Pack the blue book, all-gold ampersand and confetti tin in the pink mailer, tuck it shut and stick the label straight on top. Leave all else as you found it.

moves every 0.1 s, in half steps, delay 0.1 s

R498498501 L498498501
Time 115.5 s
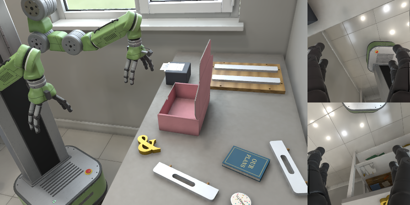C534 R387647454500600500562500579126t518426647i518574647m482574647r482426647e317612471 L470647527500600501438500422126t518574647i518426647m482426647r482574647e399607544

R498494501 L498492501
R498480501e500482500 L498478501e500480500
R497462499e500464500 L497462499e500466500
R497452499e502456499 L497452499e502456499
R496454499e500458500 L496452501e502454499
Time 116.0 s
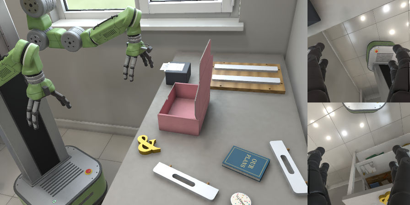C534 R387641454500600500562500579126t518426647i518574647m482574647r482426647e318608471 L471641527500600500438500422126t518574647i518426647m482426647r482574647e399602544

R498460501e500460500 L496460501e500458500
R498474501e500472500 L498474501e500472500
hold
hold
hold
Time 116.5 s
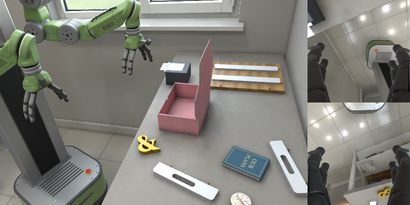C534 R387635454500600500562500579126t518426647i518574647m482574647r482426647e317599471 L470634527500600501438500422126t518574647i518426647m482426647r482574647e399594544

hold
hold
B502499502
B507497508
B515493518
B524489529
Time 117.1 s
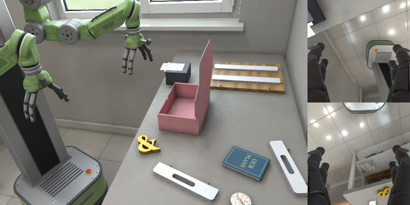C534 R388634454500600500561500579126t518426647i518574647m482574647r482426647e319600470 L471634528500600500438500421126t518574647i518426647m482426647r482574647e399594544

B533485539
B540482547
B546480554
B552478561
B556477566
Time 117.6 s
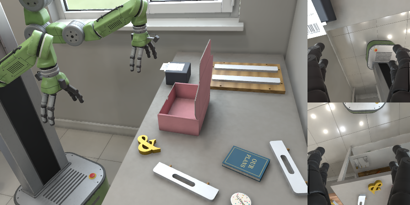C534 R408634447500600500549500587126t518426647i518574647m482574647r482426647e337600453 L479634532500600500451500413126t518574647i518426647m482426647r482574647e405594538

B559476570
B560476571
B561475571
B560476570
B557477568
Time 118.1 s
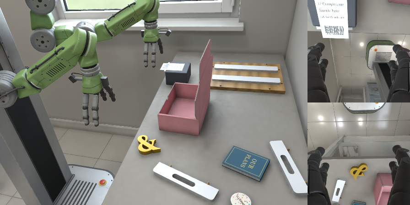C534 R444634443500600500525500597126t518426647i518574647m482574647r482426647e373600431 L490634544500600500475500403126t518574647i518426647m482426647r482574647e418594530

B553478563
B549479557
B543481551
B535484543
B527488533
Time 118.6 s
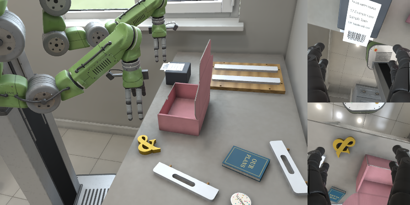C534 R476635447500600500502500600126t518426647i518574647m482574647r482426647e409599420 L498634556499600500497500400126t518574647i518426647m482426647r482574647e430594527

B519492523
B511495513
hold
hold
hold
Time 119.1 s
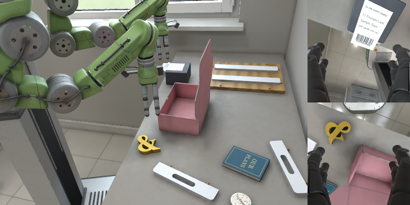C534 R486635451500600500494500600126t518426647i518574647m482574647r482426647e421599418 L500634561499600500505500400126t518574647i518426647m482426647r482574647e434594526

hold
hold
R513504499
R523508501t500503500i500498500m500498500r500502500
R540510497t500508500i500495500m500495500r500505500
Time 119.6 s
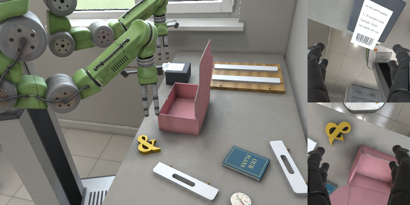C534 R486635451500600500495500600126t518426647i518574647m482574647r482426647e422600418 L500634561499600500505500400126t518574647i518426647m482426647r482574647e435594526

R554512489t500505500
R566512475t500503500i500496500m500496500r500504500
R569508461t500502500i500496500m500496500r500504500
R560504442i500496500m500496500r500504500
R545500425t500502500
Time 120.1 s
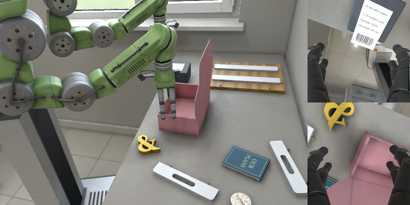C534 R502638446499600500495500600118t518433647i518567647m482567647r482433647e434601421 L500634561500600500505500400126t518574647i518426647m482426647r482574647e434594526

R527500412t500502501i500494501m500494501r500506501
R514502405t500514503i500478503m500478503r500522503
R510514405t500501500i500498500m500498500r500502500
R511526408498504499500t500509501i500487501m500487501r500513501
R516540418498512499500t500493497i500512497m500512497r500488497e504514480
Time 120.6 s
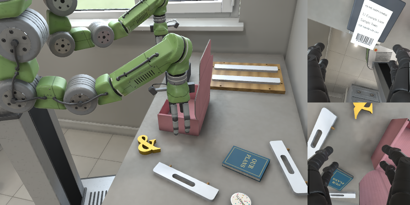C534 R510640423500600501494499600093t518443649i518552649m482552649r482448649e437601415 L499634560500600500505500400126t518574647i518426647m482426647r482574647e434594526

R525550428497520497500t500495498i500510498m500510498r500490498e509516482
R536548441498524495500
R548540450498526495500
R562524463497522497500
R574512476497516497500
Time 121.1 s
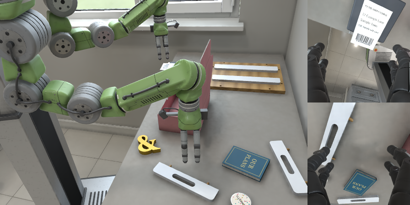C534 R518651405501600500512500599111t518436646i518563647m482563647r482437647e442606411 L500634560500600500505500400126t518574647i518426647m482426647r482574647e434594526

R585502491498520495500
R589496503498528495500
R591484510499538493500
R590474512499546491500
R585468508499544491500
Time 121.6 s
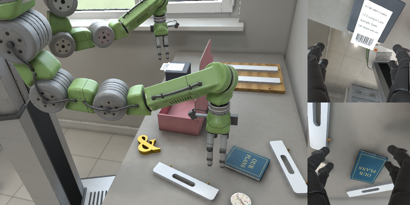C534 R541652402503600497535502594112t518436646i518564647m482564647r482436647e462602409 L500634560500600500505500400126t518574647i518426647m482426647r482574647e434594526

R579468501499534493500
R568476497500522496500
R555486496500512496500
R534494496500506496500
R516496498
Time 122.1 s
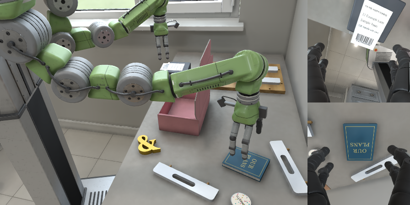C534 R561647402506600495559501581112t518436646i518564647m482564647r482436647e480591409 L500634560500600500505500400126t518574647i518426647m482426647r482574647e434594526

hold
hold
R497500501
hold
R497500501t500501500i500499500m500499500r500501500
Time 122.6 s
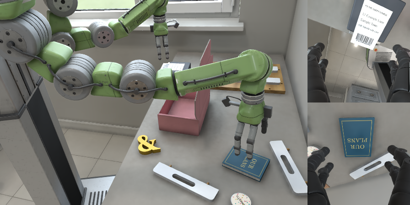C534 R563646402507600495559500581112t518436646i518564647m482564647r482436647e481590409 L500634560500600500505500400126t518574647i518426647m482426647r482574647e434594526

R496512500501500503500
R494526500504500506500
R492548499505500509500
R489566500507502509500
R491570501506502507500
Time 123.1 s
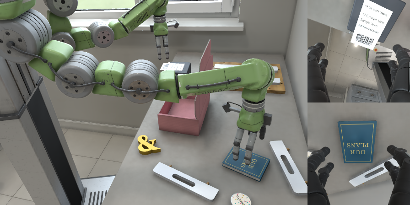C534 R562654402502600498559501580110t518437646i518563647m482563647r482437647e483590408 L500634560500600500505500400126t518574647i518426647m482426647r482574647e434594526

R494562500
R496548500
R496534500
R496518500
R498506499
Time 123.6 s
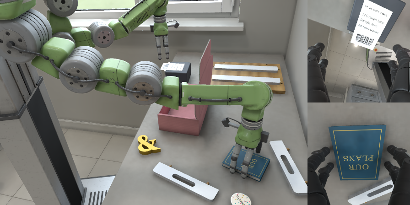C534 R561668402500600500560500580110t518437646i518563647m482563647r482437647e485590408 L500634560500600500505500400126t518574647i518426647m482426647r482574647e434594526

R498500499
hold
hold
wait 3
R494496500
R491494501
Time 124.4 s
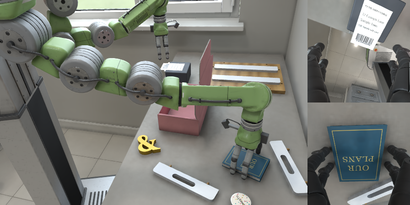C534 R561669402500600500560500580110t518437646i518563647m482563647r482437647e485591407 L500634560500600500505500400126t518574647i518426647m482426647r482574647e434594526

hold
hold
R496498499
hold
Rt500505500i500495500m500495500r500505500
hold
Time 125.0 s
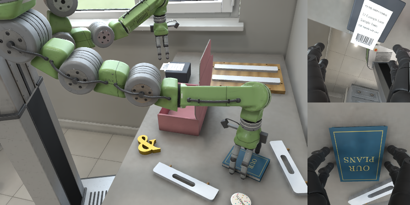C534 R561669402500600500560500580110t518437646i518563647m482563647r482437647e484592408 L500634560500600500505500400126t518574647i518426647m482426647r482574647e434594526

hold
Rt500502500i500495500m500495500r500505500
Rt500502500i500495500m500495500r500505500
Rt500502500i500495500m500495500r500505500
Rt500503500i500495500m500495500r500505500
Rt500504500i500499500m500499500r500499500
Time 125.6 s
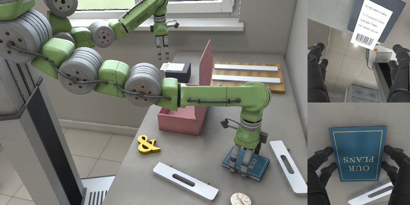C534 R561669402500600500560500580095t518444646i518554647m482555647r482445647e484592408 L500634560500600500505500400126t518574647i518426647m482426647r482574647e434594526

Rt500504500m500501500r500499500
Rt500502501i500494501m500494501r500506501
Rt500508501i500483500m500483500r500517500
Rt500515501i500473499m500473499r500526499
Rt500518500i500473498m500473498r500528498
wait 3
R496490500
R496480500
R492464499
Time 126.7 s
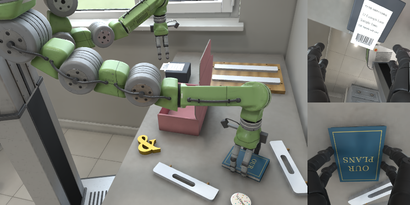C534 R560668402500600500560500580090t518446647i518552647m482552647r482446647e484592408 L500634560500600500505500400126t518574647i518426647m482426647r482574647e434594526

R481452499500498500500
R459448501
R439450501500496500500
R419458502502494501500
R407466501501494503500
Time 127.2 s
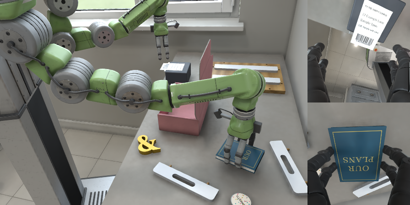C534 R553657402501600500559500581090t518446647i518552647m482552647r482446647e475598408 L500634560499600500505500400126t518574647i518426647m482426647r482574647e434594526

R402472502499496502500
R402472502499494502500
R400472501
R402472502500494504500
R403474504500494504500
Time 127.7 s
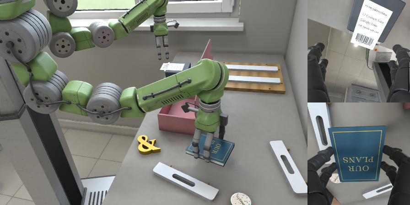C534 R528649403501600500554499584090t518446647i518552647m482552647r482446647e453606409 L500634560499600500505500400126t518574647i518426647m482426647r482574647e434594526

R406474510501494503500
R417478525499494502500
R434484542499494502500
R451492564500494504500e455478516 Le502502501
R463498582501494503500e469484518
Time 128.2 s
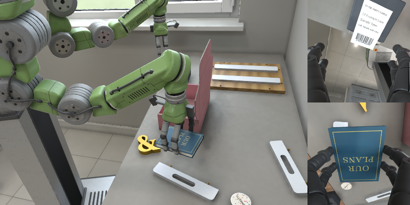C534 R506643408501600500550500587090t518446647i518552647m482552647r482446647e433606412 L499634560499600500505500400126t518574647i518426647m482426647r482574647e435594526

R471500594499494502500e480498518
R473502595499494502500e491506518
R477498594502494501500e500502517
R484498593502494501500e506502517
R500498591502494501500e523494524
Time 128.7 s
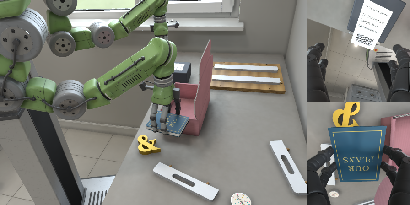C534 R498643432500600499545501589090t518446647i518552647m482552647r482446647e427605416 L500634561500600500505500400126t518574647i518426647m482426647r482574647e435595526

R519498587502494501500e539490531
R537498586502494501500e554484537
R550498585503494499500e561482542
R553498584503494499500
R553498582503494499500
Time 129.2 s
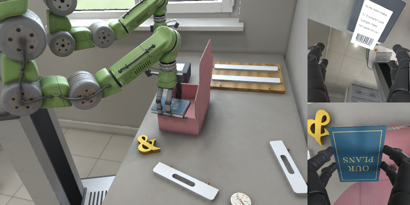C534 R505643456499600499540501592090t518446647i518552647m482552647r482446647e438601425 L500634561500600500505500400126t518574647i518426647m482426647r482574647e435594526

R554496580503494497500
R552496579503494497500
R546496568
R537494553501496498500
R524496531
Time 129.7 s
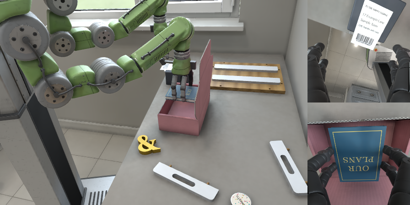C534 R518643478499600499536501593090t518446647i518552647m482552647r482446647e454598439 L500634561500600500505500400126t518574647i518426647m482426647r482574647e434595526

R513496516
hold
hold
hold
hold
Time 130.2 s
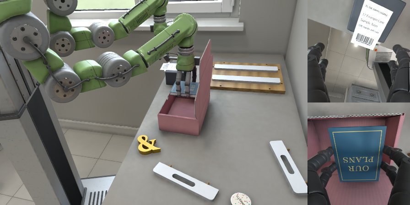C534 R522643483499600499534501594090t518446647i518552647m482552647r482446647e458596442 L500634561500600500505500400126t518574647i518426647m482426647r482574647e434594526

hold
hold
R499498497
R501498496
hold
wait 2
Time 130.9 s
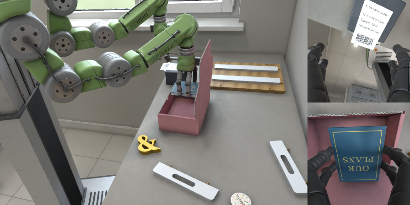C534 R523643482500600500534501594090t518446647i518552647m482552647r482446647e459596442 L500634561500600500505500400126t518574647i518426647m482426647r482574647e434594526

R496512499
R496528499
R496552499
R497570497
R497580497
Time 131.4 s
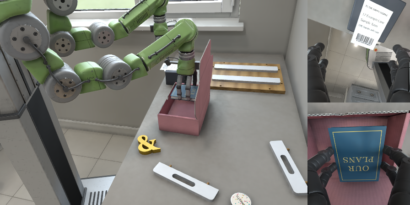C534 R522649483499600499534501594090t518446647i518552647m482552647r482446647e458599442 L500634561500600500505500400126t518574647i518426647m482426647r482574647e434594526

R497574497501498498500
R496558499
R498540499
R499518497
R499506497t500513500i500480500m500480500r500521500
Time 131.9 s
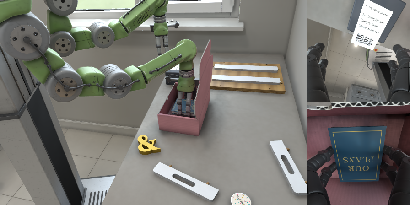C534 R522667483500600499534501594090t518446647i518552647m482552647r482446647e457606441 L500634561500600500505500400126t518574647i518426647m482426647r482574647e434594526

Rt500504500i500493500m500493500r500507500
Rt500499500i500501500m500501500r500499500
Rt500499500i500501500m500501500r500499500
Rt500498500i500502500m500502500r500499500
Rt500498500i500502500m500502500r500498500
Rt500495500i500506500m500506500r500495500
Rr500494500
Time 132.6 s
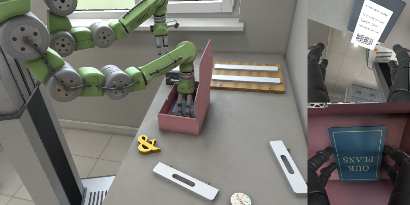C534 R522668483500600500534500594096t518443647i518555647m482555647r482443647e457607441 L500634561500600500505500400126t518574647i518426647m482426647r482574647e434594526

Rr500497500
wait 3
Rt500501500
hold
hold
R497492497
R497482497
R498462499
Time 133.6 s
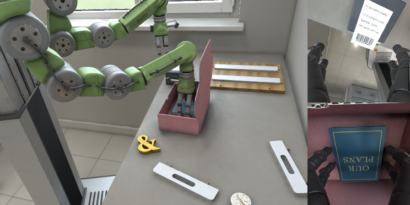C534 R522667482500600500534500594104t518440647i518560647m482560647r482439647e457607441 L500634561500600500505500400126t518574647i518426647m482426647r482574647e434594526

R498444499
R497426497
R492418493t500503500i500498500m500497500r500503500
R484424481499498502500t500508500i500492500m500492500r500508500
R470440467499496502500t500511500i500488500m500488500r500512500
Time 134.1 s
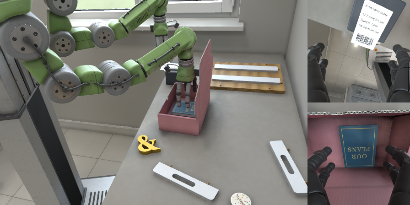C534 R522652482500600500534500594103t518441647i518559647m482560647r482440647e457602441 L500634561500600500505500400126t518574647i518426647m482426647r482574647e434594526

R454462447500492500500t500509500i500488500m500488500r500512500
R441482433500490500500t500506500i500488500m500488500r500512500
R438496423499490502500t500504500i500495500m500495500r500505500
R442500419499488502500t500505500i500495500m500495500r500505500
R456500411499488502500t500503500i500499500m500499500r500501500
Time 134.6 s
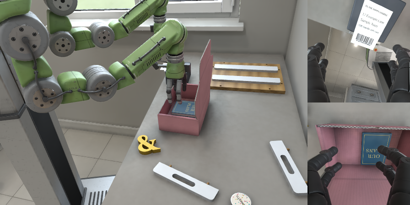C534 R510643468501600501527499596075t518453647i518544647m482544647r482456647e445602431 L500634561499600500505500400126t518574647i518426647m482426647r482574647e435594526

R471502406499488502500t500499500i500491499m500491499r500509499
R486502402497488503500t500499500i500498500m500499500r500502500
R496502397497488501500t500501500i500499500m500498500r500502500
R503502396497490501500t500510499i500492499m500491499r500509499
R503500396497490501500t500502500i500502500m500502500r500498500
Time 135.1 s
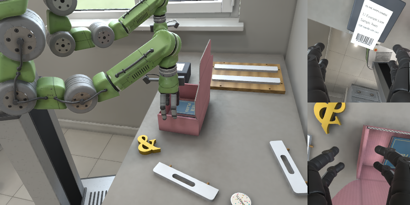C534 R504643444500600501516499599069t518455647i518539646m482540646r482460646e433603420 L500634561500600500505500400126t518574647i518426647m482426647r482574647e435594526

R503500396497488501500t500501500
R503500396500488500500r500494501
R505500396500488500500
R509500398498488499500m500501500
R519502404498488499500
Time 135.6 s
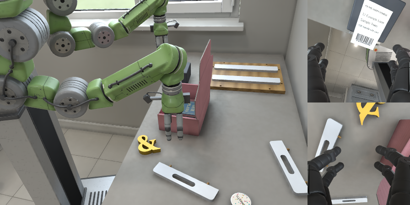C534 R505643416500600501506499600066t518459647i518541646m482541646r482459647e431601413 L500634561500600500505500400126t518574647i518426647m482426647r482574647e435594526

R532502409498490499500
R547504415497490501500
R557506422498488499500
R563504424498488499500
R565504425499490497500
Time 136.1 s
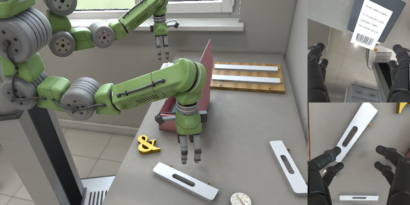C534 R515644393499600501495499600066t518459647i518541646m482541646r482459647e442599407 L500634560500600500505500400126t518574647i518426647m482426647r482574647e435595526

R566504425499490497500
R566506425499488497500
R565504429499488497500
R560504436499490497500
R549502448497492497500
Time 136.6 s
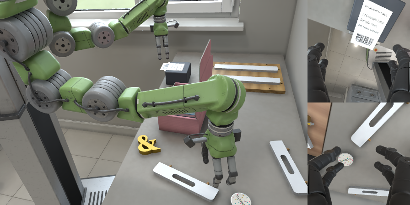C534 R533646373499600501484498599066t518459647i518541646m482541646r482459647e461593396 L500634560500600500505500400126t518574647i518426647m482426647r482574647e434595526

R535500462
R518498481499498497500
hold
hold
hold
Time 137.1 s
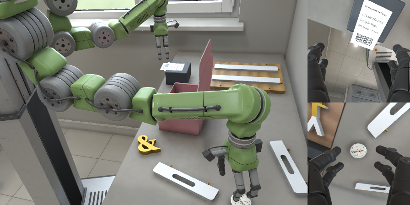C534 R541646364500600501480499598066t518459647i518541646m482541646r482459647e469589391 L500634560500600500505500400126t518574647i518426647m482426647r482574647e434595526

hold
hold
R497500501
R499500504
hold
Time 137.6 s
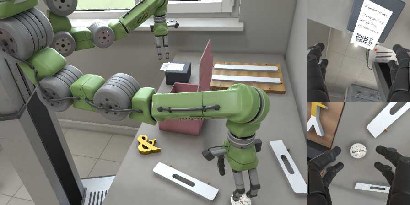C534 R541647364500600501480499598066t518459647i518541646m482541646r482459647e469590391 L500634560500600500505500400126t518574647i518426647m482426647r482574647e434594526

hold
hold
R502510501
R509526499
R517546500
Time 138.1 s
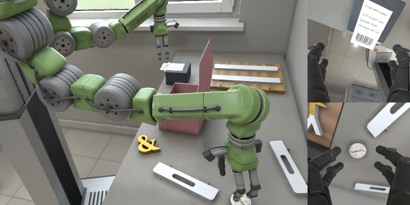C534 R542648365500600501480499598066t518459647i518541646m482541646r482459647e469590391 L500634560500600500505500400126t518574647i518426647m482426647r482574647e434594526

R523562501498500499500
R519568501
R510564502
R502550501
R497536501
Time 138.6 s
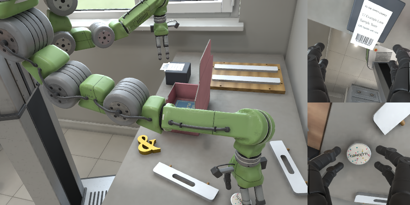C534 R547665365499600500480500598067t518459647i518541646m482541646r482459647e474593390 L500634560500600500505500400126t518574647i518426647m482426647r482574647e434595526

R496520500
R496510500
R498502499500500500500
hold
hold
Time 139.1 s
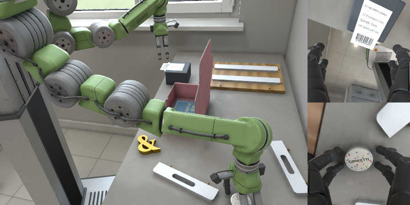C534 R547669364500600500480500598067t518459647i518541646m482541646r482459647e474595390 L500634560500600500505500400126t518574647i518426647m482426647r482574647e434594526

Rt500503500i500497500m500497500r500503500
Rt500505500i500495500m500495500r500505500
Rt500505500i500495500m500495500
Rt500505500i500495500m500495500r500505500
R497498501t500505500i500495500m500495500r500505500
Rt500505500i500495500m500495500r500505500
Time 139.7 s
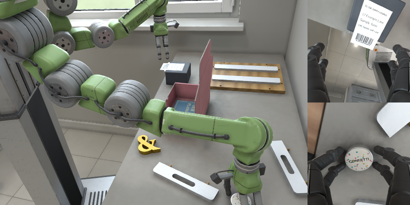C534 R547669364500600500480500598056t518464647i518536646m482536646r482463647e474595390 L500634560500600500505500400126t518574647i518426647m482426647r482574647e434594526

Rt500505500i500495500m500495500r500505500
Rt500505500i500495500m500495500r500505500
Rt500505500i500495500m500495500r500505500
Rt500505500i500495500m500499500r500506500
Rt500500499i500499500m500501500r500500499
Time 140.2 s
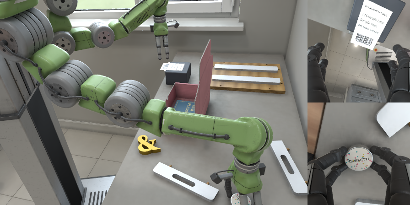C534 R547669365500600500480500598042t518471647i518529647m482531647r482470647e474595390 L500634560500600500505500400126t518574647i518426647m482426647r482574647e434594526

Rt500506499i500491498m500490498r500509498
Rt500512497i500482495m500480495r500518495
Rt500517495i500475492m500474492r500525492
Ri500477492
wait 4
R496498500
R496496500
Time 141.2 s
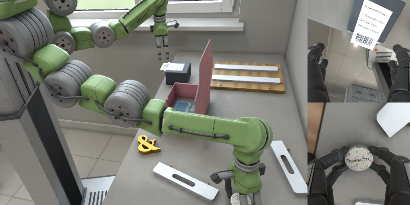C534 R547669365500600500480500598037t519474646i518527646m482528646r482472646e474595390 L500634560500600500505500400126t518574647i518426647m482426647r482574647e434594526

hold
hold
hold
R497492501
R497482503
R491466505500498500500
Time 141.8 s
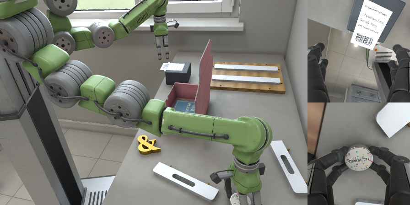C534 R546668365500600500480500598037t519474646i518527646m482528646r482472646e474595390 L500634560500600500505500400126t518574647i518426647m482426647r482574647e434594526

R484454513500496500500
R471450529500490500500
R456456545500486500500
R441466561500480500500
R431474569501476503500
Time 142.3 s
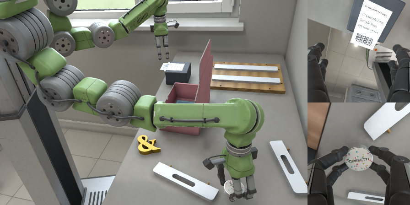C534 R541658370500600500474501597037t519474646i518527646m482528646r482472646e467597394 L500634560499600500505500400126t518574647i518426647m482426647r482574647e434594526

R427478574501476503500
R427480574501476503500
R427482574501474503500
R427480574501474503500
R427480574501474503500
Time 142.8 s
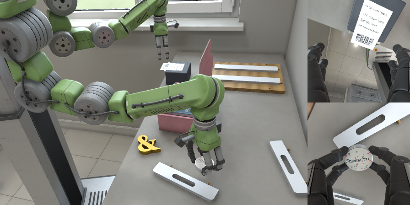C534 R522651389501600500454501589037t519474646i518527646m482528646r482472646e448602405 L500634560499600500505500400126t518574647i518426647m482426647r482574647e435594526

R427480574501474503500
R427480574501476503500
R427480574501476503500e438504520
R432482574501474503500e445514514
R439484572501474503500e452508511
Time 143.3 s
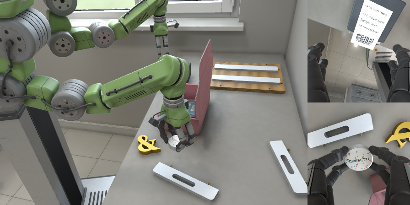C534 R504646409500600499435501576037t519474646i518527646m482528646r482472646e429603412 L500634561499600500505500400126t518574647i518426647m482426647r482574647e435595526

R458486574502476501500
R480490576502476501500
R510494582501476503500
R533498584499476502500
R546500585500476500500
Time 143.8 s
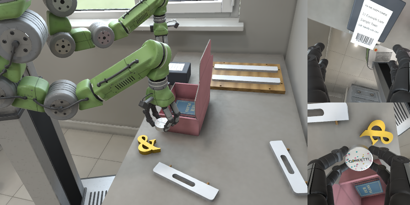C534 R496642429500600499420500559037t519474646i518527646m482528646r482472646e424603415 L499634560500600500505500400126t518574647i518426647m482426647r482574647e435595526

R549500587503476499500
R549498587503476499500e563486536
R547498581503476499500
R539498565503480499500
R528498548501486498500
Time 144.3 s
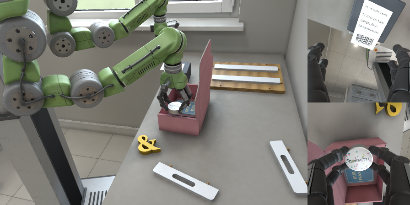C534 R509643452499600499408500540037t519474646i518527646m482528646r482472646e440600424 L500634561500600500505500400126t518574647i518426647m482426647r482574647e435595526

R515498527
hold
hold
hold
hold
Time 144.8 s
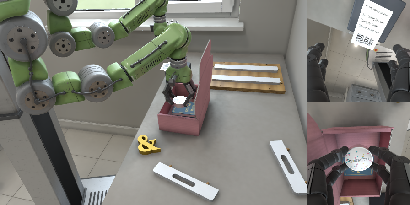C534 R513643459500600499406500534037t519474646i518527646m482528646r482472646e445599428 L500634561500600500505500400126t518574647i518426647m482426647r482574647e435595526

hold
R501500496
hold
R500500496
hold
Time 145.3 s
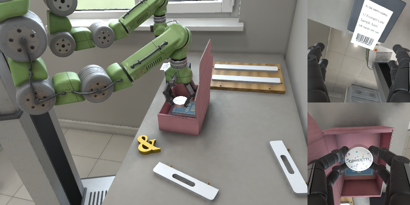C534 R513643459500600499406500535037t519474646i518527646m482528646r482472646e445599428 L500634561500600500505500400126t518574647i518426647m482426647r482574647e435595526

hold
R496512499500498500500
R498528499
R498552499
R498570499
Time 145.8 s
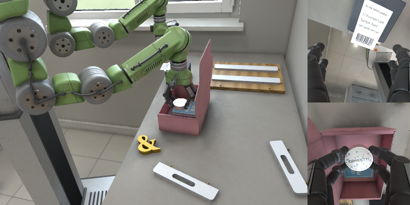C534 R513646459500600499406500534037t519474646i518527646m482528646r482472646e445601428 L500634561500600500505500400126t518574647i518426647m482426647r482574647e435595526

R496580499
R498574499
R498558499i501478492m501477492r501523493
R498540499
R497522497i501478493m501477493r501523493
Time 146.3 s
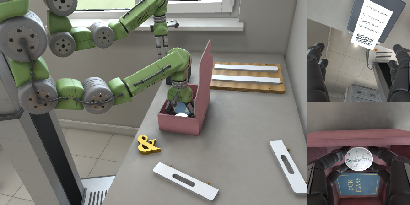C534 R513665459499600499406500534037t519474646i518527646m482528646r482472646e444610427 L500634561500600500505500400126t518574647i518426647m482426647r482574647e435595526

R497508497t499512496i501483495m501482495r501518495
Rt500504499i500494499m500494499r500506499
Rt500499500i500501500m500501500r500499500
R498498499t500499500i500501500m500501500r500499500
Rt500498500i500501500m500501500r500499500
Rt500498500i500502500m500502500r500498500
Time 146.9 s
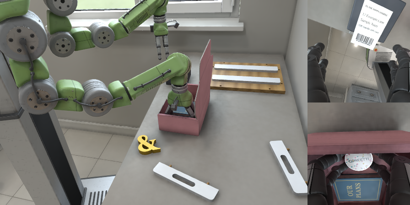C534 R513668459500600499406500534041t519472647i518528647m482530646r482470647e443612427 L500634561500600500505500400126t518574647i518426647m482426647r482574647e435595526

Rt500494500i500506500m500505500r500495500
Rt500492500i500509500m500508500r500492500
Rt500494500i500506500m500505500r500495500
Rm500502500r500498500
hold
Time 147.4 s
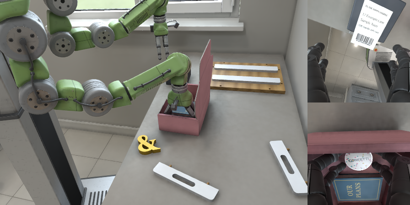C534 R513668459500600499406500534056t519464646i518536647m482537647r482463647e443612427 L500634561500600500505500400126t518574647i518426647m482426647r482574647e435595526

hold
R499492497
R499482497
R498464499
R498444499
R497424497
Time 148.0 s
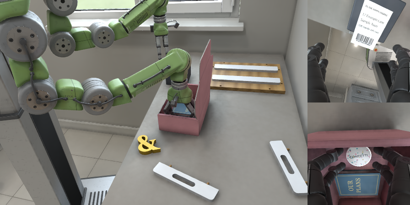C534 R513662459500600499406500534057t519463646i518536647m482537646r482463647e443610427 L500634561500600500505500400126t518574647i518426647m482426647r482574647e435595526

R494416493500504500500t500497500i500503500m500503500r500497500
R481424482500512500500t500492500i500509500m500508500r500492500
R468440468500520500500t500487500i500514500m500514500r500486500
R449464449499530502500t500484500i500517500m500517500r500483500
R438484434501540503500t499486500i500514500m500514500r500486500
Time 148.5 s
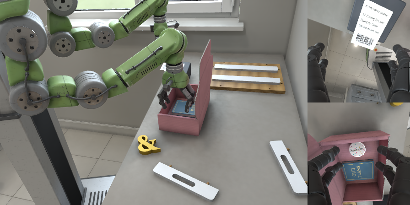C534 R508644454501600500410501543077t519453647i518546647m482546647r482454647e441603425 L500634561499600500505500400126t518574647i518426647m482426647r482574647e435595526

R442498423501546503500m500509500
R454504415499548502500
R473508407499548502500t500499500
R490510401499548502500
R502512397499548502500
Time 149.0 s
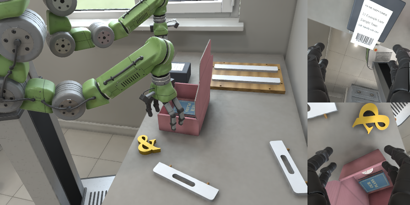C534 R497644432501600501436500576099t518442647i518557647m482558647r482443647e426605417 L500634561500600500505500400126t518574647i518426647m482426647r482574647e435595526

R509512398497548501500
R509510402498546499500e506502485
R507510412498540499500e505498487
R505506433498530499500e506496490
R504504457498520499500e507498492
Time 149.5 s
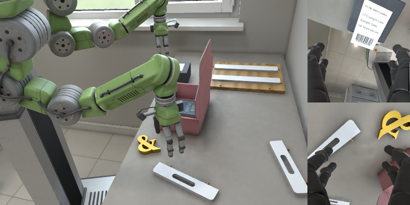C534 R500646408500600501471499596099t518442647i518557647m482558647r482443647e426607412 L500634560500600500505500400126t518574647i518426647m482426647r482574647e435594526

R502502479e505500498
Re503500499
R498498499500500500500
hold
hold
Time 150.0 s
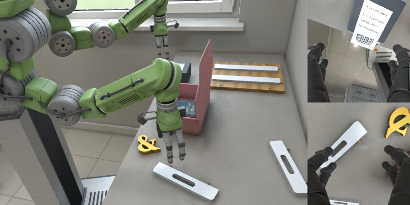C534 R500647404500600500477500597099t518442647i518557647m482558647r482443647e427606411 L500634561500600500505500400126t518574647i518426647m482426647r482574647e435594526

B499506495
B499516487
B498528477
L496502509 B498538468
B498547461
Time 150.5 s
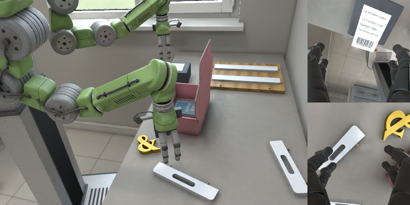C534 R497647405500600501482499598099t518442647i518557647m482558647r482443647e424606416 L503634562500600501500501400126t518574647i518426647m482426647r482574647e436594531

B498554455
B497558451
B497560449
B498561449
B498559450
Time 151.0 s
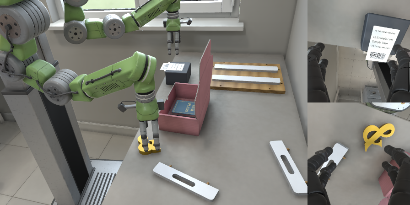C534 R484647419500600500499500600099t518442647i518557647m482558647r482443647e414606439 L517634572500600500482500402126t518574647i518426647m482426647r482574647e445594550

B498555453
B498549459
B498541466
B498531474
B499519483
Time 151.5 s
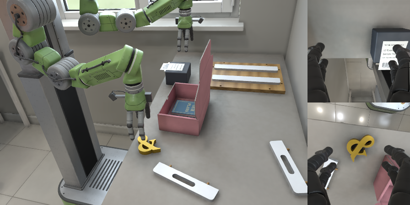C534 R475647432500600500514500599099t518442647i518557647m482558647r482443647e409606463 L532634578499600500468500405126t518574647i518426647m482426647r482574647e458594568

B500508492
hold
hold
hold
hold
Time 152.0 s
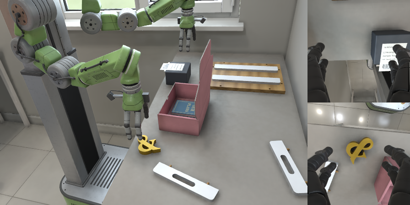C534 R473647431500600500517499599099t518442647i518557647m482558647r482443647e408606468 L534634576500600501465501406126t518574647i518426647m482426647r482574647e460594570

hold
hold
hold
hold
R504512496500502500500
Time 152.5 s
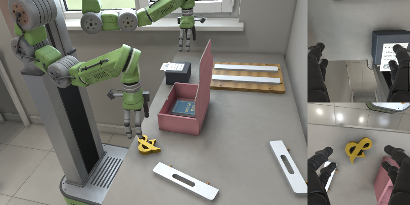C534 R474647432500600500517500599099t518442647i518557647m482558647r482443647e408606468 L534634577500600500466500406126t518574647i518426647m482426647r482574647e461594571

R510526496500506500500
R518546496500510500500
R524562494500512500500
R518566496
R510562498500506498500
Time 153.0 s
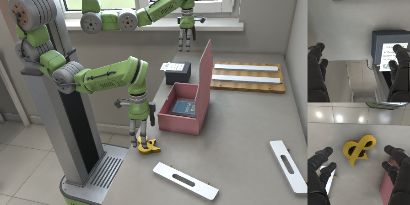C534 R478658431500600500523500597099t518442647i518557647m482558647r482443647e411612466 L534634577500600500465500406126t518574647i518426647m482426647r482574647e460594571

R502550498
R498536498
R496522500
R498510500
hold
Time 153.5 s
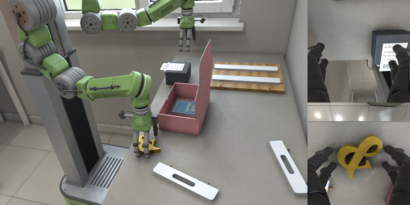C534 R479669431500600501525499597099t518442647i518557647m482558647r482443647e411617466 L534634577500600500465500406126t518574647i518426647m482426647r482574647e460594571

hold
Rt500504500i500498500m500498500r500502500
Rt500506500i500496500m500496500r500504500
Ri500496500m500496500
Ri500495500m500496500r500504500
Ri500495500m500496500r500504500
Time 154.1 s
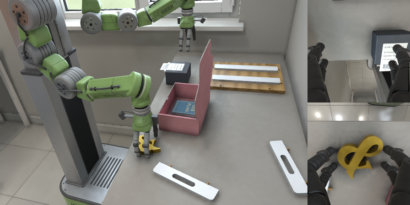C534 R479669431500600500525500597091t518447647i518554647m482555647r482446647e411618466 L534634577500600500465500406126t518574647i518426647m482426647r482574647e460594571

Rt500501500i500495500m500496500r500504500
Rt500502500i500495500m500495500r500504500
Rt500503500i500495500m500495500r500504500
Rt500503500i500495500m500495500r500504500
Rt500503500i500495500m500495500r500504500
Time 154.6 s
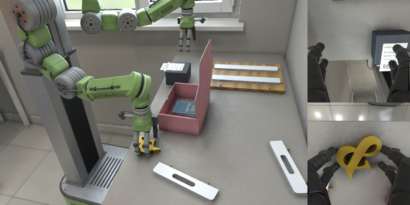C534 R479669431500600500525500597082t518450647i518548647m482549647r482451647e411618466 L534634577500600500465500406126t518574647i518426647m482426647r482574647e460594571

Rt500503500i500495500m500495500r500504500
Rt500504500i500500499m500495500r500505500
Rt500499500i500501500m500495500r500499500
Rm500495500r500499500
Rm500495500
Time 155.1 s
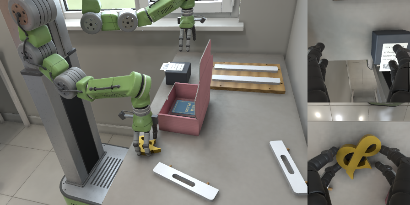C534 R479669431500600500525500597078t518453647i518547646m482542647r482455647e411618466 L534634577500600500465500406126t518574647i518426647m482426647r482574647e460594571

Rm500495500
Rm500495500
Rm500495500
Rm500495500
Rm500495500
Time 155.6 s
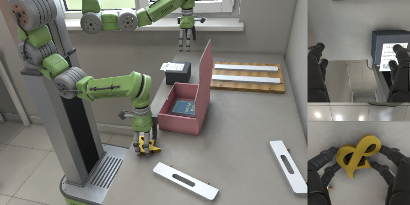C534 R479669431500600500525500597080t518451647i518547647m482535647r482454647e411618466 L534634577500600500465500406126t518574647i518426647m482426647r482574647e460594571

Rm500495500
Rm500495500
Rt500502500i500499500m500499500r500501500
Rt500509500i500489500m500491498r500511500
Rt500516499i500480498m500482495r500520498
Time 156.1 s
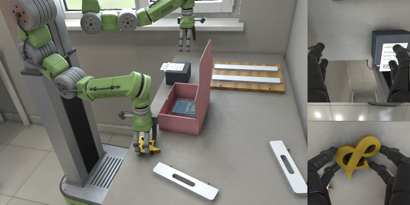C534 R479669431500600500525500597080t518451647i518546647m482530647r482453647e411618466 L534634577500600500465500406126t518574647i518426647m482426647r482574647e460594571

Rt500519498i500474496m500475492r500526496
Ri500474496
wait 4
R498498502
hold
hold
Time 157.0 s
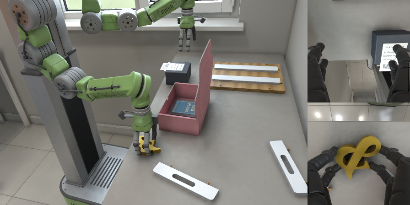C534 R479669431500600500525499597074t519454646i518544647m482528646r482456647e411618466 L534634577500600500465500406126t518574647i518426647m482426647r482574647e460594571

hold
R498492500 L498498496500506500500
R500480500 L500496492500516500500t500497500i500503500m500503500r500497500
R504462502 L502492486498530500500t500492500i500509500m500509500r500491500
R508444508500498500500 L504490478498542500500t500488500i500512500m500512500r500488500
R518426516 L503488472498552500500t500489500i500511500m500511500r500489500
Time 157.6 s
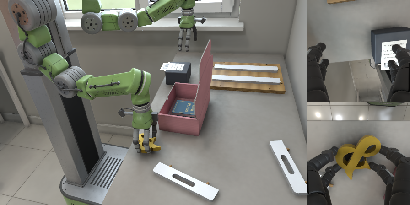C534 R479665431501600500525500597074t519454646i518544647m482528646r482456647e412616466 L534633575500600500455500411124t518570647i518430647m482430647r482570647e461594570

R530416523500496500500 L505488470498558500500t500492500i500511500m500511500r500489500
R543412529500494500500 L505486470496560500500t500494500i500511500m500511500r500489500
R551414535500494502500 L505488470496560500500t500495500i500511500m500511500r500489500
R553424543500494500500 L507486470496560498500t500495500i500511500m500511500r500489500
R553440549500494500500 L507486468496560498500t500493500i500511500m500511500r500489500
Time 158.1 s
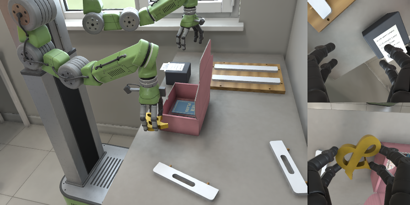C534 R489643438500600500521500598074t519454646i518544647m482528646r482456647e420605465 L536630567499600498416498446092t518556647i518448647m482448647r482552647e464593568

R551466561500494500500 L505486470498560498500t500492500i500511500m500511500r500489500
R553488573502494500500 L503486470498560498500t500491500i500512500m500512500r500489500e510486490
R554506583502494500500 L503486468496560498500t500491500i500512500m500512500r500488500e510484490
R556516587500494498500e526508512 L505486468496560498500t500491500i500512500m500512500r500488500e512484490
R556522591500494498500e539492529 L505488470496560498500t500491500i500512500m500512500r500488500e516490490
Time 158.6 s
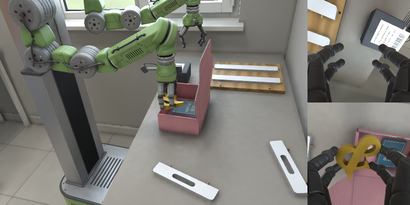C534 R504636455499600500516500599074t519454646i518544647m482528646r482456647e432599468 L538627559499600496400499499063t518544647i518465647m482465647r482536647e466590566

R556520591502494498500e545490529 L505486470496560498500t500488500i500506500m500506500r500494500e516488490
R554520587502494498500 L505488470496560498500t500488500i500505500m500505500r500494500e512486490
R547518579500494498500e526504516 L505486468496560496500t500488500e512486490
R537514561 L505486468496562496500t500492498i500515496m500515496r500484496e514488490
R525508542502498498500 L503486468496562496500t500498500i500501500m500501500r500499500e512486488
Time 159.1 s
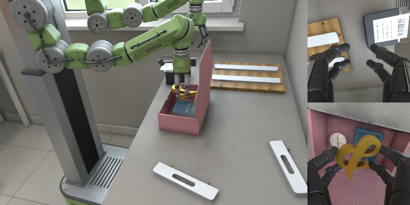C534 R518642478499600499510501599074t519454646i518544647m482528646r482456647e443597476 L540624551498600494415501553035t518527647i518476647m482476647r482524647e469587563

R510504520 L503486468496560496500t500499500
L505484468496560496500
R498498498 L503486468496560496500e516488488
L503486468496560494500i500499500m500499500e514486488
Re504506500 L505486468496560494500e512484488
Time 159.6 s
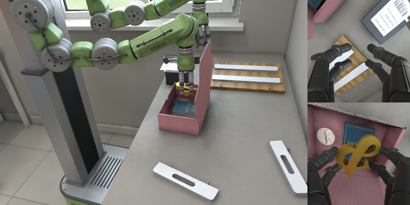C534 R522643484500600500509500600074t519454646i518544647m482528646r482456647e446597479 L542621542497600492457506590030t518523647i518477647m482477647r482522647e472584560

L505488468496560494500e514486488
L505486468496560494500e516488488
L503486468496560494500e516488488
Re502500500 L503486470494560494500e514484488
Re502502500 L505486470494560494500e514482488
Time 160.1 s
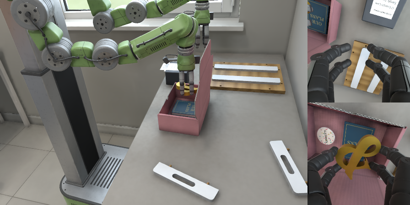C534 R522643484500600500509500600074t519454646i518544647m482528646r482456647e447597479 L544618534496599490512510599030t518523647i518477647m482477647r482523647e475580557

Re504504500 L505488468496562494500e516484486
L505486468496560492500e518492486
L505486468494560492500e516492486
Ri501475496m501477493r501523497 L503486468494560492500e518492486
L503484468494560492500e518494486
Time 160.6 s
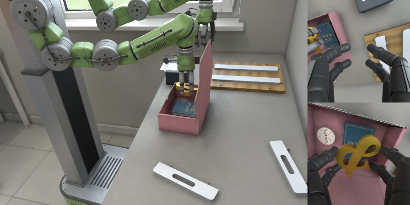C534 R522643484500600500509500600074t519454646i518544647m482528646r482456647e447598479 L547615525495599488563512577030t518523647i518477647m482477647r482523647e479576553

L503486470496560492500e518492486
Ri501475496m501477493r501523497 L505486470496560492500e516490484
Ri501475496m501477493r501523497 L505486468494560492500e518492484
Ri501475496m501477493r501523497 L503488468494560492500e516492486
Ri501475496m501477493r501523497 L503486468494560490500e516492484
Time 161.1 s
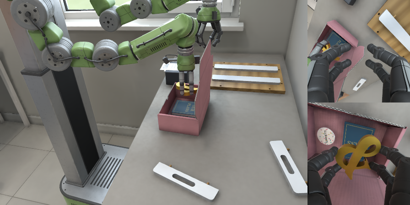C534 R522643484500600500509500600074t519454646i518544646m482528646r482456647e447598479 L549611517494599486595510530030t518523647i518477647m482477647r482523647e483574549

Ri501475496m501477493r501523497 L505486470494560490500e514490484
Ri501475496m501477493r501523497 L505486470494558490500
Ri501475496m501477493r501523497 L504488474494550492500
Ri501475496m501477493r501523497 L502490480496538494500
Ri501475496m501477493r501523497 L500492486498524496500e508494492
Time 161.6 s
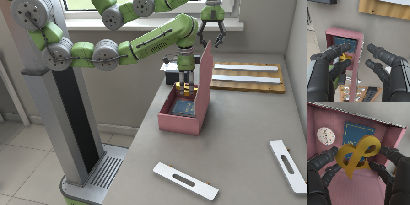C534 R522643484500600500509500600074t519454646i518544646m482528646r482456647e447598479 L551608509494599484597503478030t518523647i518477647m482477647r482523647e486571545

Ri501475496m501477493r501523497e504500500 L498496492498514496500e502492496
Ri501475496m501477493r501523497
Ri501475496m501477493r501523497
Ri502475496m501477493r502523497
Ri502475496m501477493r502523497
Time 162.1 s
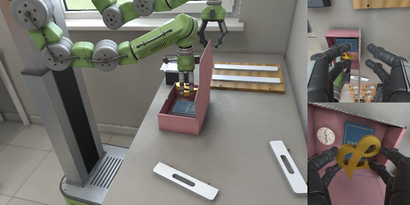C534 R522643484500600500509500600074t519454646i518544646m482528646r482456647e447598479 L551608507494598484594500465030t518523647i518477647m482477647r482523647e486570545

Ri502475496m502477493r502523497
Ri502475496m502478493r502523497
Ri502475496m502478493r502523497 L494496500
Ri502475496m502478493r502523496
Ri502475496m502477493r502523496
Ri502475496m502477493r502523497 L496498500
Ri502475496m502477493r502523497
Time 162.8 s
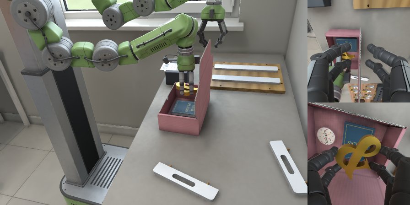C534 R522643484500600500509500600074t519454646i518544646m482528646r482456647e447598479 L551607507494598483594500466030t518523647i518477647m482477647r482523647e486570545

Ri502475496m502478493r502523497
R498506500i502475496m502478493r502523497
R498518500i502475496m502478493r502523497
R498538500i502475496m502477493r502523497
R496562500i502475496m502477493r502523497
R496572502500498500500i502475496m502478493r502523497
R498568502i502475496m502478493r502523497
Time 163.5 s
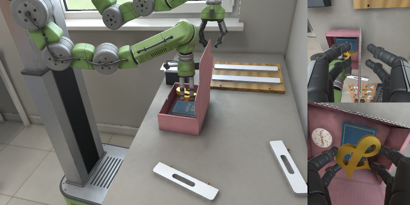C534 R522651484500600500509500600074t519454646i518544646m482528646r482456647e446603479 L551607507494598483594500466030t518523647i518477647m482477647r482523647e486570545

R498552500i502475496m502478493r502523497
R498532498i502475496m502478493r502523497
R496516500t499509500i501487499m501488497r501512499
Rt500501500i500500501m500499500r500500501
Rt500499500i500501500m500501500r500499500
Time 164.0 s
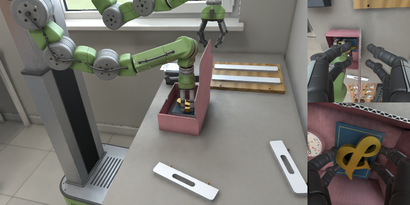C534 R522664484500600500508500600074t519454646i518544646m482528646r482456647e445608479 L551607507494598483594500466030t518523647i518477647m482477647r482523647e486570545

Rt500499500i500501500m500501500r500499500
Rt500498500i500501500m500502500r500499500
Rt500497500i500502500m500502500r500498500
Rt500491500i500509500m500513500r500491500
Rt500493500i500508500m500518500
Rt500497500i500504500m500519500r500495500
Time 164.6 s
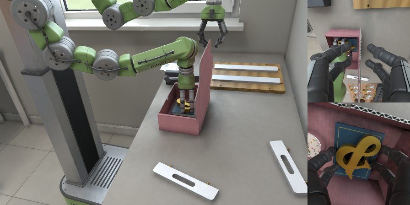C534 R522664484500600500508500600089t519446647i518551647m482537647r482449647e445608479 L551607507494598483594500466030t518523647i518477647m482477647r482523647e486570545

Rt500502500i500499500r500500499
Rt500503500r500501500
hold
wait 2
R498492498
R498482498
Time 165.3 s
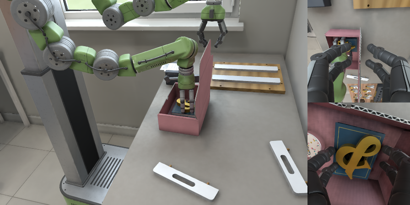C534 R522664484500600500508500600089t519447647i518552647m482552647r482447647e445608479 L551607507494598483594500466030t518523647i518477647m482477647r482523647e486570545

R498462500
R498444500
R494428496
R488424488t500503500i500498500m500498500r500502500
R477438472t500509500i500493500m500493500r500508500
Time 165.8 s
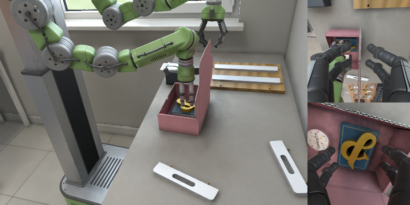C534 R522653484500600500508500600089t519447647i518552647m482553647r482447647e445604479 L551607507494598483594500466030t518523647i518477647m482477647r482523647e486570545

R465456457t500512500i500489500m500489500r500511500
R455472447500494500500i500489500m500489500r500511500
R451480441500488500500t500506500i500489500m500489500r500511500
R453474439502476500500t500503500i500488500m500488500r500512500
R461462439504462498500t500505500i500488500m500488500r500512500
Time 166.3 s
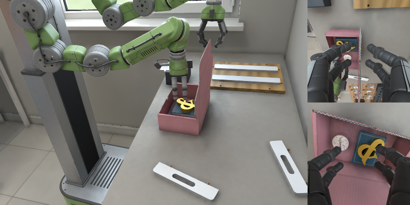C534 R513642473501600501504499600065t519460647i518540647m482540647r482460647e438601474 L551607507494598483594500466030t518523647i518477647m482477647r482523647e486570545

R475452438504450498500t500509500i500488500m500488500r500512500
R487446434504446498500t500512500i500494500m500494500r500506500
R497444428504444496500t500512500i500494500m500494500r500506500
R503442422506442494500t500502500i500495499m500495499r500505499
R505442420506442494500t500505498i500486496m500486496r500514496
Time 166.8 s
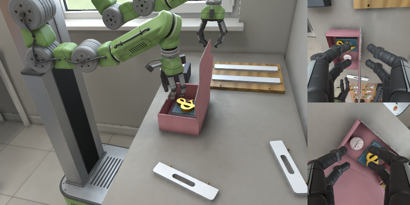C534 R507629456503600506462496592038t519473647i518526647m482527647r482474647e434591467 L551607507494598483594500466030t518523647i518477647m482477647r482523647e486570545

R509442422504442492500t500501499i500498499m500498499r500502499
R517440430502442490500t500508498i500492498m500492498r500508498
R525440442502442490500t500500501i500505502m500505502r500495502
R539446459504446490500t500500501i500499500m500499500r500501500e551454465
R550458475502454490500i500506502m500505502r500494502e555462469 Le504502498
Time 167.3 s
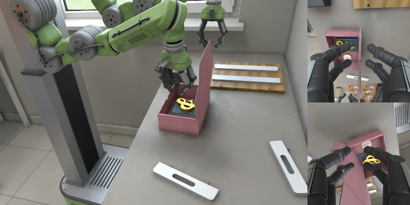C534 R512614436505599513419496559023t519479645i518517645m482518645r482483645e440575456 L551607506494598484594500466030t518523647i518477647m482477647r482523647e486570545

R550472485500466492500i500504501e552472477 L498498502
R542484491500478494500e544486483
R524494496500488496500m500502500e530500489
R510498498e514504494
R502500500e506504496
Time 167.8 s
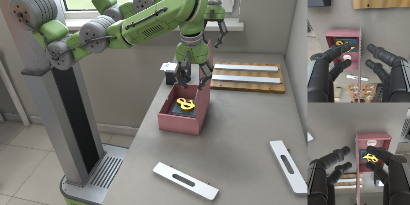C534 R523607431506598517406500534030t519477646i518523647m482522647r482477647e451568451 L551607507494598483594500466030t518523647i518477647m482477647r482523647e486571545

Re504504498
hold
hold
hold
hold
R496500502
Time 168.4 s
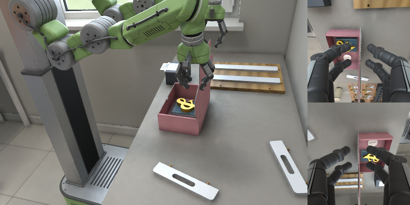C534 R524608431506598516406500534030t519477646i518523647m482523647r482477647e452568450 L551607507494598484594500466030t518523647i518477647m482477647r482523647e486570545

hold
hold
hold
R500510504 L498510500
R500524506t500502500i500497500m500497500r500503500 L498524498t500497500i500503500m500503500r500497500
R502544508t500501500i500497499m500497499r500503499 L498542494t500498499i500504499m500504499r500496499
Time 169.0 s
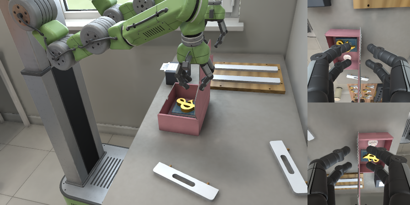C534 R524608432506598516406500534030t519477646i518523647m482523647r482477647e452569451 L551608507494598484594500466030t518523647i518477647m482477647r482523647e486571545

R502554510t500506498i500490497m500490497r500511497 L498554492500498500500t500493498i500511497m500511497r500488497
R500552510t500503500i500498500m500498500r500502500 L496554492t500499500i500502500m500502500r500498500
R500540508500500500500t500504499i500493498m500494498r500507498 L494544494t500494499i500508498m500508498r500492498
R498522506t500499501i500503501m500502501r500497501 L494526498t500501501i500497501m500497501r500504501
R498508502t500502499i500496499m500496499r500504499 L496510500i500497501m500497501
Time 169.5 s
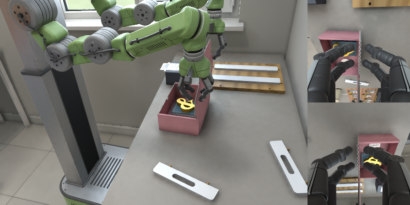C534 R525621434506598516406500534019t519481646i518517645m482517645r482483646e452578452 L550621505494598484594500466018t518518646i518484646m482484646r482515646e485580544

Rt500507498i500490497m500490497r500510497
Rt500500501i500500501m500501500r500500501
Rt500497502i500506502m500506502r500494502
Rt500500502i500502503m500502503r500499503 Lt500496500i500504500m500504500r500496500
R496498502t500504501i500498501m500499502r500503501
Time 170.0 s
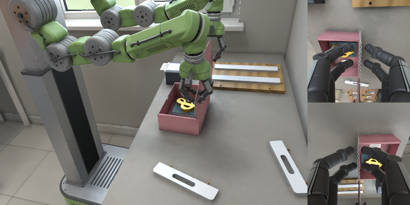C534 R525622434506598517406500534015t519483646i518514645m482515645r482486646e452579452 L550622504494598484594500466022t518519646i518481646m482481646r482519646e485582544

Lt500496500i500505500m500505500
Rt500505500i500495500m500495500r500506500 Lt500496500i500505500m500505500r500496500
Rt500506500i500495500m500495500r500505500 Lt500496500i500505500m500505500r500496500
Rt500506500i500495500m500495500r500505500 Lt500496500i500505500m500505500r500496500
Rt500506500i500495500m500495500r500505500 Lt500496500i500505500m500505500r500496500
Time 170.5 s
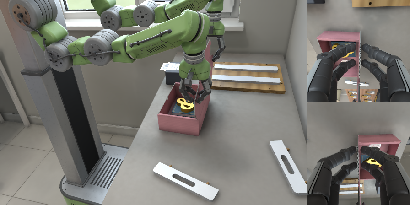C534 R525622434506598516406500534005t519489647i518510647m482511647r482491647e452579452 L550622504494598484594500466009t518513646i518488647m482488647r482513646e485581544

Rt500505500i500498500m500495500r500501500 Lt500496500i500505500m500505500r500496500
Rt500502499i500497499m500498499r500503499 Lt500496500i500505500m500505500r500496500
Rt500507496i500489494m500490495r500512494 Lt500501500i500504500m500501500r500496500
Rt500513492i500480489m500482490r500520489 L498500500t500498499i500504498m500504498r500497499
Rt500516491i500476487m500478488r500524486 Lt500491496i500513494m500513494r500488495
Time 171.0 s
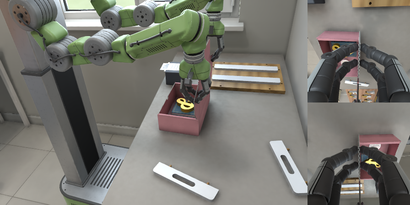C534 R525622434506598516406500534000t519493647i518508647m482508647r482493647e452579452 L550622504494598484594500466001t518509647i518493647m482492647r482509647e485581544

Rr500523487 Lt500485493i500519489m500521489r500481490
Lt500483492i500522488m500523488r500478488
hold
Lt500485492
hold
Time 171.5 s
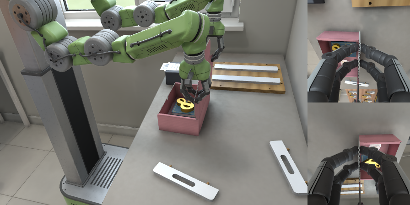C534 R525622434506598516406500534000t519494646i518507646m482507646r482494646e452579452 L550622504494598484594500466000t518507646i518494646m482494646r482507646e485582544

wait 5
R494496502500508500500 L494498502500492500500
R490496504500520500500 L490498502500480500500
R486496508500536500500 L484498504500464500500
R482496510500548500500 L480498504500452500500
R480498512500556500500 L476498502500444500500
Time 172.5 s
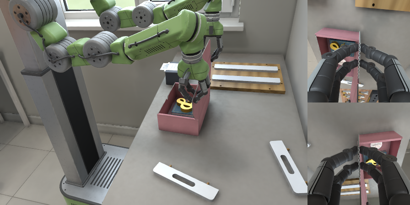C534 R524622434508598515412500547000t519494646i518507646m482508646r482494646e450582453 L549622505497598483598500480000t518508646i518494646m482494646r482507646e483583545

R482498516500558500500 L476498500500440500500
R484498518500560500500 L478498498500440502500
R486498518500560500500 L480498494500442502500
R490498518502560500500 L480500492500442500500
R490498520502560500500e492514516 L480500490500440500500
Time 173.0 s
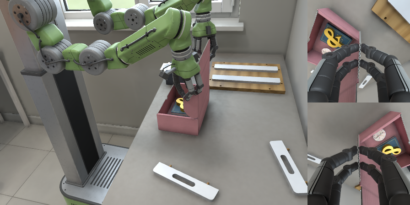C534 R520622438515598508448501586000t519493646i518507646m482508646r482494646e444591457 L544622504505599484594500533000t518508646i518495646m482494646r482507646e474585546

R492498522500560500500e494512518 L480498488500440500500
R494498522500558500500e496512518 L480498488500440500500
R496498522502558500500e502510516 L482500486500440502500
R498496522502560500500e500502516 L486498484500440502500e496494492
R502498522500560500500e506504516 L488500482500442500500
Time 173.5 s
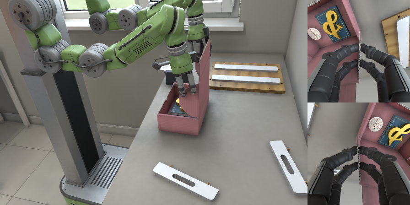C534 R519622443518598500500500600000t519493646i518507646m482508646r482494646e441595462 L540622501513599489563500578000t518508646i518495646m482494646r482507646e468584545

R502500522500558500500e504502516 L488500482500442498500e498502490
R496500522500550494500e492508516 L484502486496450494500e486510492
R488502520498540486500e490504510 L480504492494460488500e472526503
R474510518494524476500 L468510503490476478500
R462516519489510466500 L460518511487490468500
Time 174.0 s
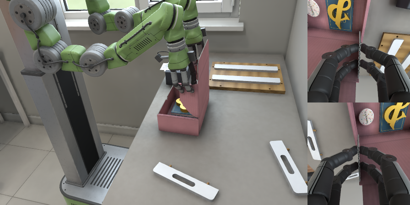C534 R519623447519598491547499588000t519493646i518507646m482508646r482494646e439597467 L537623498521598495520501598000t518508646i518495646m482494646r482507646e463587543

R454520519485504462500 L454524515485498462500
R456526517485500460500 L456528515485500460500
R462530515485498460500 L460532515487500460500
R464532515485500460500 L464536515487500460500
R466536513485500460500 L466540513487502460500
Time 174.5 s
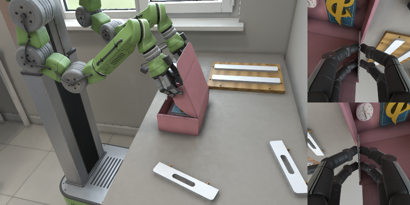C534 R509628451550584478550493586000t519494646i518507646m482507646r482494646e414617473 L527628501552584485516508598000t518508646i518495646m482494646r482507646e441604557

R468538511485498460500 L468542513487504460500
R470538509483494462500 L472542515491506460500
R474538506479490466500 L476542514495508460500
R478536502475488470500 L480542514501512460500
R480534500473486472500 L484540514505516462500
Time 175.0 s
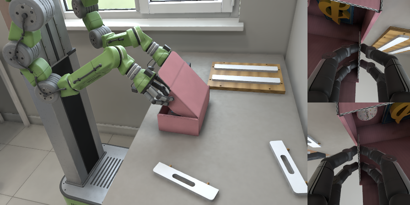C534 R502638453575559470543490590000t519494646i518507646m482507646r482494646e383627476 L520637504577559476523510597000t518508646i518495646m482494646r482507646e422615576

R484528500476488476500 L488534512505514468500
R490520498482490482500 L490526508504510476500
R496510500490494490500e482496504 L494516504e488520514
L498508502502502496500
R500498500498500500500 Li500520489m500521488r500478488
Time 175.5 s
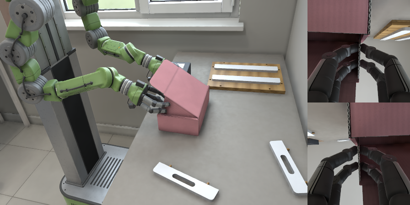C534 R499644453587540469534499594000t519494646i518507646m482507646r482494646e368626477 L518644506586540469533501594000t518508646i518495646m482494646r482508646e415619585

hold
hold
Rt500512495i500484492m500483492r500517492
Rt500504499i500494498m500494498r500506498
Rt500499500i500501500m500501500r500499500
Ri500501500m500501500
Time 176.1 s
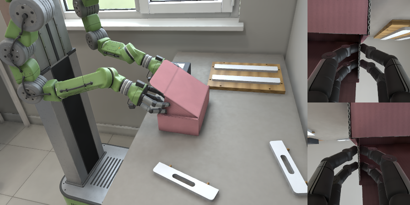C534 R499644453586540469534500594000t519493647i518507646m482508647r482493647e368626477 L518644506586539469534501594000t518508646i518495646m482494646r482508646e415620585

Rt500499499i500502499m500502499r500499499
Rt500498499i500502499m500502499r500499499
Rt500496499i500504500m500504500r500495499
Rt500496500r500495500
Ri500503501r500496500
Rt500499500
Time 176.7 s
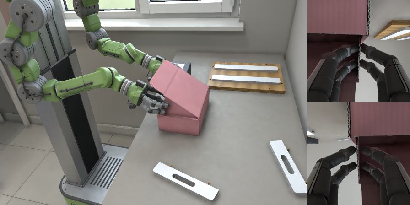C534 R499644453587539469534500594009t519487646i518512646m482512646r482487646e368626477 L518644506586540469534500594000t518508646i518495646m482494646r482507646e415620585

R498500500t500497500i500504500m500504500r500497500
R490496504t500494500i500507500m500507500r500494500
R476490508i500507500r500494500
R456480515494498502500
R438472523488494504500
R428466527472486511500
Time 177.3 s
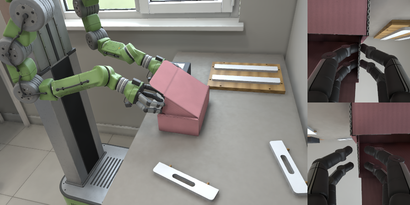C534 R494642455586540469533502594023t519481647i518519647m482519646r482481646e363624476 L518644506586540469534500594000t518508646i518495646m482494646r482507646e415620585

R426464527456480519500
R437464529444474523500
R455464533440470525500
R483464536438468525500
R509464540436468525500
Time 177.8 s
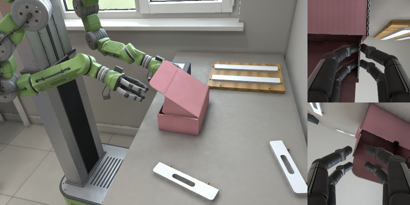C534 R477632463586542470511543590024t519480647i518520647m482520646r482480646e349614464 L517644506586539469534500594000t518508646i518495646m482494646r482507646e415620585

R523464542436468525500
R527464544438468527500
R529464543438468527500
R527464542440468525500
R523470536448472523500
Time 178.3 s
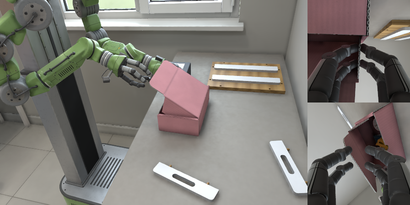C534 R481623474584545470473583550024t519480647i518520647m482520646r482480646e363615458 L517644506586540469534500594000t518508646i518495646m482494646r482507646e415620585

R519476528458478519500
R510486518474486510500
R504494508490494504500
hold
R500498500500498500500
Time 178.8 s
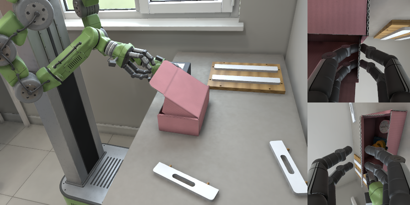C534 R485618480583547470456588516024t519480647i518520647m482520646r482480646e372615461 L518644506586540469534500594000t518508646i518495646m482494646r482507646e415620585

hold
R500500500
hold
hold
R502500500
R504502498
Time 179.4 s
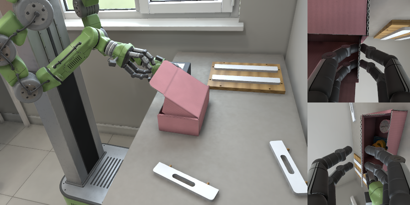C534 R485617480583547471456588516024t519480647i518520647m482520646r482480646e372615461 L518644506586540469534500594000t518508646i518495646m482494646r482507646e415620585

hold
hold
hold
R506506498 Lt500476486i500531480m500532478r500468478
R516512492e504514512 Lt500468478i500541467m500543465r500458465
R528520485 Lt500467477i500542465m500543464r500457464
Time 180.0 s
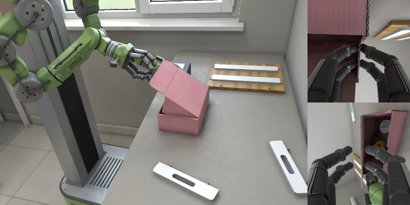C534 R487619479583547471456588516024t519480647i518520647m482520646r482480646e372615461 L518644506586540469534500594000t518507646i518495646m482494646r482507645e415620585

R534526481498500500500 Lm500543464
R532522485
R522514492
R510508496
hold
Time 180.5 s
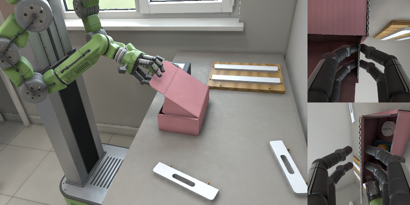C534 R494624476583547470456588515024t519480647i518520647m482520646r482480646e374619466 L518644506586540469534500594000t518507645i518495646m482494646r482506645e415621585

hold
Rt500503500i500497500m500498500r500502500 Lt500475484i500535476m500535475r500466476
Rt500505500i500495500m500496500r500505500 Lt500491496i500513494m500514494r500487494
Rm500496500 Lt500501500i500499500m500500501r500500501
Rt500505500i500495500m500496500r500505500 Lt500501500m500499500r500501500
Rt500505500i500495500m500496500r500505500 Lt500501499i500498499m500499499r500501499
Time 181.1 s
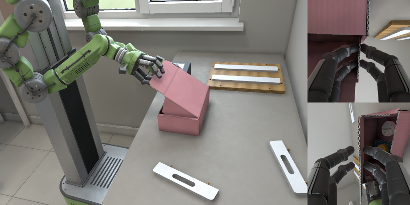C534 R494624476583547470456588515015t519485646i518516647m482516646r482484647e375619467 L518644506586540469534500594000t518509646i518493646m482493647r482508646e415621585

Rt500505500i500495500m500496500r500505500 Lt500501499i500498499m500499499r500501499
Rt500505500i500495500m500496500r500505500 Lt500502499i500497499m500498499r500502499
Rt500505500i500495500m500496500r500505500 Lt500502500m500498500r500502500
Rt499500500i500495500m500496500r500505500 Li500499501
Ri500495500m500496500r500505500 Li500497501m500497500
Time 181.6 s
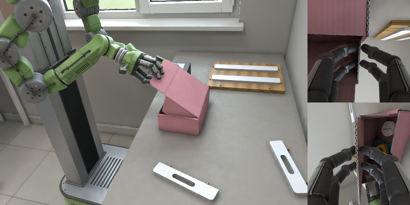C534 R494624475583547470456588515001t519492647i518509647m482511646r482491647e375619467 L518644506586540469534500594005t518512645i518490645m482490646r482510645e415621585

Ri500499500m500495500r500501500 Lt500501501i500497501r500502501
Rm500495500 Lm500497500
Rt500507497i500489495m500491496r500512495 Lt500501501r500502501
Rt500521489i500470482m500474483r500531482
Rt501531480i500458467m500460468r500544466
Rt501533477i500455462m500458464r500547460
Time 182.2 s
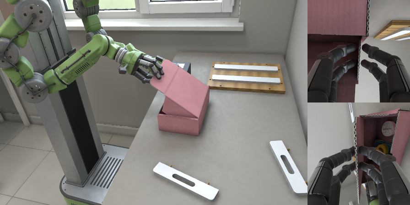C534 R494624475583547470456588515000t518492646i518506646m482506646r482492647e374619467 L518644506586540469534500594010t518513647i518487646m482487646r482513646e415621585

Rr500546461
Ri500456463
Rt500531478
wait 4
R498498502 L500500502
hold
L500500500
L500500500
hold
L498500500t500503500i500497500m500497500r500503500
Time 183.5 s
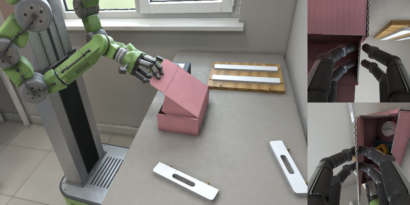C534 R494624476583547470456588516000t518493645i518505646m482505645r482493646e375619467 L518644506586540469534500594010t518513647i518487646m482487646r482513646e415621585

L488496502t500506500i500494500m500494500r500506500
L476488506
L460480515
L452474523
L465470541502498504500
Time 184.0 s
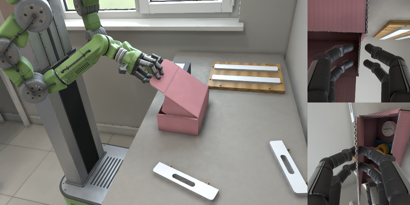C534 R494624476583547470456588516000t518493645i518505646m482505645r482493646e375619467 L512641508586540469534500594021t518519647i518481647m482481646r482518646e413619589

L487470556504498510500
L515472568506498518500
L539472565508498524500
Rm500459466r500546461 L563468535511500534500
L578466499515500542500
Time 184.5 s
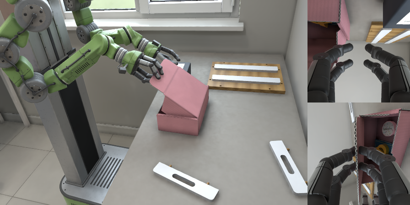C534 R494624476583547470456588515000t518493645i518505646m482505645r482493646e375619467 L514634523580554473532500595022t518519647i518481647m482481646r482519647e404612590

L590466472517502548500
L591470458517502552500t500503500i500497500m500497500r500503500
L581480444517500550500t500508500i500491500m500492500r500509500
L567492431517500546500t500513500i500486500m500487500r500514500
L554508419517500542500t500516500i500483500m500483500r500517500
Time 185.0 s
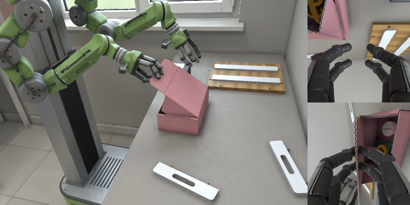C534 R494624476583547470456588515000t518493645i518505646m482505645r482493646e375619466 L536629513549586482533501594032t518524647i518476647m482476646r482524647e439604562

L548516409515500540500t500518500i500482500m500482500r500518500
L544522405513500538500t500518500i500481500m500481500r500519500
L538526403511500532500t500515500i500484500m500484500r500517500
L524536406508500524500m500489500r500511500
L510546406504500514500
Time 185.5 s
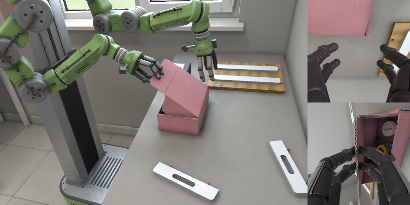C534 R494624476583547470456588515000t518493645i518505646m482505645r482493646e375619466 L547634489517598494533500594084t518550647i518450647m482451647r482550647e472585539

L502552408502500508500
L496556414500500504500i500499500
R500496502500500498500 L493560432500500502500
R502492500498500494500 L491560454
R506486498496500490500 L488550480498500500500
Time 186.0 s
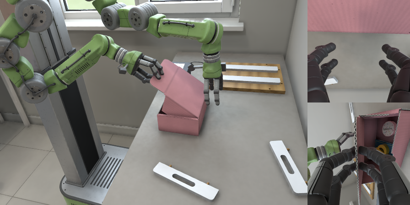C534 R494624475584546470457589515000t518493645i518505646m482505645r482494646e374619466 L548647468509600497533500594089t518552647i518448647m482447647r482553647e483578521

R510482498496500484500 L484536498
R512482498494500480500 L486520506
R510486498492500476500 L490508506
R506494500489500472500t500532478m501459467r501546460
R502502502487500466500
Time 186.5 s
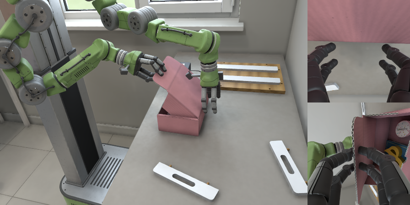C534 R497620474590531468471595510000t518493646i518505645m482505645r482493647e373621466 L545653467509599496533501594089t518552647i518448647m482447647r482553647e482582520

R498510502485500462500
R494516502485500460500
R494520504485500460500m501460468 Lt500501500
R496524504485500458500
R498526502487500460500
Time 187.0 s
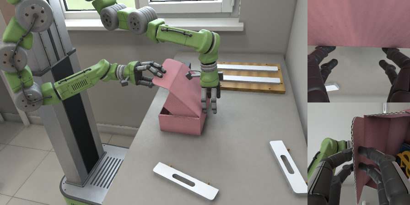C534 R497623474594496467504600498000t518492646i518505646m482505645r482493647e368625462 L545653467510599496533500594089t518553647i518447647m482447647r482553647e482582520

R500528502487500462500e506512508 Le498538500
R504530502489500470500
R508532500492500478500 Lt500500499
R512532496 Lt501500499i500498499
R514532496i501457464m501461469r501547459
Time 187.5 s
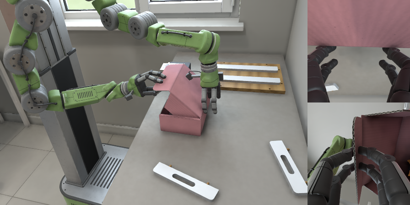C534 R497630475590469469530595490000t518493646i518504645m482505645r482493647e372630465 L545654467510599496533500595089t518553647i518448647m482447647r482553647e482587521

R516526494500502502500
R514520494502502506500t500525485i501464475m501468478r501538472 Li500497499
Rt500508497i500486493m500487494r500514494
Rt500498501i500499499m500499499r500499501 Li500496499
Rt500498501i500500499m500499499r500499501
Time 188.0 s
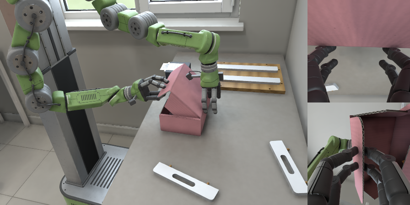C534 R500635474590470469529595490000t518493645i518507647m482507647r482493646e375631467 L545654467510599496533500594089t518553646i518448646m482447647r482553647e482587521

Rt500497500i500500498m500500498r500498500
Rt500498500i500500499m500500499r500498500 Lt501500501
Rt500495499i500506499m500505499r500494499
Rt500487500i500513500m500513500r500488499 Li500497500
Rt500480500i500518501m500518501r500481499 Lt500499500
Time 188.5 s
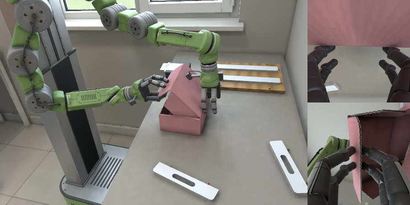C534 R500635474590470469528595490008t518486646i518510646m482510645r482486647e375631467 L545654467510599496533500594091t519553647i518447646m482447647r482553647e482587521

Rt500479500i500516501m500516501r500480499
Rt500484499r500485498
Rt500490499m500505500
Rt500505500i500490498m500491498r500508499
Rt500522497i500472491m500474492r500530495 Li500501500
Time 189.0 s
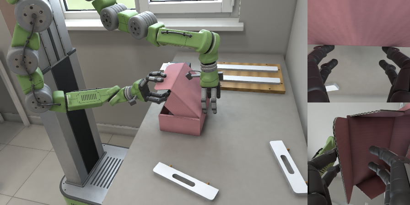C534 R500635473590471468528596490052t518460645i518528647m482528646r482461645e375631467 L545654467510599496533501594091t519553647i518445646m482447647r482553647e482587521

Rt500536490i500458479m500459480r500548483 Lt500500499i500502500
Rt500535486i500460475m500460476r500548477
Rt500514494i500484491m500483491r500525489
Rt500503500i500495499m500496500r500513497 Li500502501
Rt500496502i500504503m500505503r500504500
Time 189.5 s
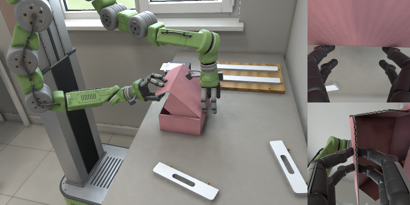C534 R500635473590470468528595491000t518486641i518500637m482500637r482486641e375631467 L545654467510599496533501594090t518553646i518446646m482447647r482553647e482587521

Rt500491503i500510505m500511505r500497502
Rt500490503i500512505m500513505r500494503
Rt500497502i500506504m500506504r500499502 Lt500500501
Rt500494503i500520505m500519505r500488504 Li500502500
Rt500495502i500518503m500517503r500488503
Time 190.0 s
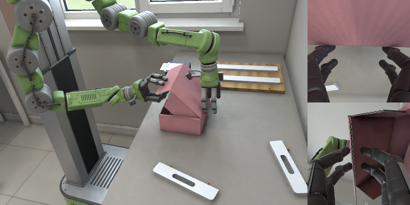C534 R500635473590471468528596490019t518477645i518511644m482512644r482479645e375631467 L545654467510599496533501594090t518553647i518447647m482447647r482553647e482587521

Rr500488502
Rt500498500r500493501 L500488502
Rr500499500 L502476502
Rr500503499 L496460506502500504500
Rr500505499 L488452510504500508500i500499500
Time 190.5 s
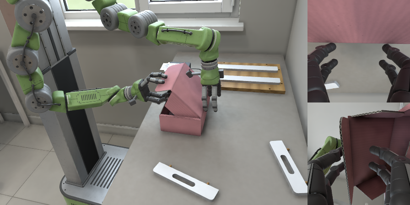C534 R500635473590471468528596490044t518469647i518529646m482529646r482467648e375631467 L545650467509600496533500594089t518553647i518448647m482447647r482553647e482586521

Rt500503499 L478454510504502512500
L468468513504500514500e500486500
R500502502 L470486513504500510500e496502502
R500504502500500504500t500503499r500503499 L478500508502500506500e494512504
R500510504502500510500 L488504506
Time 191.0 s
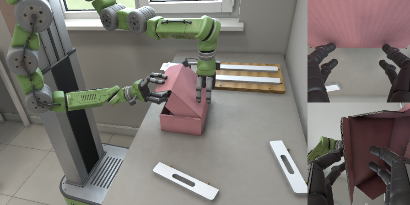C534 R500635473590471468527596490043t518470646i518529646m482529646r482470647e375631467 L539642469501600500533500594089t518553647i518447647m482447647r482553647e481582521

R500516504506500516500t501503500r500503500
R504518502510500526500
R506516500513500538500r500503500
R506510498515500546500
R506504500517500550500
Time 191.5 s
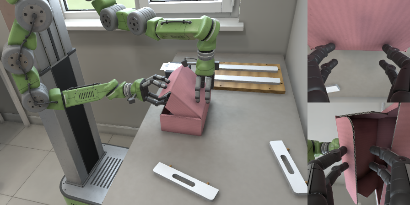C534 R501640473594495466505600498041t519472646i518529646m482529646r482470647e373629466 L539643470500600500532501595090t518553647i518447647m482447647r482553647e481583521

R504498500519500550500t500501500
R502496500519500552500t499500500 Li500501500
R502494502519500552500t499498500 L496504502
R502494504517500546500 Lt500500499
R502494504511498534500r500502501
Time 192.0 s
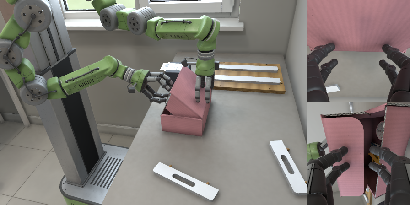C534 R501641473586541469462591514041t518472646i518529646m482529646r482473646e374622467 L539642470500600500532500595090t518553647i518447647m482447647r482553647e481582521

R500498502506498522500r500500501 Li500501500
hold
R502500500t500498501r500499501 Lt501500500
Rr500498501
hold
R502500500500502502500r500497501
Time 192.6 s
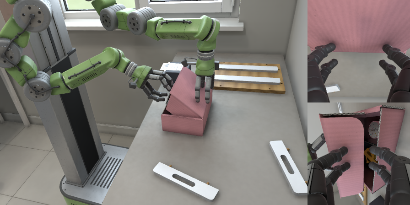C534 R501641474580552472450585517041t518472646i518529646m482529646r482474646e377620470 L539642470500600500533500595090t519553646i518447646m482447647r482553647e481582521

R504502502502502506500t500497501 Lt500500501
R504504502504500512500r500497501 L498504504
R506506502506500520500r500497501 L498506504500502498500
R506510502508500526500r500497500 L498506506
R502510504511500528500r500496500 L494506508500502498500i500499500
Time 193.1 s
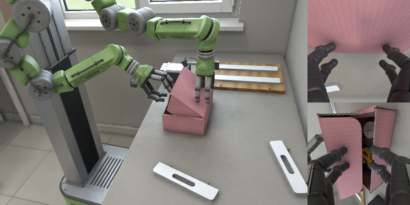C534 R501642474574561473442579520042t518471647i518529646m482529646r482472647e380619471 L539642470501600499533500594090t518553647i518448646m482447647r482553647e481583522

R500512504511500528500 L490506508500500498500
R496514504508500524500 L486506506500500496500t500499500
R494516504506500520500t501497501 L484506506
R494516504504500514500 L482508506500502498500
R494518504504500510500 L484508506500502498500
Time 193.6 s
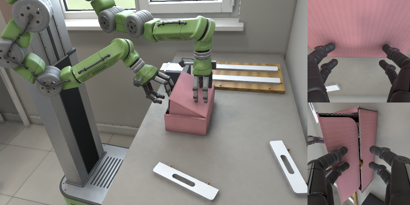C534 R499646475560577478427564526041t519472647i518529646m482529646r482472646e388617474 L537643471503600498533501594090t518553647i518447646m482447647r482553647e478586524

R494520502502500508500 L486510506
R494520502502500506500 L486510506500500498500
R494518502502500504500t500497500 L488508506i500501501
R496512502t499498500 L490506504
R498506502r500497501 Lt501500499
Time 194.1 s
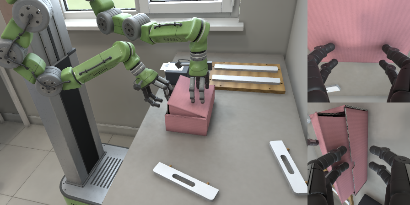C534 R497652476556580480424559527044t519469647i518529646m482529646r482471647e388618474 L534644472505600498533501594091t518553647i518446646m482447647r482553647e475589526

Rt499501499 L496504502
R500500500t500502499 Lt500501500i500501500
Rt500502500r500499500
R500498500t500497500i500504500m500504500r500495499 Li500502500
R492492502r500494499
R480482506500498502500 L498504502
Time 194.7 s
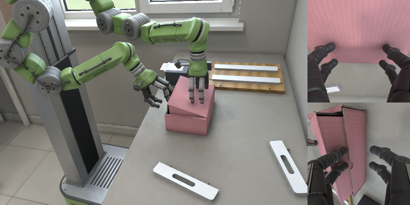C534 R497652476556581480424559527045t518469646i518531646m482531646r482469647e388618474 L534644472504600498533501594091t519553647i518446647m482447647r482553647e475589526

R462466507r500498500 L498510506500500496500
R452450501500496500500r500502500 L496516508500498494500
R454438489e470490495 L494522510500496494500
R462436479e482502500 L492522510498498494500e492514504
R474450478 L492526508
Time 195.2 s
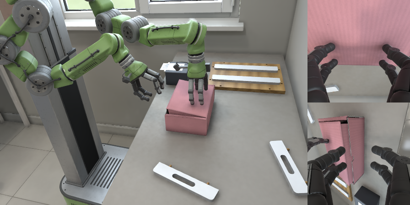C534 R487640475556581482423559525050t518467646i518533646m482533646r482466646e381615472 L533647473507600497531500595091t518553647i518446646m482447647r482553647e473592527

R486470486 L494522506500500496500
R494486494 L496518504
Lt500499500
L498502502
Re502498500 L498486502e500506500
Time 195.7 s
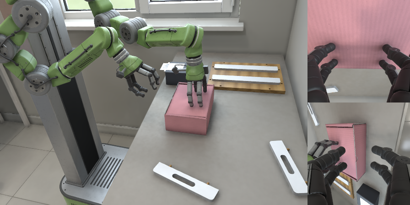C534 R484634472556581482423559525050t518467646i518533646m482533646r482466646e379615472 L533649474509599497531500595090t518553647i518447646m482447647r482553647e471594528

L502462502i500502501
L504444500i500500501
L506446500i500499500
L504462500
L504480500t500501500
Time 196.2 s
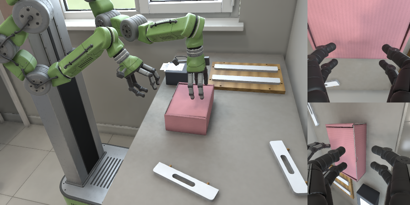C534 R484634472556581482423559525050t518467646i518533646m482533646r482466646e379614472 L534639474510599497531500595089t518552647i518448647m482447647r482553647e472591528

L502494500
hold
L498498502
B500499501
B498493508
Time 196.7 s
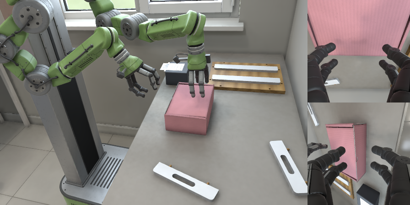C534 R484635472556581482423559525050t518467646i518533646m482533646r482466646e379614472 L534638473510599497531500595090t518553647i518447647m482447647r482553647e473589527

B494482522
B490468538
B487457551
B486448560
B485444565
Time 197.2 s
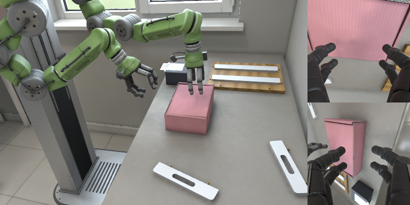C534 R482634472558581489421559515050t518467646i518533646m482533646r482466646e377614461 L531638479510599498519500598090t518553647i518447647m482447647r482553647e465589525

B484443566
B485446563
B487453556
B490463545
B492474532
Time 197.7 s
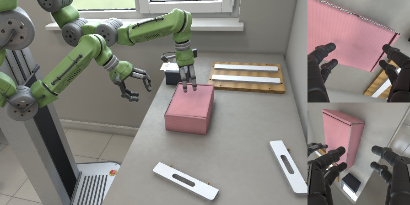C534 R477635467559581502419559497050t518467646i518533646m482533646r482466646e378614434 L523638486510599501496500600090t518553647i518447647m482447647r482553647e448589516

B496487516
hold
hold
hold
hold
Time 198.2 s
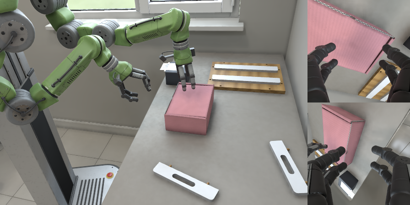C534 R476635468559581505419559493050t518467646i518533646m482533646r482466646e380614427 L522638489510600501492500600090t518553647i518447647m482447647r482553647e444589514

hold
hold
hold
hold
hold
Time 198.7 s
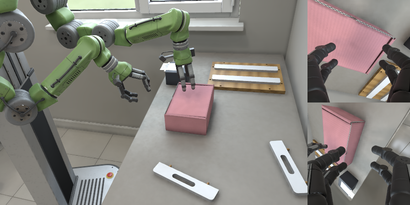C534 R476635467559581505419559494050t518467646i518533646m482533646r482466646e379614427 L522638487510599501492500600090t518553647i518447647m482447647r482553647e444589514

R510496502501502503500 L500494511498496495500
R526494500502504507500t500502500i500498500m500498500r500503500 L503490520494488489500t500497500i500502500m500503500r500498500
R548490498501508513500t500508500i500492500m500492500r500508500 L506482539488480480500t500491500i500508500m500508500r500492500
R572484498503512519500t500512500i500488500m500489500r500512500 L511476560483472472500t500488500i500511500m500512500r500489500
R591480497505514521500t500512500i500488500m500489500r500512500 L510470579479466466500i500511500m500512500r500489500
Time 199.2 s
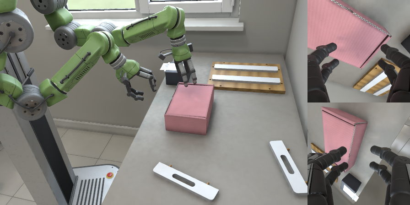C534 R484633467553585503415553498041t518472646i518529646m482529646r482471647e386614432 L523635493521598497482507598080t518548647i518452647m482452647r482549647e441592517

R600478497506516524500m500492500 L506470588473462464500t500494500i500512500m500512500r500489500
R603476495503518525500t500509497i500487496m500487496r500513496 L497470594472462463500t500496500i500512500m500512500r500488500
R604476494503518525500t500501500i500499500m500499500r500502500 L486474596469464464500t500496500i500512500m500512500r500488500
R602476493503516525500t500501500i500498500m500498500r500502500 L475482596466468465500t500491500i500512500m500512500r500488500
R599478494501516524500t500512495i500483493m500483493r500517493 L468490593466470467500t500488500i500505500m500505500r500494500
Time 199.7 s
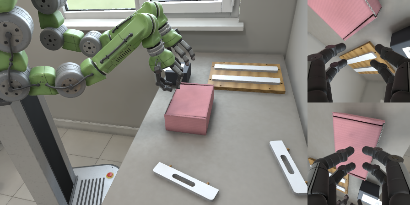C534 R511629466532595500406531513016t518484645i518516645m482516645r482484645e420603444 L524628517554583485459542581053t518538647i518469647m482470647r482531647e422605531

R597480495500518522500t500501501i500500501m500499501r500500501 L457500586465472469500t500488500i500506500m500505500r500494500
R592480496501518520500t500508497i500488495m500488495r500513495 L451508582464476471500t500497499i500507498m500507498r500493498
R581482496500516517500t500493503i500509504m500508504r500491504 L443520579465478473500t500499500i500501500m500501500r500499500
R571484496500512515500m500507503 L438530576465480475500t500497499i500504499m500503499r500496499
R545490496501508509500t500494503 L431540572463484475500t500484496i500519494m500518494r500481494
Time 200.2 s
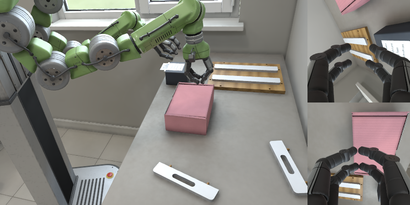C534 R535624464511599497405511528006t518488645i518509644m482510644r482490644e452583449 L512628540578559477459575552034t518527646i518477646m482477646r482523646e395617536

R496498499500500500500 L498498499500500500500t500498500i500500501m500500501r500500501
Lt500496500i500506499m500506499r500494499
Lt500487496i500515493m500515494r500484493
Lt500474488i500533481m500533481r500467481
Lt500477488i500530482m500530482r500470482
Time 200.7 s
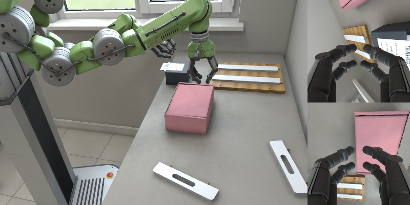C534 R536623464509600497405509529016t518484647i518515646m482516647r482484646e457579450 L511629542580556477460578548001t518511643i518494641m482493642r482507641e390618535

Lt500512505i500483507m500486506r500515506
Lt500516505i500478508m500481506r500519506
hold
Lm500489502
Lr500504501 B498499502
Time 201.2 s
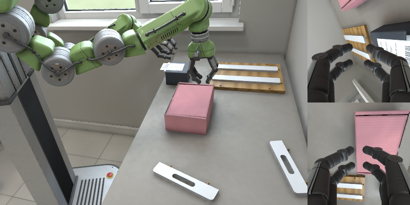C534 R536623464509600497405509529016t518484647i518515646m482516647r482484646e457579450 L511629542580556477460578549028t518523646i518479646m482478646r482521646e390618535

Li500499500 B490493514
L496498499 B478483531
Lt500499500m500501500r500499500 B468473545
Lr500499500 B464470550
B468473546
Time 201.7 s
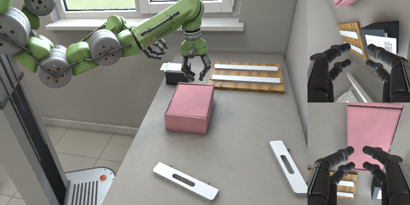C534 R528624473509600498402509519016t518484647i518515646m482516647r482484646e451579450 L495630547581556484455578544031t518523646i518477647m482477646r482523647e378618530

B477482532
B491492514
hold
hold
hold
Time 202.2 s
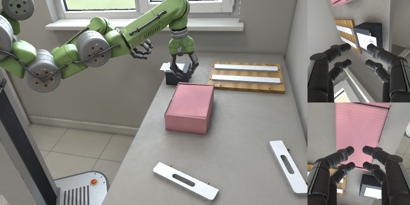C534 R521624477509600499401509511016t518484647i518516646m482516647r482484646e446579449 L483629549582556491452577541030t518523646i518477647m482477646r482523647e365618522

hold
hold
hold
hold
hold
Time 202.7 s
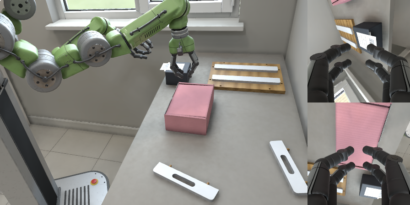C534 R520623477510600499401510511016t518484647i518516646m482516647r482484646e446579449 L482629549582556491452578541030t518523646i518477647m482477646r482523647e365618522

hold
R507498493500502500500 L500510507495500497500e497490498
R516496482500506500500 L500522512488500493500
R532496468500512500500 L507544523479500489500
R547500458500518500500 L514564534469500486500
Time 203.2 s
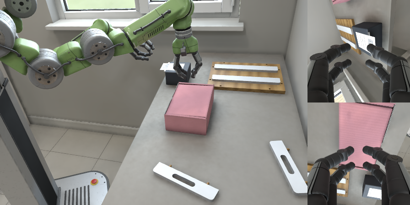C534 R524623475509600499401509514016t518484647i518516646m482516647r482484646e447577449 L483633551584553487454581536030t518523646i518477647m482477646r482523647e365617522

R560498452500520500500 L518572539464500482500
R558498456500518500500 L517572541466500483500
R543498465501514498500 L511552532475500487500
R524496477501508498500 L505530519485500491500
R507496488501504498500 L499512506491500495500
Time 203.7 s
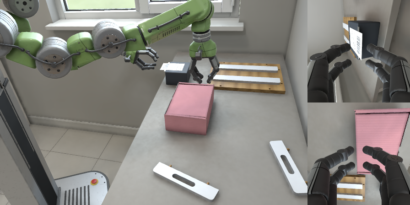C534 R538624465508600497405508529016t518484647i518516646m482516647r482484646e458571445 L488649560590536474466593512030t518523646i518477647m482477646r482523647e371623527

L497502501
hold
hold
hold
hold
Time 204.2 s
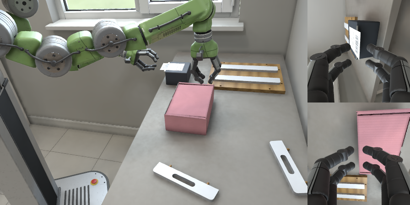C534 R538623464508600498405509530016t518484647i518516646m482516647r482484646e459570445 L488650561590534473467594509030t518523646i518477647m482477646r482523647e372624528

R497496498
R495496497 L498498496
hold
L497498498
hold
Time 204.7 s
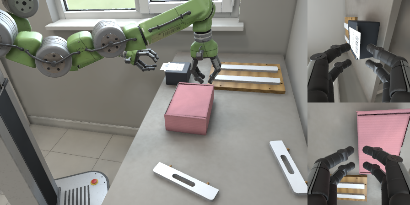C534 R538623464508600498405509530016t518484647i518516646m482516647r482484646e459570445 L488650560590534474467594509030t518523646i518477647m482477646r482523647e372624528

hold
L508504495t500499500i500502500m500501500r500499500
L517510492t500497499i500506498m500505499r500494498
L528512489502502501500t500499500i500502500m500501500r500498500
L536512487t500496500i500504500m500504500r500496500
L536508487500500500500t500497501i500503501m500503501r500497501
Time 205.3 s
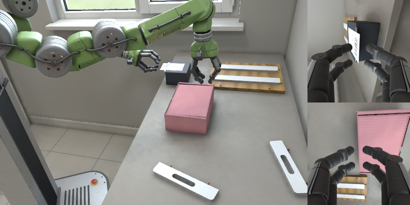C534 R538623464508600498405509530016t518484647i518516646m482516647r482484646e459570445 L492652559590534473467594510024t518521646i518480646m482480646r482519646e374624529

L526504488t500496500r500496500
L513500494t500499500m500501500r500498500
Lt500495499i500507498m500507498r500493498
Lt500499500i500502500m500502500r500498500
Lt500496499i500506498m500507498r500494498
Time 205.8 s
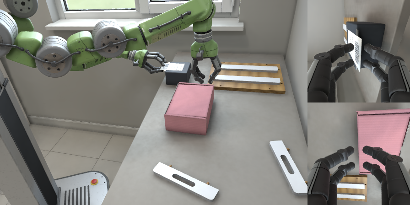C534 R538623464508600498405509530016t518484647i518516646m482516647r482484646e459570445 L498654557590535473467594510016t518517646i518484646m482483646r482515646e378624531

Lt500497501i500502501m500502501r500498501
Li500503501m500503501r500497501
Lt500497501i500502501m500502501r500498501
Lt500495500i500504500m500504500r500496500
Lt500494500i500505500m500505500r500495500
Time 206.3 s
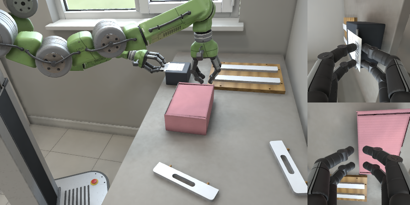C534 R538623464508600498405509530016t518484647i518516646m482516647r482484646e459570445 L498654557590535473467594510007t518512647i518489647m482488647r482511646e378624531

Lt500494500i500505500m500505500
Li500505500m500505500r500496500
Lt500497498i500504498m500504498r500496498
Lt500494496i500509495m500509495r500491495
Lt500493496i500510495m500510495
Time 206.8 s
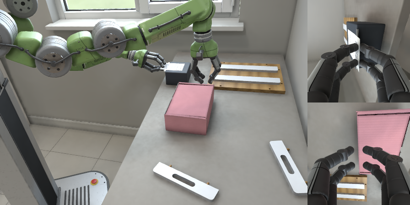C534 R538623464508600498405509530016t518484647i518516646m482516647r482484646e459570445 L498653557590534473467594510000t518507648i518492647m482492647r482507647e378624531

hold
Li500509496
hold
hold
L496494500501500503500
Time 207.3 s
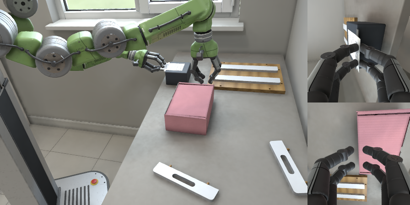C534 R538623464508600498405509530016t518484647i518516646m482516647r482484646e459570445 L498653557590534473467594510000t518506646i518493646m482493646r482506646e378624531

L497486501501500506500
L497470501502500508500r500493497
L497454498504500509500
L496438495504500509500
L501430487
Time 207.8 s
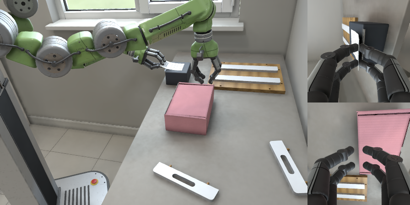C534 R539623464508600498405508530016t518484647i518516646m482516647r482484646e459570445 L498648557588540474462592511000t518505646i518493646m482493646r482506646e378622531

L507436469501502503500
L512452446
L517468423
L519484408
R497498498 L520492399
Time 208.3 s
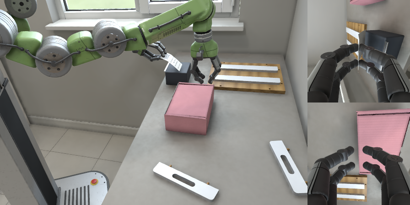C534 R538623464508600497405508530016t518484647i518516646m482516647r482484646e459570445 L500635546586543474459590512000t518505646i518493646m482493646r482506646e377618528

L521494398500502500500
L522494396
L521496398
L521496398
L521494398500502500500
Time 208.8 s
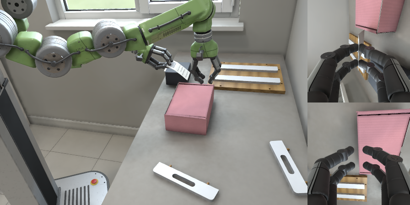C534 R538623464508600497405509530016t518484647i518516646m482516647r482484646e459570445 L506633519586543473459590513000t518505646i518493646m482493646r482506646e377618523

L521492398
L520494399
L520494399500502500500
L519496404
L515496418
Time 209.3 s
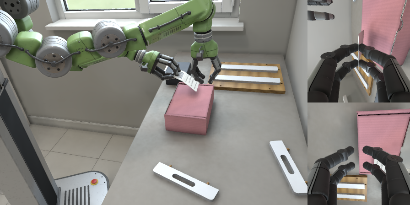C534 R538623463508600498405509530016t518484647i518516646m482516647r482484646e459570445 L513632492586543473459590513000t518505646i518493646m482493646r482506646e383616518

L511496436
L505496465
L500496488
hold
hold
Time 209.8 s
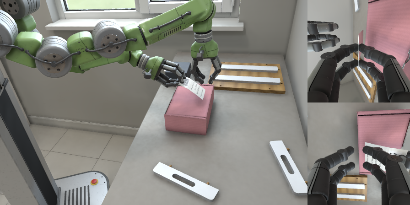C534 R539623463508600498405509530016t518484647i518516646m482516647r482484646e459570445 L516632478586544473459590513000t518505646i518493646m482493646r482506646e388615514

hold
hold
L496500502
hold
L496498502
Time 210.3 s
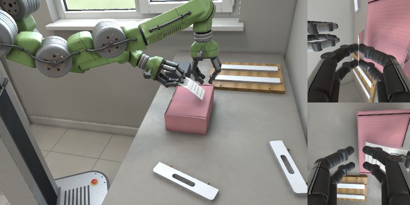C534 R539623463508600498405508530016t518484647i518516646m482516647r482484646e459570445 L516632478586544472459590513000t518505646i518493646m482493646r482506646e387615515

hold
hold
hold
R497510505 L500508500501500503500
R497524512 L500518500
R495542523 L499530502501500503500
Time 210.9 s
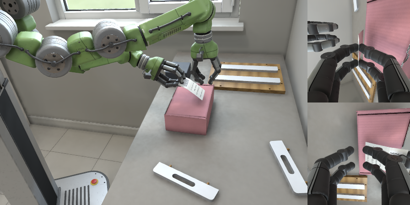C534 R538625464508600498405508530016t518484647i518516646m482516647r482484646e459571445 L516633479585545473458590514000t518505646i518493646m482493646r482506646e388615515

R496556530 L497538501502500504500
R496564530498500499500 L492540502501500506500
R494562525 L489538503501500506500
R491556515 L488532504501500506500
R490548508 L489522503501500506500t500495498i500510495m500509495r500494498
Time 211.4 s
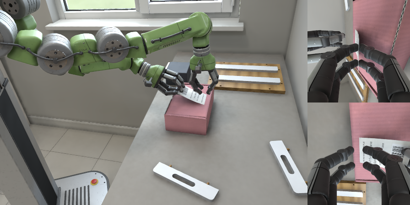C534 R538641471508600497405508530016t518484647i518516646m482516647r482484646e459576449 L515643479583548473454587515000t518505646i518493646m482493646r482506646e387616515

R492542502 L493512500
R496534500 L496502500
R496524500
R496516500
hold
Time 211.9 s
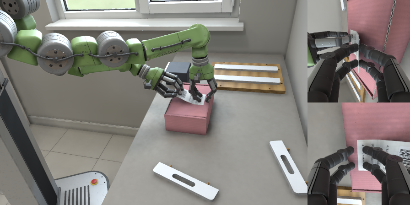C534 R537649472508600497405509531015t518484647i518515646m482515646r482484646e459580449 L513646479582550473452586515000t518506646i518493646m482494646r482506646e387617515

R497512498
Ri500502502
hold
Ri500502502m500502502 Lt500496498i500507497m500507497r500495498
Lt500499499i500502499m500502499r500498499
Ri500503502 Lt500501500i500499500m500499500r500501500
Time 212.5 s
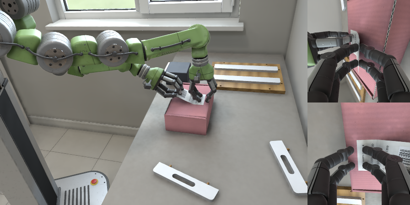C534 R537649472508600497405509530015t518484647i518515646m482515646r482484646e459580449 L513646479582550474452587515000t518506646i518493646m482493646r482506646e387617515

Lt500501500m500499500r500502500
Lt500502500i500498500m500498500r500502500
Lt500503500i500497500m500497500r500503500
Ri500504502m500503502 Lt500506500i500494500m500494500r500506500
Lt500506500m500496500r500506500
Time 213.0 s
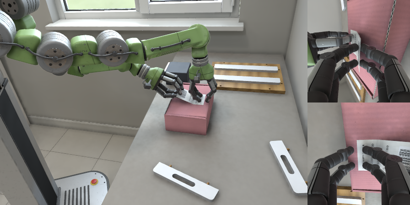C534 R537649472508600497405509530015t518484647i518515646m482515646r482484646e459580449 L513646479582550473452587515002t518509647i518491646m482491646r482509646e387617515

Lt500505499m500497500r500506500
Ri500504502m500503502 Lt500503499r500504500
hold
Ri500504502 L492500502r500501500
Rm500503502 L486500503t500495498i500505498m500505498r500494498
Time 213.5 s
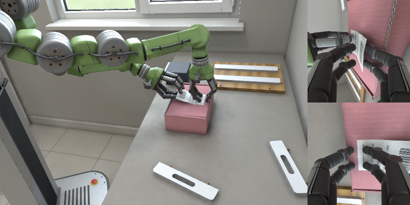C534 R538649472508600497405509530016t518484647i518515646m482516646r482484646e459580449 L514646479582550473452587515014t518517646i518486646m482487646r482515646e387617515

Ri500504502 L475500506t500492497i500509496m500509496r500490496
L466498510i500509497m500509497
L462498512r500493497
Ri500498501m500498501 L468496511t500496499
Ri500497500m500498500 L476498509i500500501m500501501r500496499
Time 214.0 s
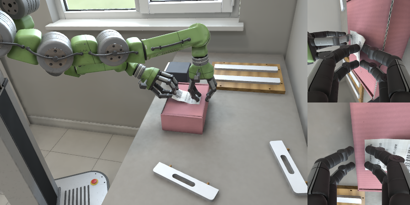C534 R537649472508600498405508531021t518484647i518521648m482519648r482484646e459580449 L508646481582550473452587515001t518512645i518495643m482495643r482510645e382618516

Ri500496500m500497499 Lt500499500i500498501m500499501r500499500
Ri500498500 L497500501t500501501i500497501m500498501r500501500
Ri500499501 Lt500502501r500502501
Li500498502m500498501r500501501
Lr500501501
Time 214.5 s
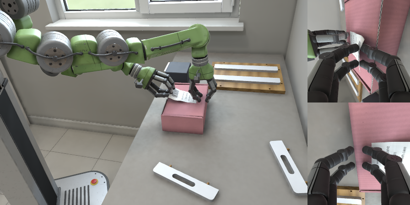C534 R537649472508600497405509530015t518484647i518514646m482514646r482484646e459580449 L505646482582550473452587515002t518511645i518492644m482493645r482509645e379618517

Ri500502502 Li500498501m500498501
Ri500503502m500503501 Lr500501500
hold
Ri500504502m500504502 L501500498
hold
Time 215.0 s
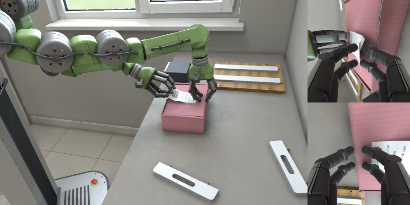C534 R537649472508600497405509531014t518484647i518514646m482514646r482484646e459580449 L505646482582550473452587515005t518511646i518490646m482491646r482511646e379618517

Ri500505502m500505502 L501500498t500501500m500499500
hold
Ri500505502m500505502
R495508497i500505502m500505502
R495500497i500505502m500505502 Lt500499500m500501500
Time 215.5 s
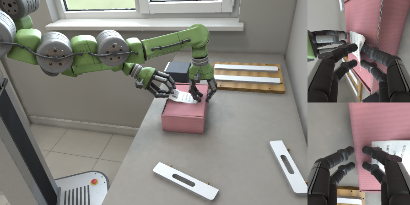C534 R538649472509600497405509530015t518484647i518515646m482515646r482484646e459580449 L505646482582550473452586515006t518512646i518490646m482490646r482511646e379618517

R489490498m500506502 Lt500501500i500499500m500499500r500501500
R479478504501496503500i500505501 Lt500502500i500498500m500498500r500502500
R465474511501494503500i500501500m500501500 Lt500503500i500497500m500497500r500503500
R450482516501494503500i500497499m500497499 Lt500504500i500496500m500497500r500504500
R447502517501494503500 Lt500507500i500493500m500493500r500507500
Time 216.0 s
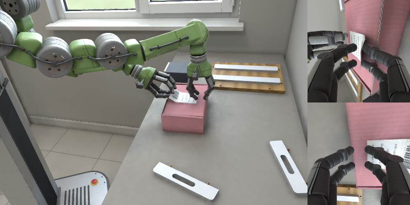C534 R534646473507600498404508528020t518484647i518520648m482520648r482484646e456583449 L506646482582550473452586515009t518514646i518488646m482489646r482513646e379618517

R461516514501494503500i500497499m500497499e482518503 Lt500508501i500493501m500493501r500508501
R479526508 Lt500507501m500494501r500508501
R492526502 Lr500506501
R496522500501500503500 Lr500505501
Lt500498500i500504499m500504499r500499500
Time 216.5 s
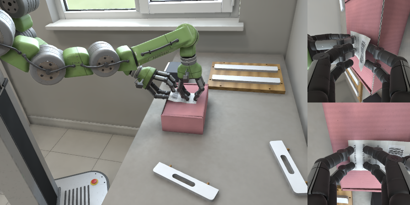C534 R526649476506600498403506525016t518484647i518516646m482516647r482484646e450589449 L505645482582550473452587515026t518523647i518481647m482481647r482519646e379617517

R499514497 L497502501t500493498i500510497m500510497r500492498
L493502500t500492497i500511496m500511496r500491497
Ri500501501 L486500503t500494498i500508498m500508498r500492498
L478498505t500498500i500502500m500502500r500496499
L472496507t500504502i500489503m500489503r500508501
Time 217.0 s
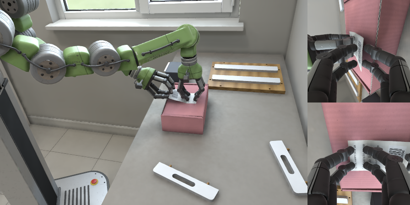C534 R526650476505600499403505525016t518484647i518516646m482517646r482484646e451588449 L504646482582550473452586515009t518516644i518491643m482491643r482514646e378617517

R498514496 L471496508r500509501
L476498509i500491502r500509500
Ri500498501m500498501 L482498506
L493498500r500501500
Lr500498500
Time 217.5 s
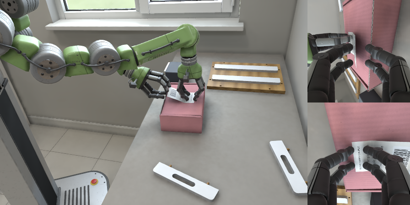C534 R526650476504600499403505525016t518484647i518516646m482515646r482484646e451588450 L498646484582550473452587515023t518520646i518481646m482481646r482522647e372618519

hold
Rm500502502 Lr500498500
Ri500504502m500504502
R496508495m500505502 L494494506500498500500
R496496495i500505502 L484488514502494501500
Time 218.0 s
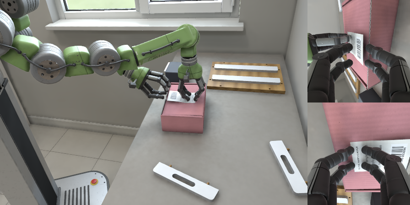C534 R526650476505600499403505525013t518484647i518513646m482513646r482484646e451588449 L499646483582550473452586515023t518520646i518480646m482480646r482521647e372618519

R492482498m500506502 L473480525502492504500
R487466502i500504502 L461472537501488506500
R472466507500496500500i500500499m500500499 L466462555501488506500t500506500i500494500m500494500r500506500
R455482512501494503500 L487460572501492506500t500512500i500488500m500488500r500511500
R457508513501494506500i500498499m500498499 L506460586502496508500t500516500i500483500m500484500r500516500
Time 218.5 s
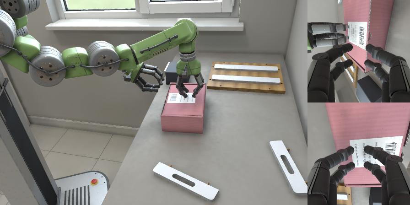C534 R524645477505600499403505524018t518484647i518518648m482518648r482484646e449588449 L492640492582553481448585512026t518521646i518479646m482479646r482521647e365616520

R473530509 L518462593503498511500t500517500i500482500m500482500r500518500
R491534504 L522464594504500509500t500517500i500481500m500481500r500519500
R496524500499500502500 L522464591502500508500t500518500i500481500m500481500r500519500
R496498500 L514468572501500506500t500518500i500481500m500481500r500519500
R488476500 L507478546502498504500t500518500i500481500m500481500r500518500
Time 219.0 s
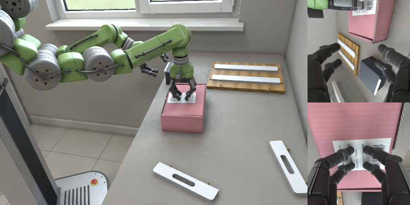C534 R518650479502600499402502521016t518484647i518516647m482516647r482484646e445593449 L496630516578560482441580513078t518547647i518453647m482453647r482547647e372612522

R477468502 L501490522t500515500i500482499m500482499r500518499
R464476506 L499494506t500514500i500484499m500484499r500516499
R461498506 L498496499500500500500
R472522504 L498498499t500505500
R487530502
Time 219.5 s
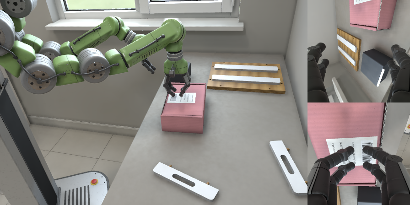C534 R511646480502600499402502521016t518484647i518516647m482516647r482484646e440594449 L497627523577562483440579513126t518572647i518427646m482427646r482573646e375610523

R496522500
R500500500 Lm500501501
R498476499
R497468498
R496476500
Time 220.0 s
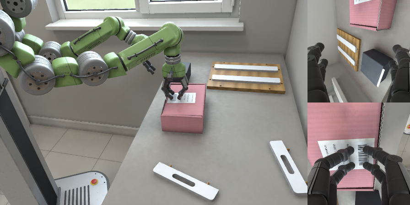C534 R510648480502600499402502521016t518484647i518516647m482516647r482484646e439596449 L497628523577562483440579513126t518574647i518425646m482426646r482575646e375610523

R498488499
hold
hold
hold
hold
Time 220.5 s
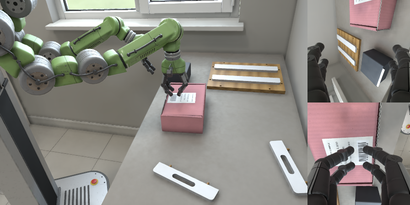C534 R510645480502600499402502521016t518484647i518516647m482516647r482484646e439594449 L497627523577562483440579513126t518574647i518425646m482426647r482575646e375610523

hold
hold
L497498498
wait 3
R498486496501500498500
R498472492t500497500i500503500m500503500r500498500
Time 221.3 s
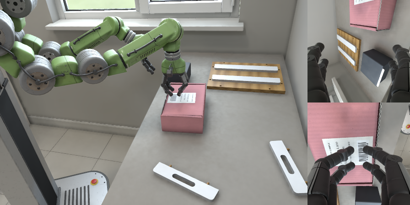C534 R510645480502600499402502521016t518484647i518516647m482516647r482484646e439594449 L497627523577562483440579513126t518574647i518425646m482426647r482575646e375610523

R499456478500500496500t500492500i500508500m500508500r500492500
R500446462500500493500t500487500i500513500m500513500r500487500
R500442439498500492500t500484500i500517500m500517500r500483500
R498446419497500493500t500483500i500518500m500518500r500482500
R498448407499500494500t500482500i500519500m500519500r500481500 L498498499
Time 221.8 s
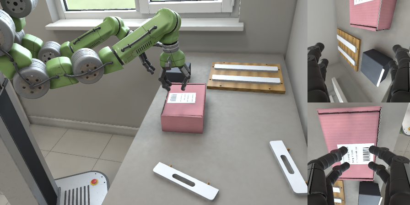C534 R510632470508600499403508521046t518469647i518530647m482530647r482470647e437592445 L497627523577562483440579513126t518574647i518425646m482426647r482575646e375610523

R499450406499500494500t500482500i500519500m500519500r500481500
R498452412497500493500t500482500i500519500m500519500r500481500
R498458423496500495500t500482500i500519500m500519500r500481500
R498470447498500496500t500482499i500518499m500518499r500481499
R499484471t500485500i500518499m500518499r500482499
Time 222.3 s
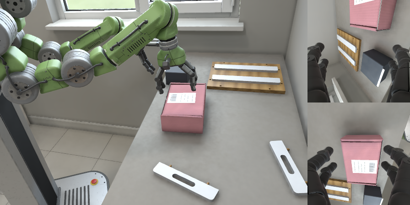C534 R511620448513599498403514521104t518440647i518559648m482559647r482441647e433588435 L497627523577562483440579513126t518574647i518425646m482426647r482575646e375610523

R499494490i500512499e499488494 Le502502501
Rt500493500m500506500r500494500
Rt500497499
hold
Rt500501500
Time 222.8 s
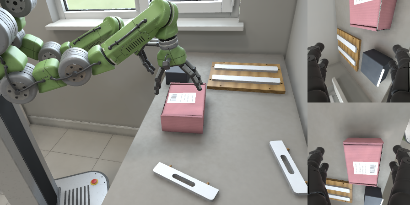C534 R511619446514599497403514521126t518426647i518574646m482574646r482425646e432586433 L497627523577562483440579513126t518574647i518425646m482426647r482575646e375610523

R497498498
hold
hold
hold
hold
hold
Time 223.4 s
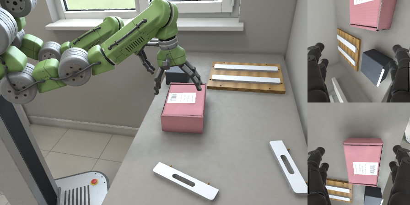C534 R511619445514599497403514521126t518426647i518574646m482574647r482426647e432586433 L497627523577562483440579513126t518574647i518425646m482426647r482575646e375610523

hold
hold
hold
hold
hold
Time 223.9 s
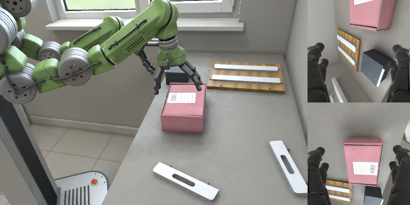C534 R511619445514599497403514521126t518426647i518574646m482574647r482426647e432586433 L497627523577562483440579513126t518574647i518425646m482426647r482575646e375610523

done
